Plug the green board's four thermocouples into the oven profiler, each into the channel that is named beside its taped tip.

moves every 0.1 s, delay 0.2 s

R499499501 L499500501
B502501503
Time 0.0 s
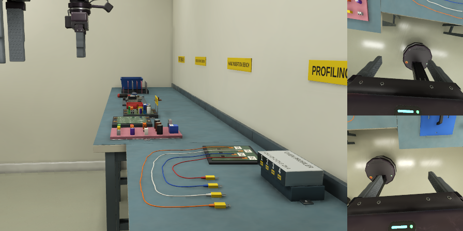C509 R443504382500600500517500401110e367427381 L427503563500600500517500401110e356430591

R498499500 B507503512
L499500501 B515506525
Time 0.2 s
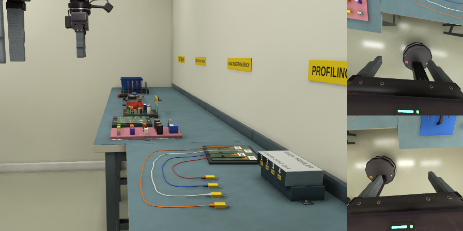C509 R444504383500600500517500401110e368427382 L427503564500600500517500402110e357430591

B522509537
B528512547
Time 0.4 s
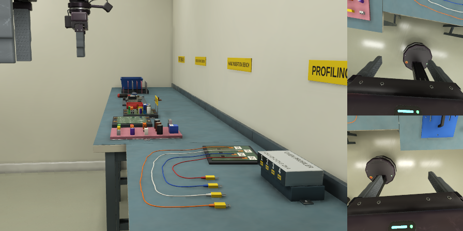C509 R449504387500600501521500402110e374427385 L426503568500600501521501402110e356430593

B533515556
R499499502 B537517563
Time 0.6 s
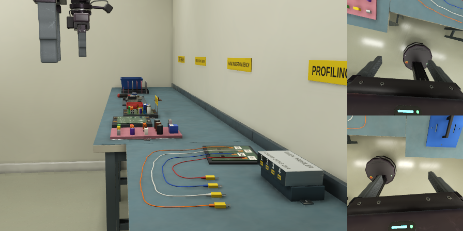C509 R462504400500600500527500404110e386427391 L426503578500600500528500404110e353430598

B540519569
B542520573
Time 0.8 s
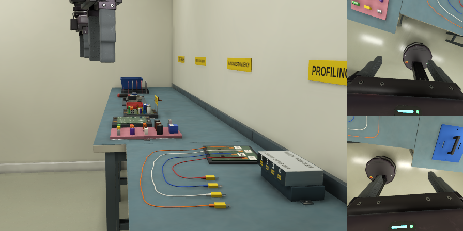C509 R477504418500600500537500407110e402427402 L424504592499600500537500407110e349430605

B543520575
B543520575
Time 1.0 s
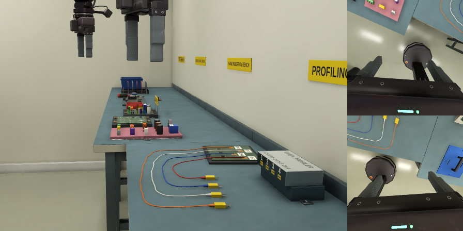C509 R492504441500600500547500412110e419427416 L419503608500600500547500412110e344430611

B543520573
B540519568
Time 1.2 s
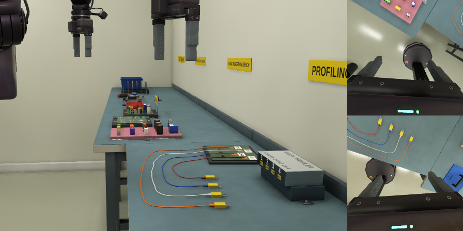C509 R505504465500600500557500418110e435427432 L413504623500600500557500418110e337430618

B536517562
B531514554
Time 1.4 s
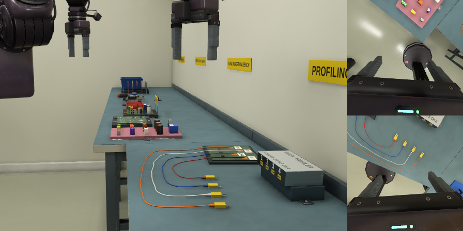C509 R514504490500600500566500424110e448427450 L406504637500600500566500425110e331430623

L497498497 B526512545
B520509535
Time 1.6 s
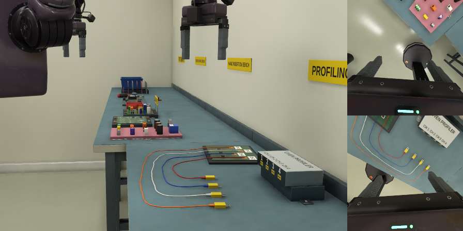C509 R519504511500600500572500430110e457427464 L398504647500600500572500431110e325430627

B514505523
B506502511
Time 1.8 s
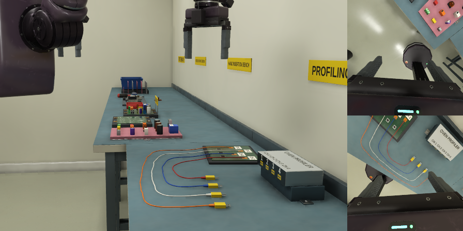C509 R521503524500600500576500435110e462427474 L393504653500600500576500435110e321430629

hold
hold
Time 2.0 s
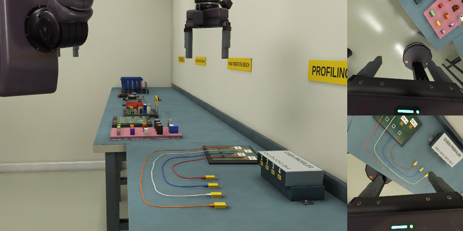C509 R522503529500600500577500436110e464427477 L391504656500600500577500436110e320430629

hold
hold
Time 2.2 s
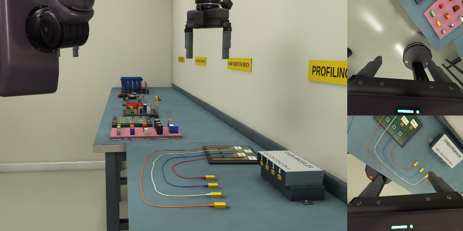C509 R522504528500600500577500436110e464427477 L391503655500600500577500436110e319430629

hold
R499506498500504499460
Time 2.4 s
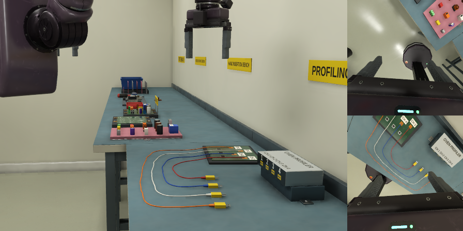C509 R522504527500600500577500436110e464427477 L391503654500600500577500436110e320430629

R499513491501508497460
R499520485502511497460
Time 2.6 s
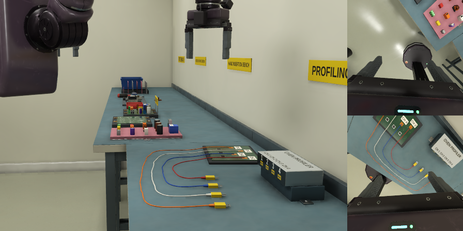C509 R522505527500600500575500434110e465428476 L391504655500600500577500436110e320430629

R499527481502513497460
R499534480502514496460
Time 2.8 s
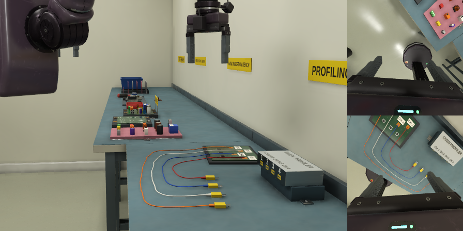C509 R522508526502600501572499430099e465430474 L391504655500600500577500436110e320430630

R499539481502515495465
R499540481502516495500e499520480
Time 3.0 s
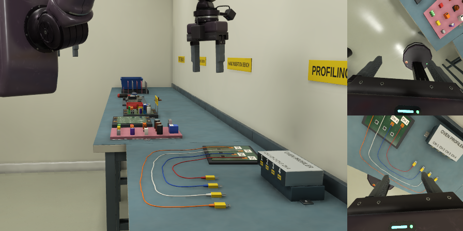C509 R522517520506600502561498421063e465437465 L391503654500600500577500436110e320430629

R499540481502517495500e497516484
R499541482502517495500e498514487
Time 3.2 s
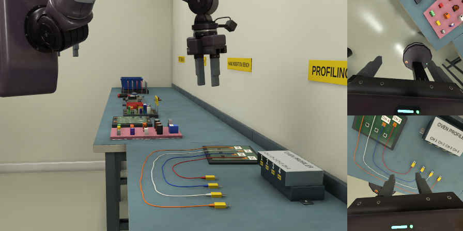C509 R522526516510599503551498414042e465442460 L391503654500600500577500436110e320430630

R499541483502517495500
R500541485502517495500
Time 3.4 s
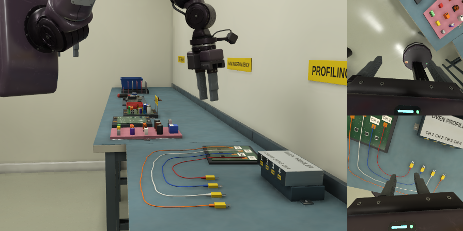C509 R522536512514599503539497408042e464445457 L391503655500600500577500436110e320430630

R500542487502516495500
R499540489502514495500
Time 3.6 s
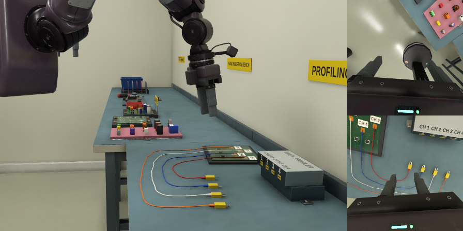C509 R523545509518598503527498404042e464448455 L391503654500600500577500436110e320430630

R499536492502513496500
R499529495501512497500
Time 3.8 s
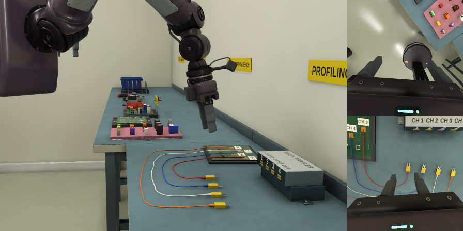C509 R523552507520598502518498402042e465449455 L391503655500600500577500436110e320430630

R499523496501510497500
R499517498501506498500
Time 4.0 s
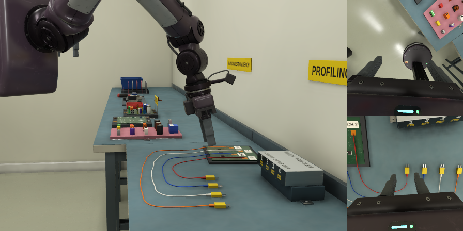C509 R523562505524597501506499400042e468453455 L391503655500600500577500436110e320430630

R499511500
R499504499500500499500
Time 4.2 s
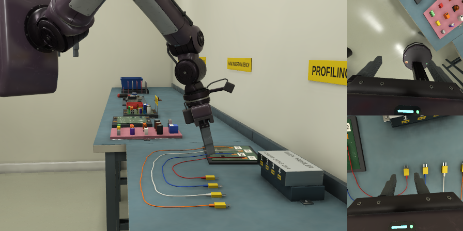C509 R523566505525597500501500400042e470455455 L391503655500600500577500436110e320430630

hold
R498499500
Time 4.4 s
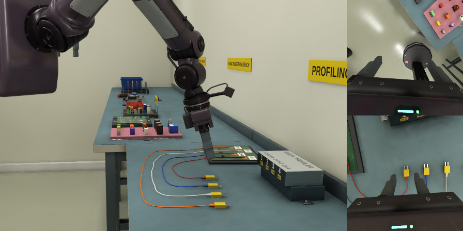C509 R523567504526597500500500400042e471455455 L391503655500600500577500436110e320430630

hold
hold
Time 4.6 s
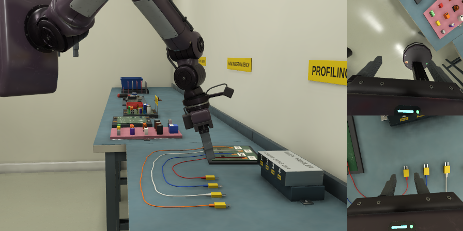C509 R523567504526597500501500400042e470455455 L391503655500600500577500436110e320430630

hold
R498498499
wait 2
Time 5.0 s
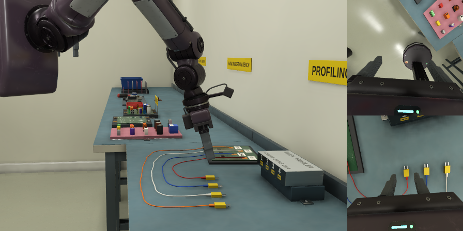C509 R523567504526597500501500400042e470455455 L391503655500600500577500436110e320430630

hold
R498510499
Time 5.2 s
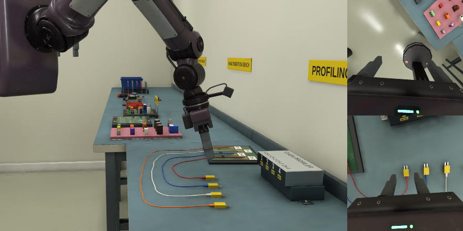C509 R523567504526597500501500400042e470455455 L391503655500600500577500436110e320430630

R499521498
R499526499
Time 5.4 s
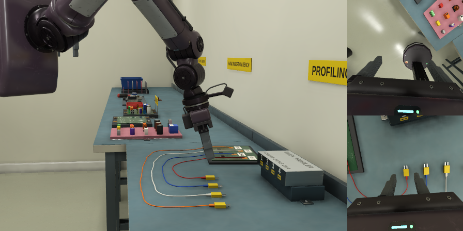C509 R523568504526597500501500400042e470455455 L391503655500600500577500436110e320430630

R499525499
R499520500
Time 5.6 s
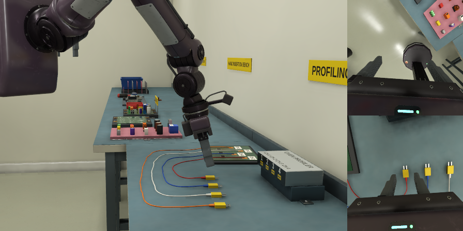C509 R523575504526597500501500400042e474459456 L391503655500600500577500436110e320430630

R499512500500500500460
R498505500500500500460
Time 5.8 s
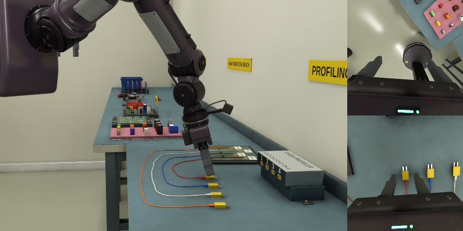C509 R523580504526597500501500400042e476461457 L392503655500600500577500436110e320430630

R499502499500500499460
R499500500500500499465
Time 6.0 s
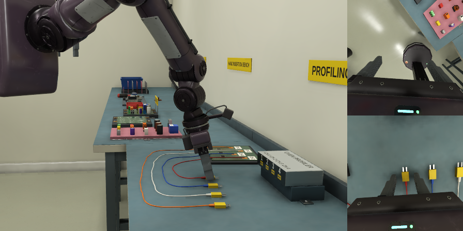C509 R523582504525597500501500400035e477462457 L391503655500600500577500436110e320430630

R499499500500500500500
hold
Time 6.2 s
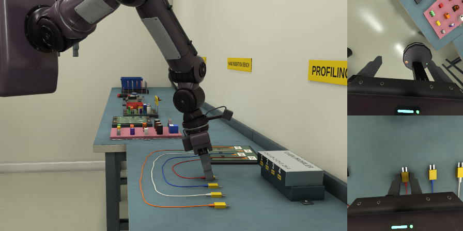C509 R523582504526597500501500400016e477462457 L391503655500600500577500436110e320430630

hold
hold
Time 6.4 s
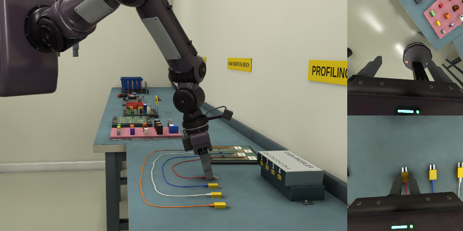C509 R523582504526597500501500400016e477462457 L391503655500600500577500436110e320430630

hold
R499491499
R500482498500499500500
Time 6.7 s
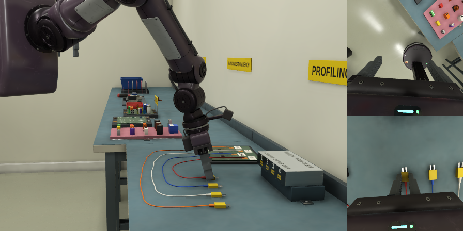C509 R523582504526597500501500400016e477462457 L391503655500600500577500436110e320430630

R505472495500498500500
R510467492500497500500
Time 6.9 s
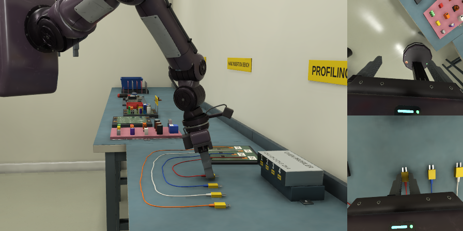C509 R523578503526597500501500400016e475460457 L391503655500600500577500436110e320430630

R520469485500497500500
R530476479500496500500
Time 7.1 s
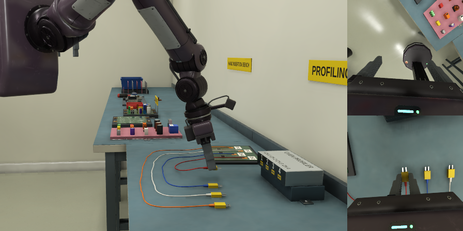C509 R526571502526597501504500400016e472456456 L391503655500600500577500436110e320430630

R535491479500496500500
R535504482500496500500
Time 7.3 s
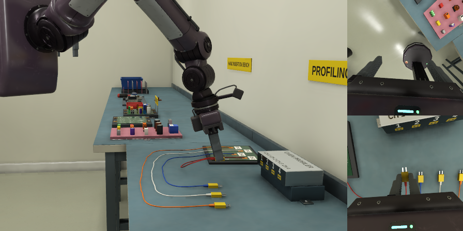C509 R532566497525597502506500400016e470454455 L391503655500600500577500436110e320430630

R529512488500497500500
R522513493500498499500
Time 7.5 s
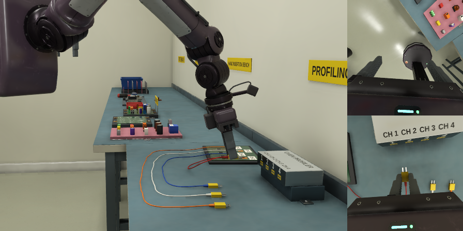C509 R538566494525597502509500400016e471455456 L391503655500600500577500436110e320430630

R515509497
R509504499
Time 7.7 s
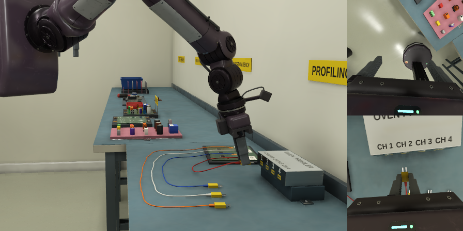C509 R546570492525597503511500401016e475460457 L392503654500600500577500436110e320430630

R503501500
R500500500500500500500
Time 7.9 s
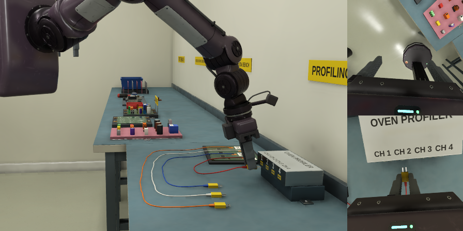C509 R548571491526597503511500401016e476461457 L392503655500600500577500436110e320430630

hold
hold
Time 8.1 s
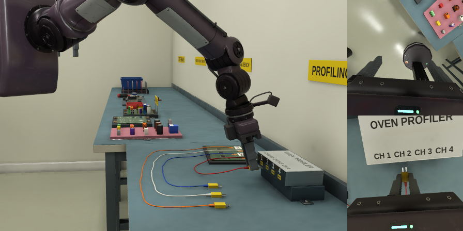C509 R549571491526597503511500401016e477462458 L391503655500600500577500436110e320430630

R502499500
R506498501
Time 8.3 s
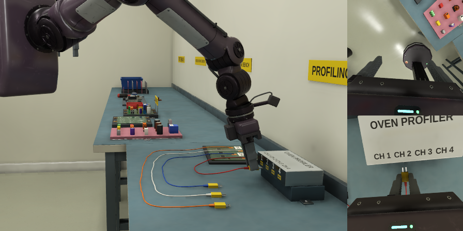C509 R549572491525597503511500401016e477462458 L391503655500600500577500436110e320430630

R507498501
R507499501
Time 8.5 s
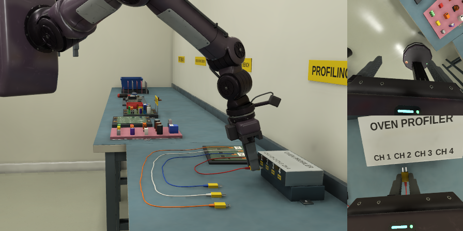C509 R550571492525597503511500401016e478463458 L391503654500600500577500436110e320430630

R507499501
R509499501
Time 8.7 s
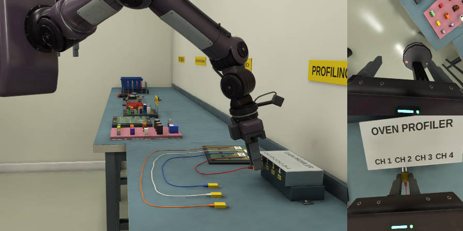C509 R552571492525597503512500401016e479464458 L391503655500600500577500436110e320430630

R514499502500499499500
R515499502
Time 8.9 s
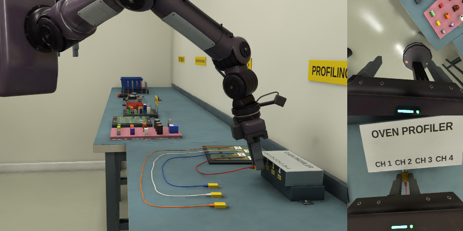C509 R553571492524597503511500401016e480466459 L391503654500600500577500436110e320430630

R514499502
hold
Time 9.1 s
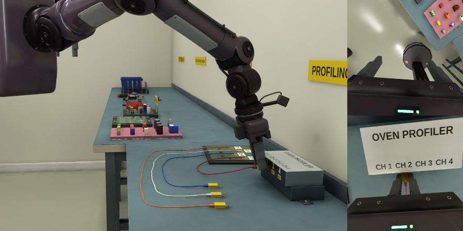C509 R555571492523597502512500401016e481468460 L391503655500600500577500436110e320430630

R507499500
R502499500
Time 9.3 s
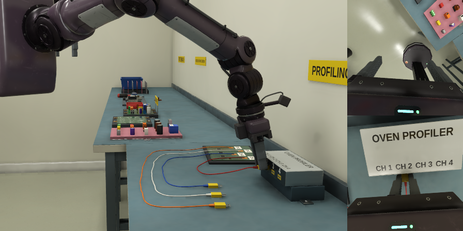C509 R555571492523597502512499401016e481468460 L390503655500600500577500436110e321430630

R499499500
R497499500
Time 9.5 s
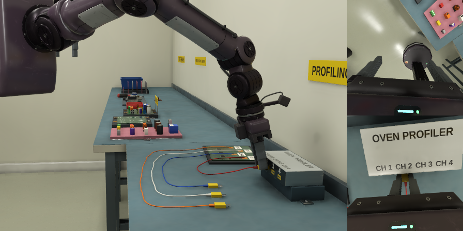C509 R555571492524597502512500401016e481467459 L391503655500600500577500436110e321430630

R497499500
hold
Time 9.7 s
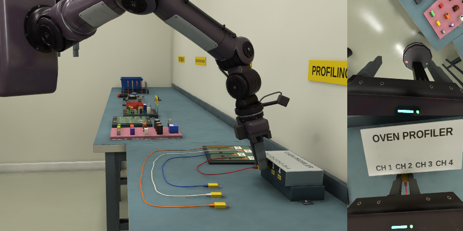C509 R555571492525597503512500401016e480466459 L392503655499600500577500436110e321430630

hold
R497499500500500500517
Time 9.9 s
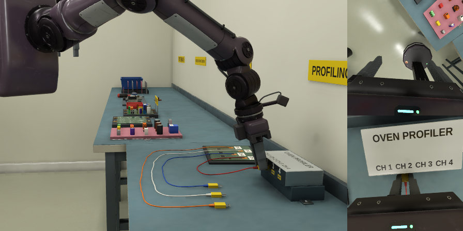C509 R555571492526597503512500401016e480465459 L392503655500600500577500436110e320430630

hold
hold
R497499500
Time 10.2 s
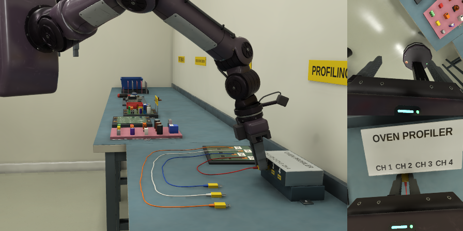C509 R555571492526597503512500401016e480465459 L392503655500600500577500436110e320430630

hold
hold
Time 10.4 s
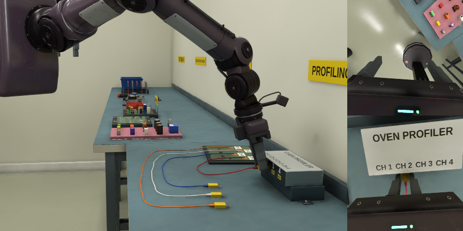C509 R554571492526597503512500401033e480465459 L391503655500600500577500436110e320430630

R497494499
R493486499
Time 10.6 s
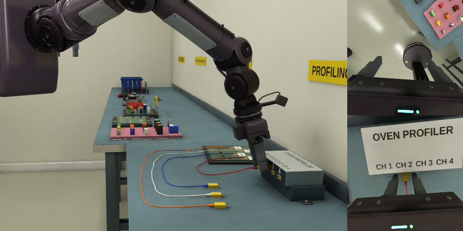C509 R554571492526597503512500401033e479465459 L391503655500600500577500436110e320430630

R483480497500501500500
R468479495
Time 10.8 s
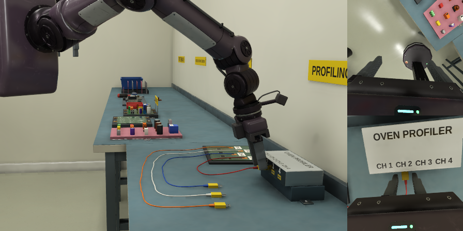C509 R553569492525597503512500401033e478463458 L392503654500600500577500436110e320430630

R456485494500503500509
R450497493500505500500
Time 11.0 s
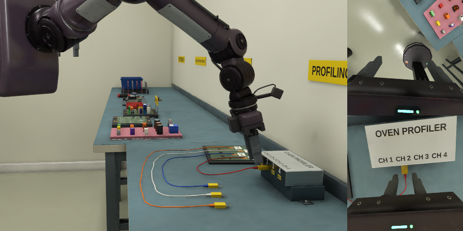C509 R547564491526597503511500401033e473457456 L392503655500600500577500436110e320430630

R455508493501505500500
R464515494501505500500
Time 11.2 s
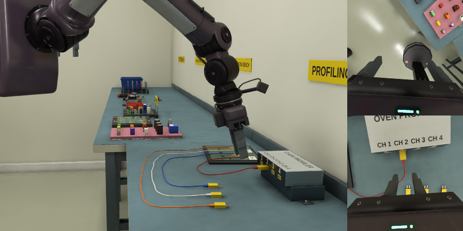C509 R536563490526597501507500400037e467452454 L391503655500600500577500436110e320430630

R474515496500504500500
R484512498500503500500
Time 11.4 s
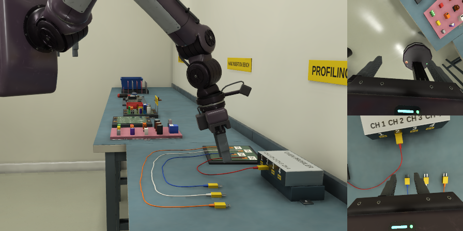C509 R527567488526597501504500400042e464450453 L391503654500600500577500436110e320430630

R491507499500502500500
R495502499
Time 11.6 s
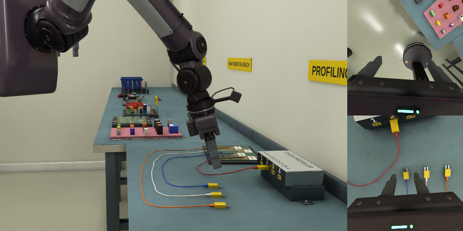C509 R524570488526597501501500400042e464450453 L391503655500600500577500436110e320430630

hold
hold
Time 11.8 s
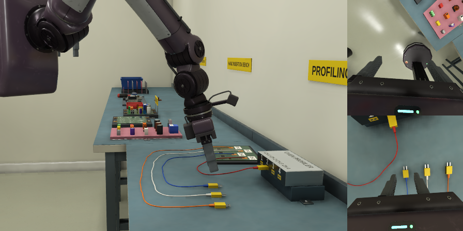C509 R523571488526597500500500400042e464450453 L391503655500600500577500436110e320430630

hold
R499508500
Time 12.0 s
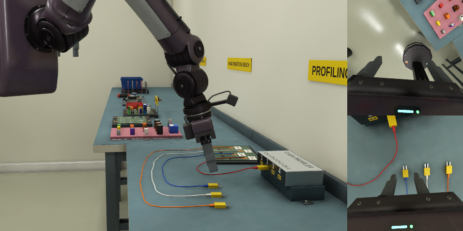C509 R523570488526597500500500400042e464450453 L391503655500600500577500436110e320430630

R499517500
R499520500
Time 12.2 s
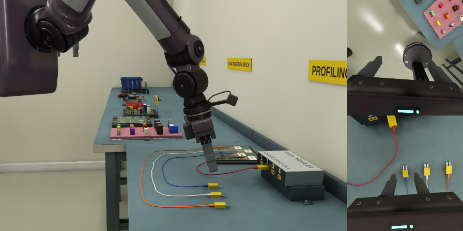C509 R523571488526597500500500400042e464450453 L391503655500600500577500436110e320430630

R499519499
R499514499
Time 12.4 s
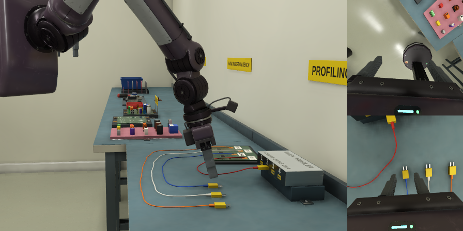C509 R523577488526597500500500400042e467454453 L391503655500600500577500436110e320430630

R498509500500500500460
R498504500500500500460
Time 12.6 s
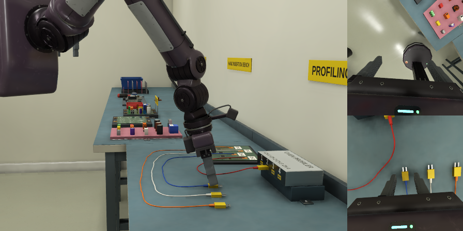C509 R523580487526597500500500400042e468455454 L392503655500600500577500436110e320430630

R498501500500500500460
R499500500
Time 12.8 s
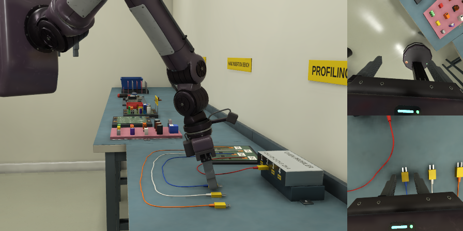C509 R523582487526597500500500400042e470456454 L391503655500600500577500436110e320430630

R499500500500500500472
hold
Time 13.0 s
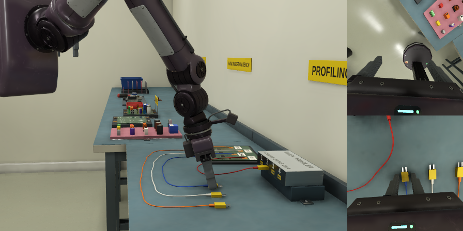C509 R523582488526597500500500400021e470457454 L391503655500600500577500436110e320430630

hold
hold
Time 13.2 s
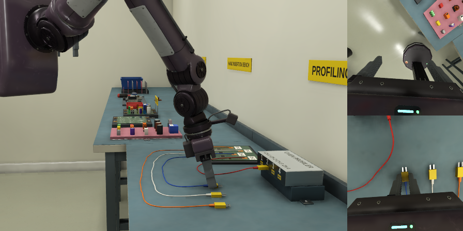C509 R523582488526597500500500400016e470457454 L391503655500600500577500436110e320430630

hold
R500491499
R501481498500499500500
R506471494500498499500
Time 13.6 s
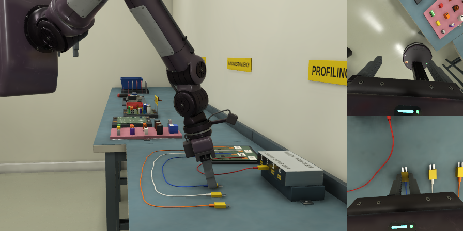C509 R523582488525597500500500400016e470457454 L391503655500600500577500436110e320430630

R513466488500497500500
R523469480500496500500
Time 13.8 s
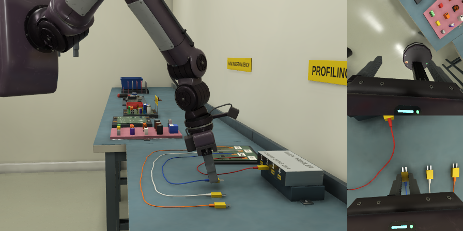C509 R525575486526597500502500400016e466453453 L392503655500600500577500436110e320430630

R531478475500496500500
R536492475500496500500
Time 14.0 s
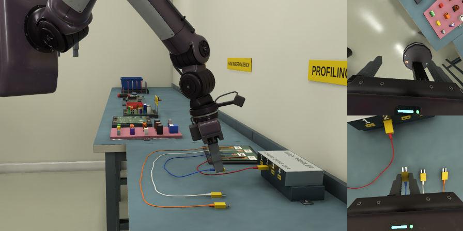C509 R530568482526597501505500400016e463450453 L391503655500600500577500436110e320430630

R536504477500496500500
R532511484500497500500
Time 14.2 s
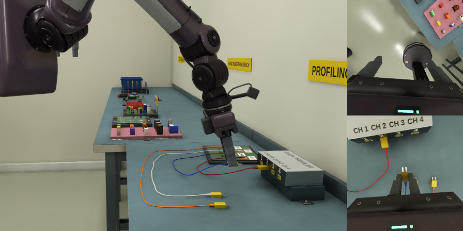C509 R536565478526597502507500400016e463450453 L391503655500600500577500436110e320430630

R524513491500498500500
R516510496
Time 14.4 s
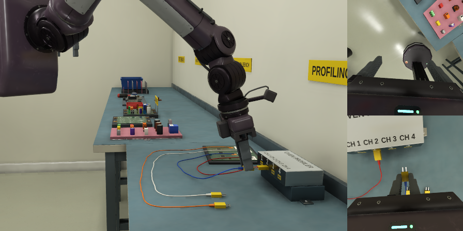C509 R544567473525597503510500401016e467452454 L392503654500600500577500436110e320430630

R510504499499499499500
R504501500
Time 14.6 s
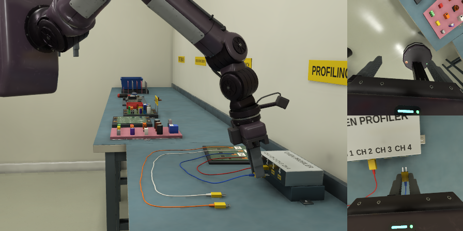C509 R550571472525597503511501401016e472458456 L392503654500600500577500436110e320430630

R500500500500500499500
hold
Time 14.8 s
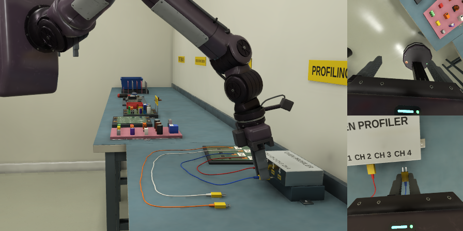C509 R551571472525597503512500401016e474459456 L391503655500600500577500436110e320430630

hold
R503498500
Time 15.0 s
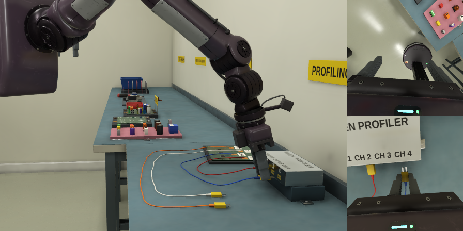C509 R551571472526597503512500401016e473459456 L391503655500600500577500436110e320430630

R506498500
R507499501
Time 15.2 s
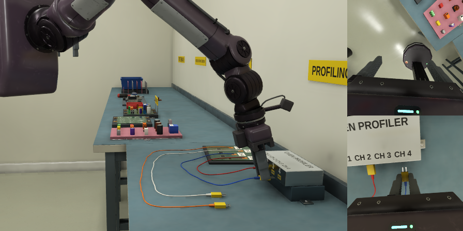C509 R552571472526597503512500401016e474459456 L391503654500600500577500436110e320430630

R507499501
R507499501
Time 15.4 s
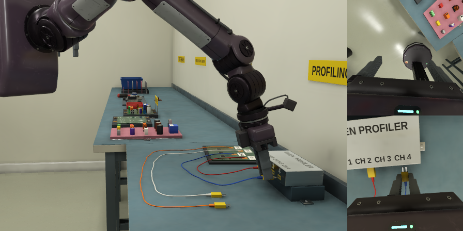C509 R554571472525597503512500401016e475460456 L391503655500600500577500436110e320430630

R509499501
R513499502
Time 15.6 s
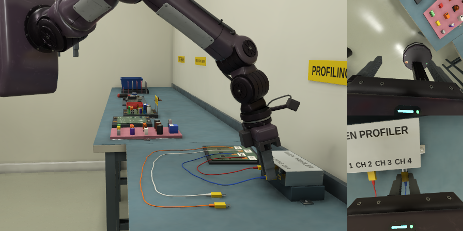C509 R555571472525597503512500401016e476461457 L391503655500600500577500436110e320430630

R516499502
R516499502
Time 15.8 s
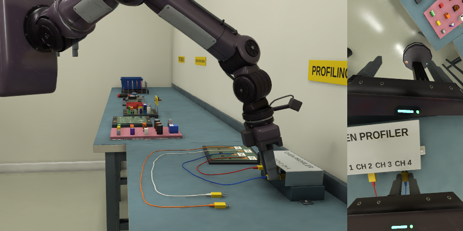C509 R556571472523597503512500401016e477463457 L391503654500600500577500436110e320430630

hold
R507499501
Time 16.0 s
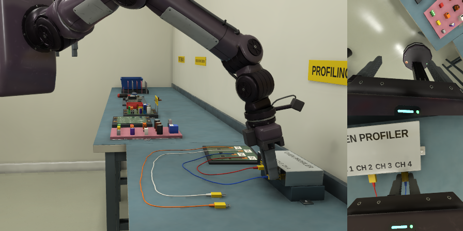C509 R557571472523597502512500401016e478465458 L390503655500600500577500436110e321430630

R502499500501500497500
R499499500
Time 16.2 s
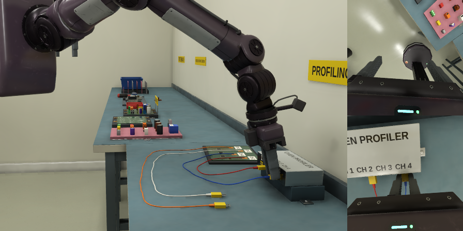C509 R557571472523597502512500401016e478465458 L391503655500600500577500436110e321430630

R497499500 L499499499
hold
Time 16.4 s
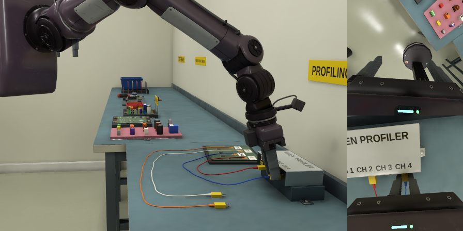C509 R557571472524597503512500401016e477463457 L391503655500600500577500436110e321430630

hold
R497499501500500500517
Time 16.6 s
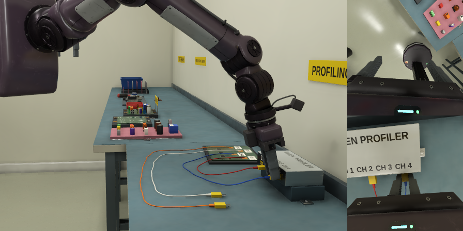C509 R557571472525597503512500401016e477462457 L392503654500600500577500436110e320430630

hold
hold
hold
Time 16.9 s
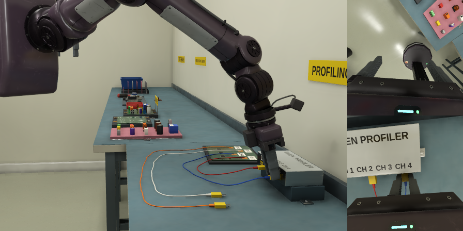C509 R557571472525597503512500401016e477462457 L391503654500600500577500436110e320430630

R498498499
hold
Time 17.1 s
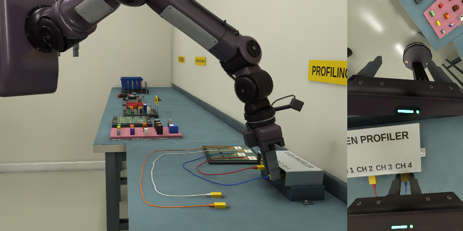C509 R556571472525597503512500401033e476462457 L391503654500600500577500436110e320430630

R499498499
R495490499
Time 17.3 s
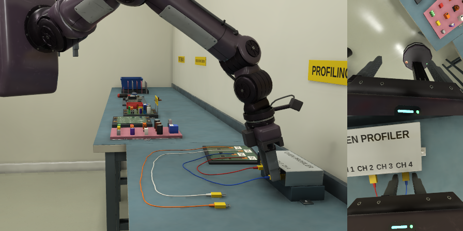C509 R556571472525597503512500401033e476462457 L391503655500600500577500436110e320430630

R488482499e490483499
R473478499500501499500
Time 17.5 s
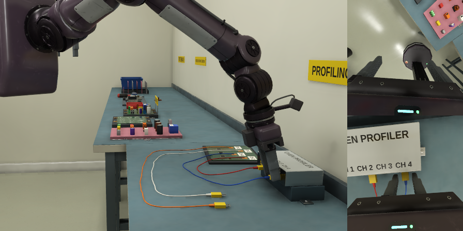C509 R556571472525597503512500401033e475461457 L391503654500600500577500436110e320430630

R459481499500502500509
R450492499500504500500
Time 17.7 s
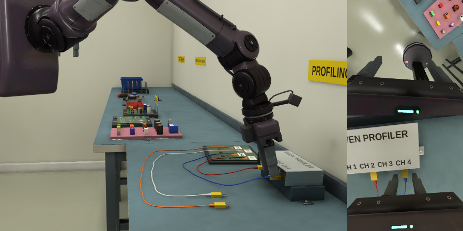C509 R553566472525597503512500401033e471455456 L392503654499600500577500436110e320430629

R448504498500505500500
R456512499501505500500
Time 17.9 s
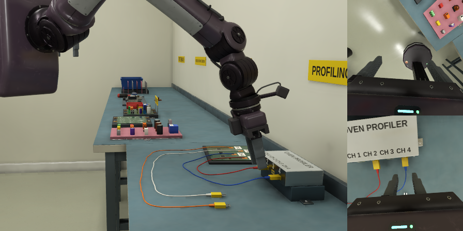C509 R543563472525597502509500400033e464449454 L391503655500600500577500436110e320430629

R467515499500505500500
R478514499500504500500
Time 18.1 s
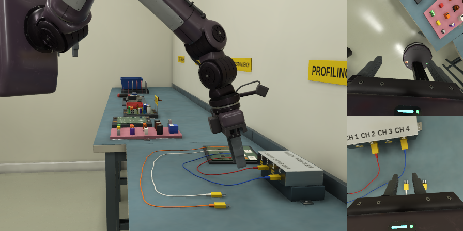C509 R532565471526597501505500400035e459447453 L391503654500600500577500436110e320430629

R486510499
R493505500500501500500
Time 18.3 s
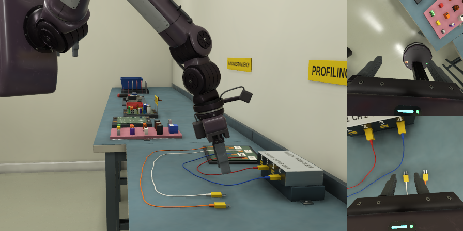C509 R526568471526597500502500400042e458447452 L391503654500600500577500436110e320430630

hold
hold
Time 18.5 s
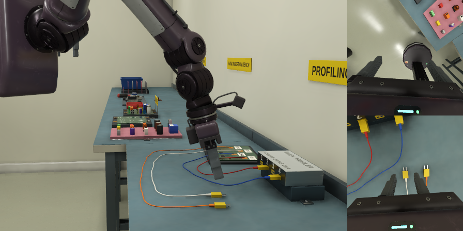C509 R524570471526597500500500400042e458447452 L391503654500600500577500436110e320430630

hold
R499507499
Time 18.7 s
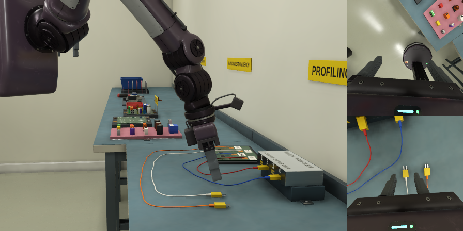C509 R523571471526597500500500400042e458447452 L391503654500600500577500436110e320430629

R499516499
R499520500
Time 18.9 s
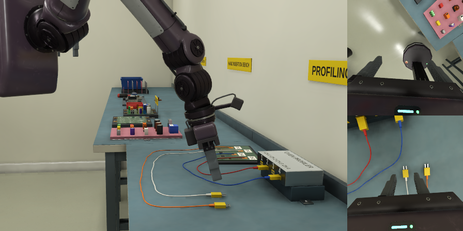C509 R523572471526597500500500400042e459448452 L391503655500600500577500436110e320430629

R499519500
R498514499
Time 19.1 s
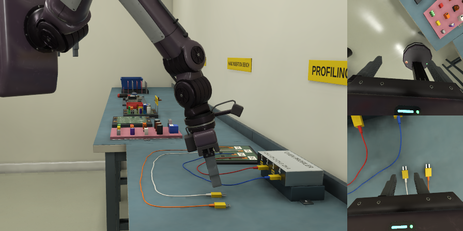C509 R523575471526597500500500400042e460449452 L391503654500600500577500436110e320430629

R498509500500500500460
R498504500500500500460
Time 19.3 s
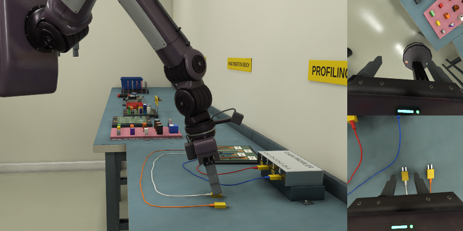C509 R523580471526597500500500400042e463453452 L392503654500600500577500436110e320430629

R499501500500500499460
hold
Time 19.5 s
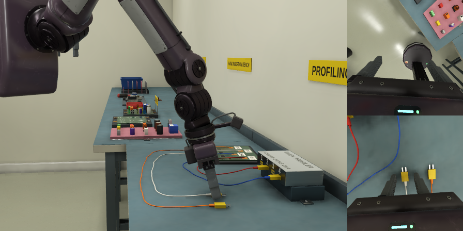C509 R523582471525597500500500400041e464454452 L391503654500600500577500436110e320430630

R499499500500500500474
hold
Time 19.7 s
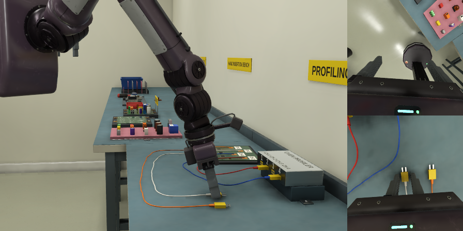C509 R523582471526597500500500400017e464454452 L391503654500600500577500436110e320430630

hold
hold
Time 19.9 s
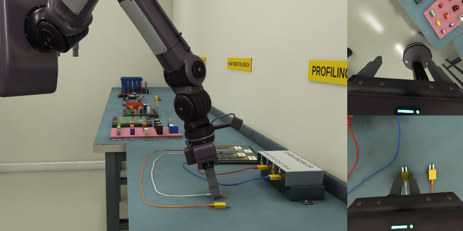C509 R523582471526597500500500400016e464454452 L391503654500600500577500436110e320430629

hold
R499490501
R501479504500499500500
R506469513500498500500
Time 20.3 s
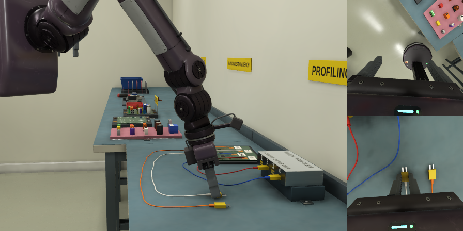C509 R523581471526597500500500400016e464453452 L391503654500600500577500436110e320430630

R512465523500497500500
R519471533500496500500
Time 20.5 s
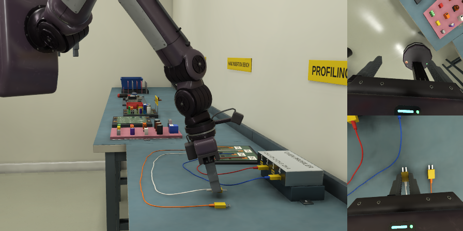C509 R524577472526597500501500400016e462451452 L391503654500600500577500436110e320430629

R524480541500496500500
R528493542500496500500
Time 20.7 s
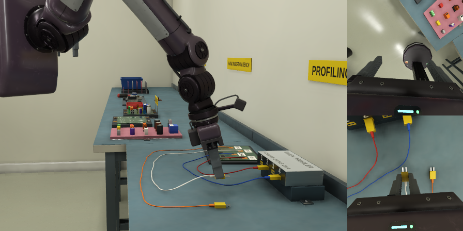C509 R528568479526597501504500400016e462450452 L391503654500600500577500436110e320430630

R529504540500496500500
R526511531500496500500
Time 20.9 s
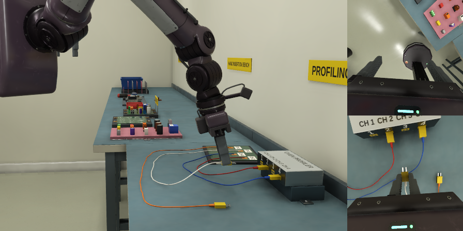C509 R534565488526597501507500400016e468454454 L391503655500600500577500436110e320430630

R522513521
R516510511500499499500
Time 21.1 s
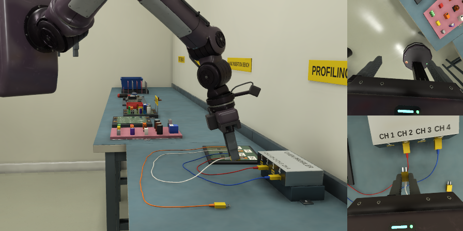C509 R539566495525597502509500400016e472457455 L391503655500600500577500436110e320430630

R511506505500499499500
R505502502
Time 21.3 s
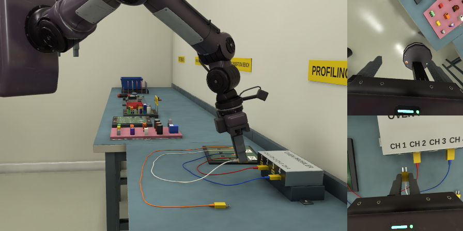C509 R544569500525597503511500401016e477463457 L392503655500600500577500436110e320430629

hold
hold
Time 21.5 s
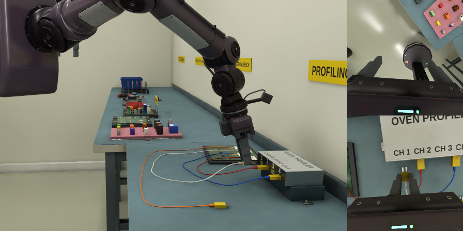C509 R548571501525597503512500401016e479467458 L391503654500600500577500436110e320430629

hold
R503499500
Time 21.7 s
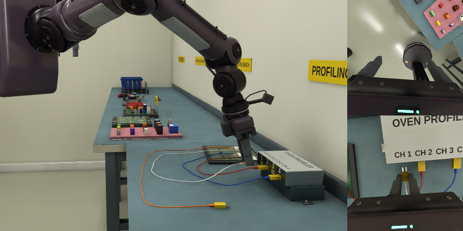C509 R548571501525597503512500401016e479467458 L391503654500600500577500436110e320430629

R506499500501500500500
R506499500
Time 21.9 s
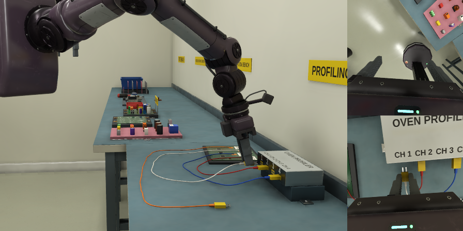C509 R548571502526597503512500401016e480467459 L391503654500600500577500436110e320430629

R506499501
R508498501
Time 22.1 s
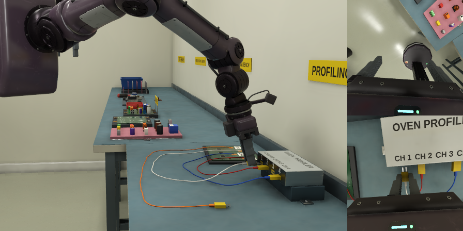C509 R550571502525597504512501401016e480468459 L391503654500600500577500436110e320430629

R510499501
R513499502
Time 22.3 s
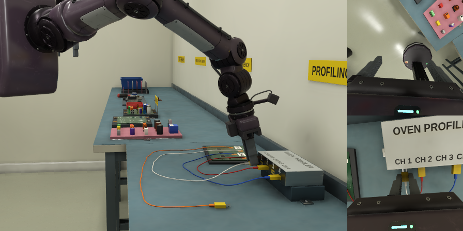C509 R552571502525597503512500401016e481470459 L391503654500600500577500436110e320430629

R515499502
R514499502
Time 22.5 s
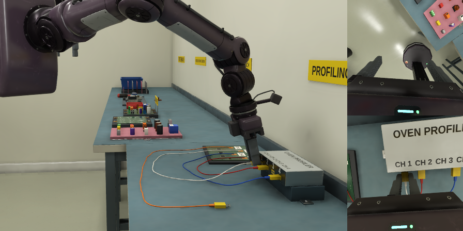C509 R553571502524597503512500401016e482471460 L391503654500600500577500436110e320430629

R512499501
R508499500
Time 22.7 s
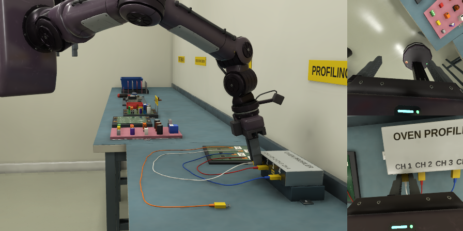C509 R553571502523597503512500401016e483474461 L390503655500600500577500436110e320430630

R503499500
R499499500
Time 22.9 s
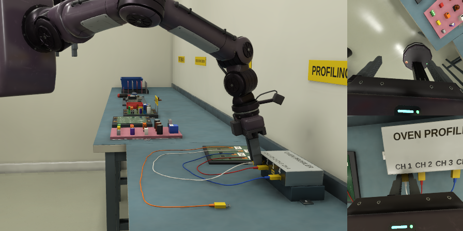C509 R553571502523597503512500401016e483474461 L390503655500600500577500436110e320430630

R497499500
hold
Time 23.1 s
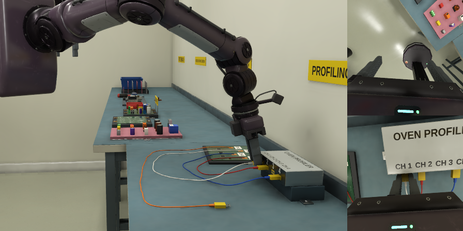C509 R553571502525597503512500401016e482471460 L391503655500600500577500436110e321430630

hold
hold
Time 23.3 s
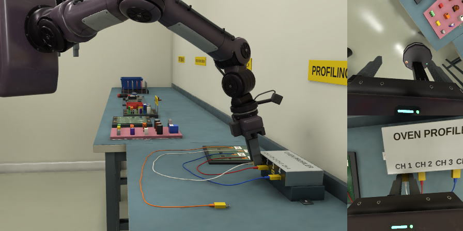C509 R553571502525597503512500401016e482471460 L392503655499600500577500436110e321430630

hold
R498499500500500500517
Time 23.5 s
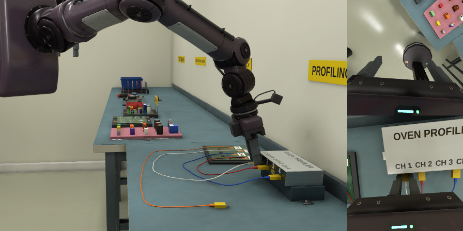C509 R553571502525597503512500401016e482470460 L391503654500600500577500436110e320430629

hold
hold
hold
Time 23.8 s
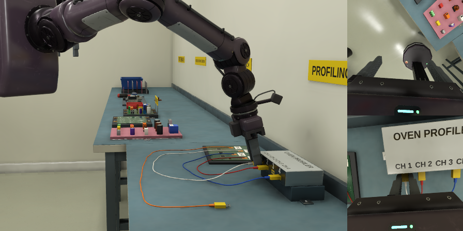C509 R553571502525597503512500401021e482470460 L391503654500600500577500436110e320430629

R498497499
R495490496
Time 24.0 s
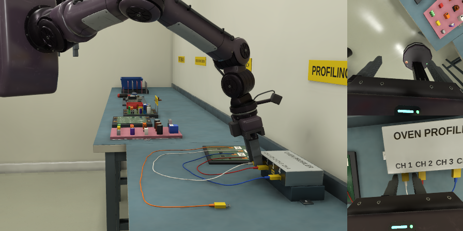C509 R553571502525597503512500401033e482470460 L391503655500600500577500436110e320430629

R491484491
R485481480
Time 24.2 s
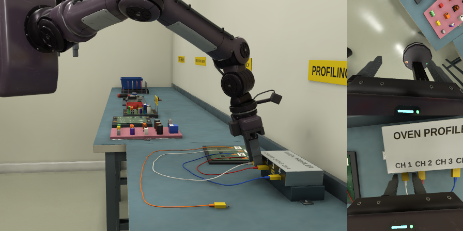C509 R552570501525597503512500401033e481469459 L391503654500600500577500436110e320430629

R478482469500500500509
R473487460500502500500
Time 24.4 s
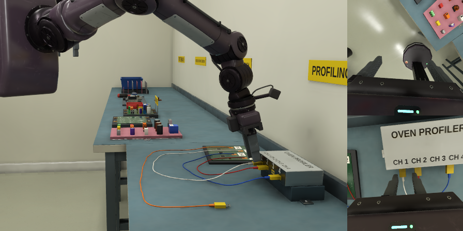C509 R550566497525597503512500401033e477463457 L391503655500600500577500436110e320430629

R471493456500503500500
R471499454500503500500
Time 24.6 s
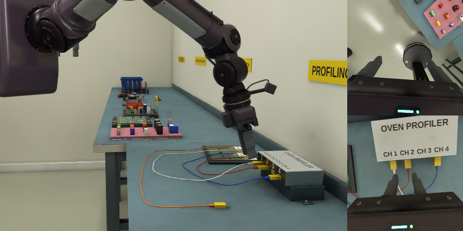C509 R544563489526597503511500401033e470456455 L391503654500600500577500436110e320430629

R472504454500503500500
R473507456500504500500
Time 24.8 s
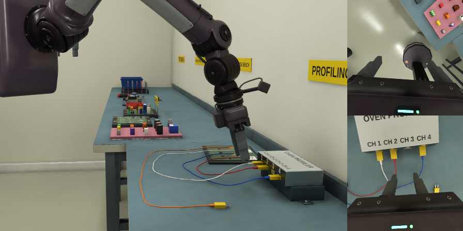C509 R538563479526597502508500400042e464451453 L391503654500600500577500436110e320430629

R474510459500504500500
R478511465500503500500
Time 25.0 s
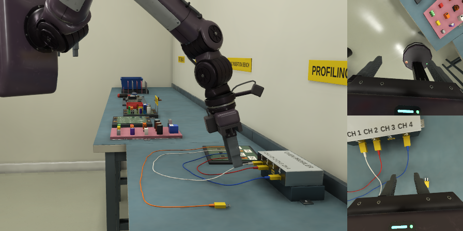C509 R532564469526597501505500400042e458448451 L391503654500600500577500436110e320430629

R483511473500503500500
R488509481500503500500
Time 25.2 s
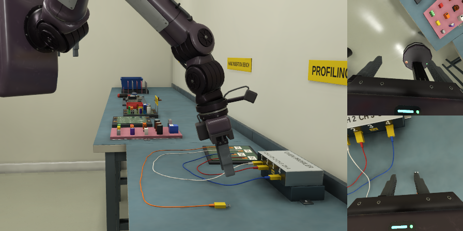C509 R527567461526597501503500400042e455447450 L391503654500600500577500436110e320430630

R492506488
R495503495
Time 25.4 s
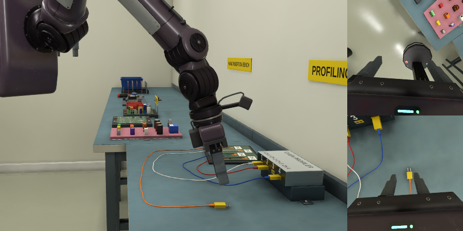C509 R525569457526597501501500400042e454447450 L391503654500600500577500436110e320430630

hold
R499499500
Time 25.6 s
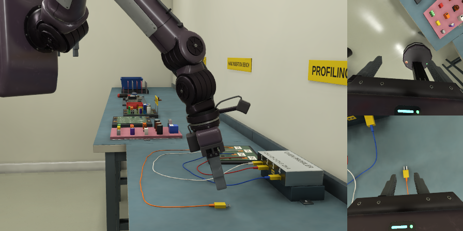C509 R524570455526597500500500400042e454448449 L391503654500600500577500436110e320430630

hold
R499500500
R499507500
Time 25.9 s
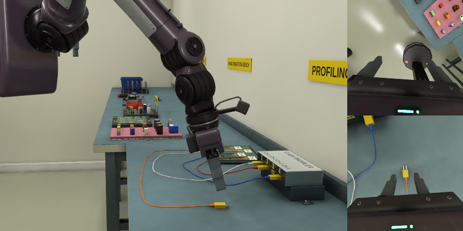C509 R524571455526597500500500400042e454448449 L391503655500600500577500436110e320430630

R499515499
R499519500
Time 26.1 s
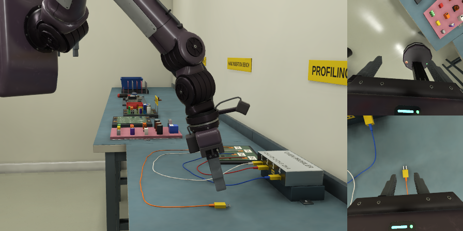C509 R523572455526597500500500400042e454449449 L391503654500600500577500436110e320430630

R499519500
R498515500
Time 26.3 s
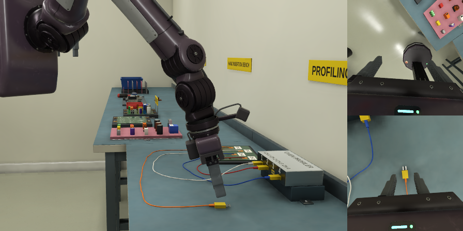C509 R524576455526597500500500400042e457451449 L391503654500600500577500436110e320430630

R498509500500500500460
R499504500500500500460
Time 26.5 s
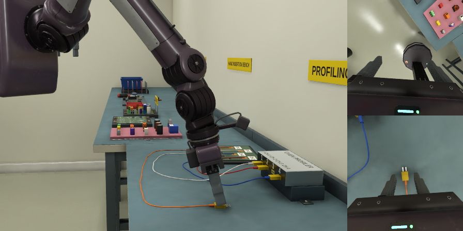C509 R524580455526597500500500400042e459453449 L391503654500600500577500436110e320430630

R499501500500500499460
hold
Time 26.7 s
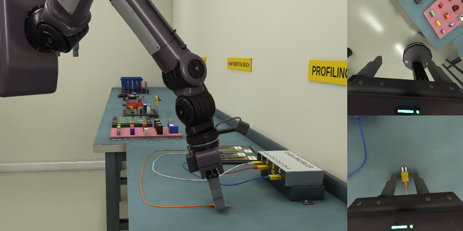C509 R524581455525597500500500400042e459454449 L391503654500600500577500436110e320430630

hold
R499499500500500500467
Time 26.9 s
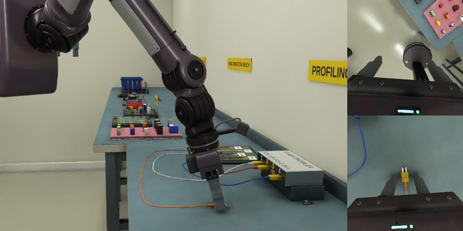C509 R524582455526596500500500400034e459454449 L391503654500600500577500436110e320430630

hold
hold
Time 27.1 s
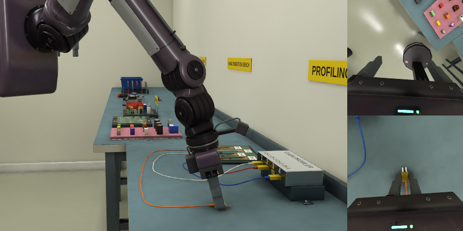C509 R524582455526597500500500400016e459454449 L391503654500600500577500436110e320430630

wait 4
R499490501
R501480503500499500500
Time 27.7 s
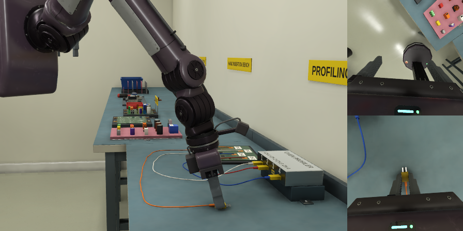C509 R524582455526597500500500400016e459454449 L391503654500600500577500436110e320430630

R506470511500498500500
R513465520500497500500
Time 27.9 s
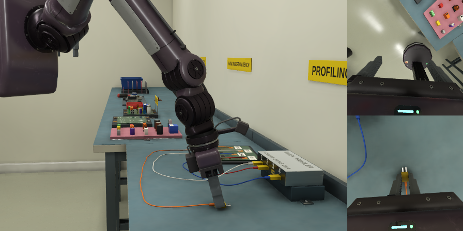C509 R524579455526597500501500400016e458452449 L391503654500600500577500436110e320430630

R521469529500497500500
R528479536500496500500
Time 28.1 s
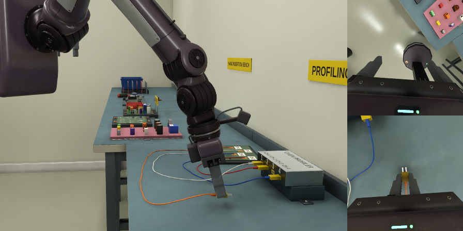C509 R526572458526596501502500400016e456449450 L391503654500600500577500436110e320430630

R532493537500496500500
R533504535500496500500
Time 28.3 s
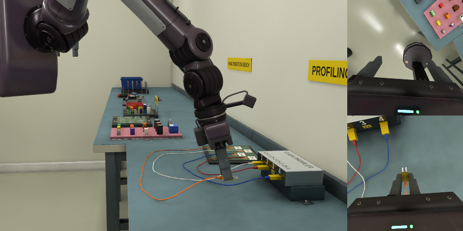C509 R531566466526597502505500400016e459450451 L391503655500600500577500436110e320430630

R529511527500497500500
R524513518500497499500
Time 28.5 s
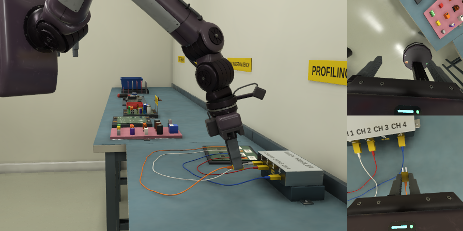C509 R537565472526597502507500400016e462451452 L391503655500600500577500436110e320430630

R517510510500498499500
R511506505
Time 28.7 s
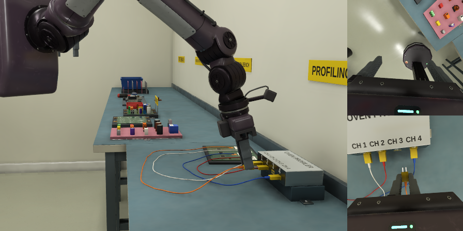C509 R546568479525597503511500401016e471459454 L392503655500600500577500436110e320430629

R504502502
hold
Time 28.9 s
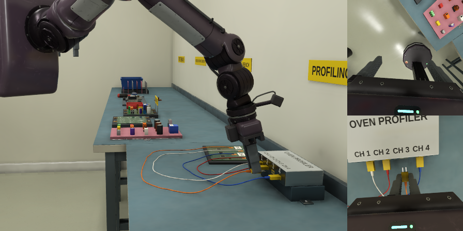C509 R549570481526597503512500401016e473460455 L392503654500600500577500436110e320430629

hold
R503499500
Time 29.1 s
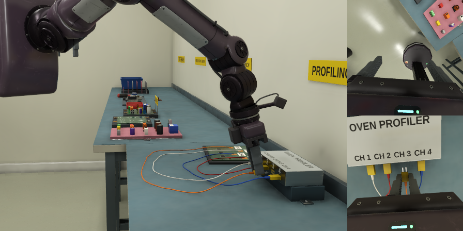C509 R550571481526597503512500401016e474462455 L391503654500600500577500436110e320430629

R507499500
R507499501
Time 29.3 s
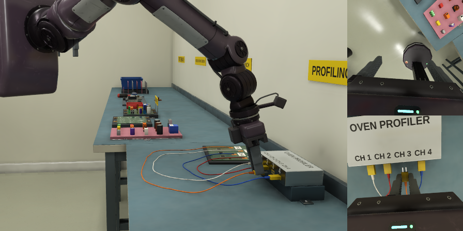C509 R550571481526597503512500401016e474462455 L391503654500600500577500436110e320430629

R506499500
R507498501
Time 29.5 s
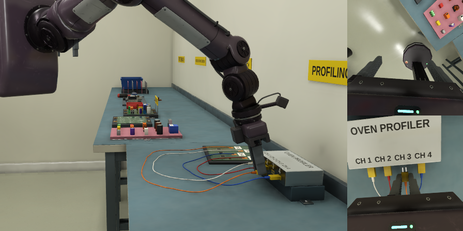C509 R552571482526597503512500401016e475463456 L391503654500600500577500436110e320430629

R509499501
R513499502
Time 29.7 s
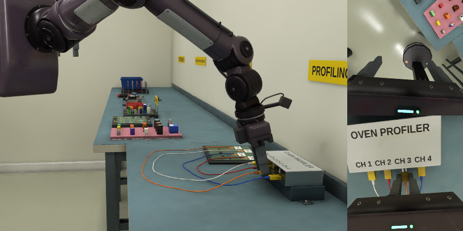C509 R554571482526597503512500401016e476464456 L391503654500600500577500436110e320430629

R516499502
R514499501
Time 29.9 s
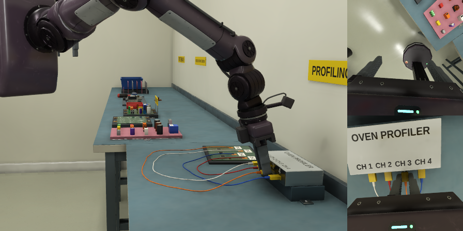C509 R555571482524597503512500401016e478466457 L391503654500600500577500436110e320430630

hold
R507499500
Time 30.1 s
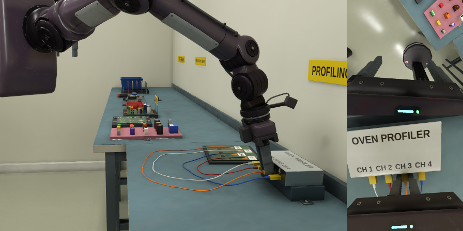C509 R556571482523597503512500401016e479467458 L390503655500600500577500436110e320430630

R502499499
R499499499
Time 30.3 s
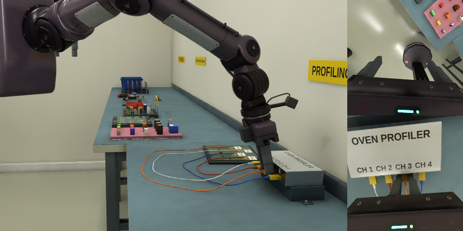C509 R556571482523597503512500401016e479467457 L390503655500600500577500436110e321430630

R497499500
R497499500
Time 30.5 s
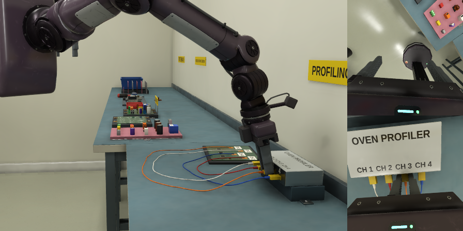C509 R556571482525597503512500401016e478466457 L391503655500600500577500436110e321430630

hold
hold
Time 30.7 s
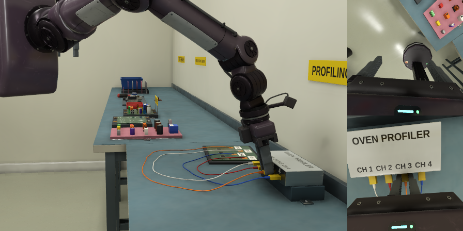C509 R556571482526597503512500401016e477465457 L392503655500600500577500436110e320430629

R497499500500500500517
hold
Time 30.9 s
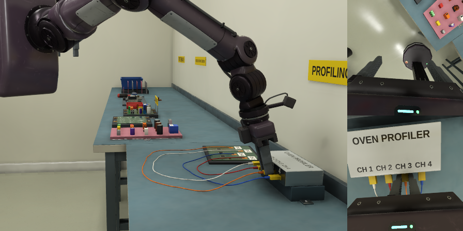C509 R556571482526596503512500401016e477465457 L391503654500600500577500436110e320430629

hold
hold
hold
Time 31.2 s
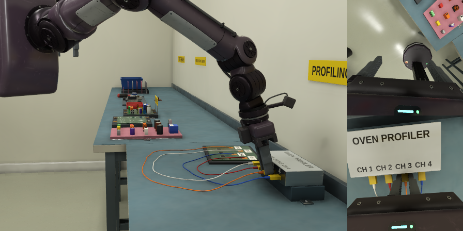C509 R556571482526596503512500401021e477465456 L391503654500600500577500436110e320430629

hold
R499495500
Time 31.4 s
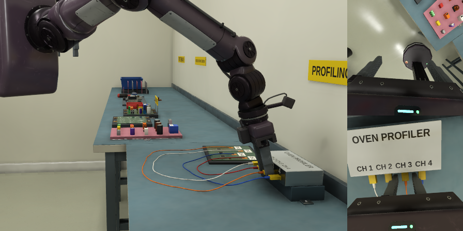C509 R555571482526597503512500401033e477465456 L391503655500600500577500436110e320430629

R498487500
R494477500
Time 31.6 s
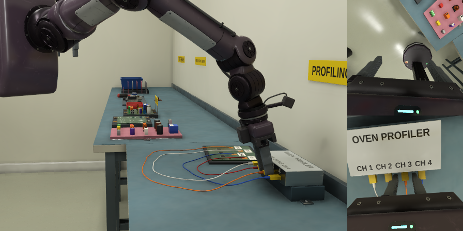C509 R555571482526597503512500401033e477465456 L391503654500600500577500436110e320430629

R488468501
R482464502500500500540e483477496
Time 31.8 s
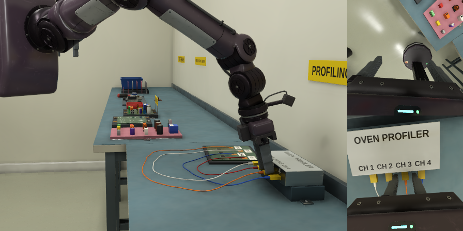C509 R555568482526597503512500401033e475462456 L392503654500600500577500436110e320430629

R478464504500500500540
R476470505500500500540
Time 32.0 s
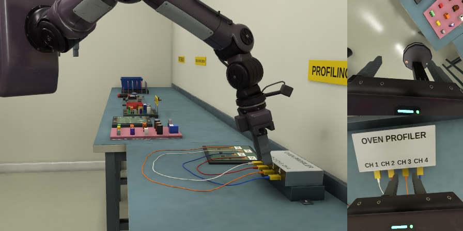C509 R552560482526596503512500401033e470457454 L391503654500600500577500436110e320430629

R477476505500500500540
R481484503500500501540
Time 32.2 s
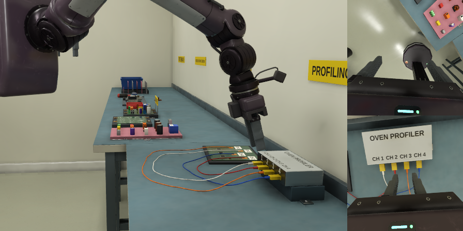C509 R547553484526596503512500401033e465452453 L391503654500600500577500436110e320430630

R487489503500500501540
R492494502500500500540
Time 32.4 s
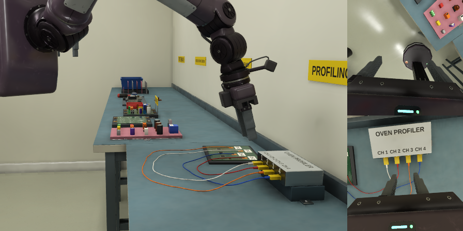C509 R542548485526596503512500401054e462450452 L391503655500600500577500436110e320430630

R496497500500500500537
hold
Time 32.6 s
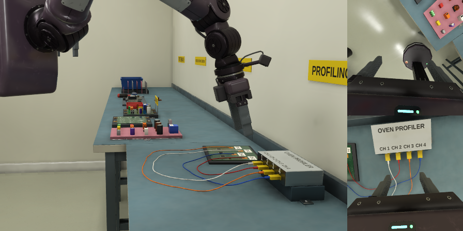C509 R540546485526597503511500401073e460449452 L391503654500600500577500436110e320430630

hold
hold
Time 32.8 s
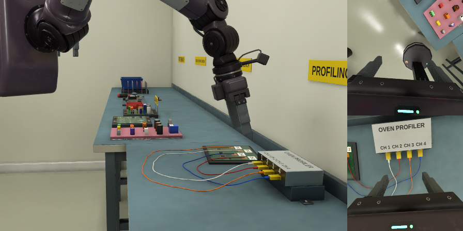C509 R540546485526597503511500401096e460449452 L391503654500600500577500436110e320430630

hold
hold
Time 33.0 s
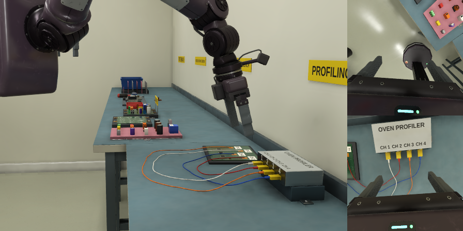C509 R540546485526597503511500401110e460449452 L391503654500600500577500436110e320430630

hold
hold
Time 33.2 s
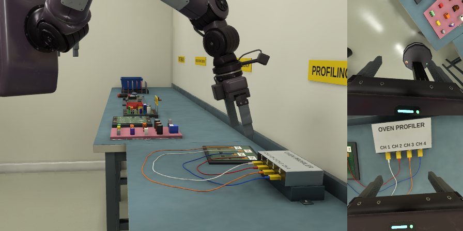C509 R540546485526597503511500401110e460449452 L391503654500600500577500436110e320430630

hold
hold
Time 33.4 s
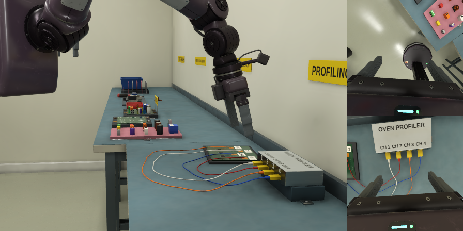C509 R540546485526597503511500401110e460449452 L391503654500600500577500436110e320430630

hold
hold
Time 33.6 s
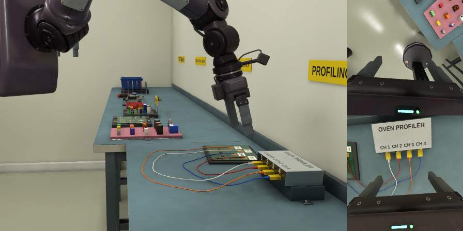C509 R540546485526597503511500401110e460449452 L391503654500600500577500436110e320430630

hold
hold
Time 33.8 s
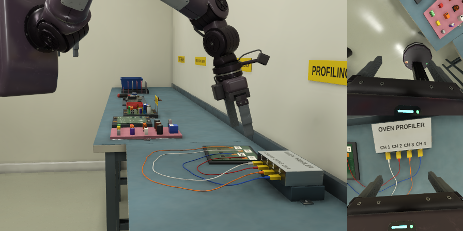C509 R540546485526597503511500401110e460449452 L391503654500600500577500436110e320430630

done
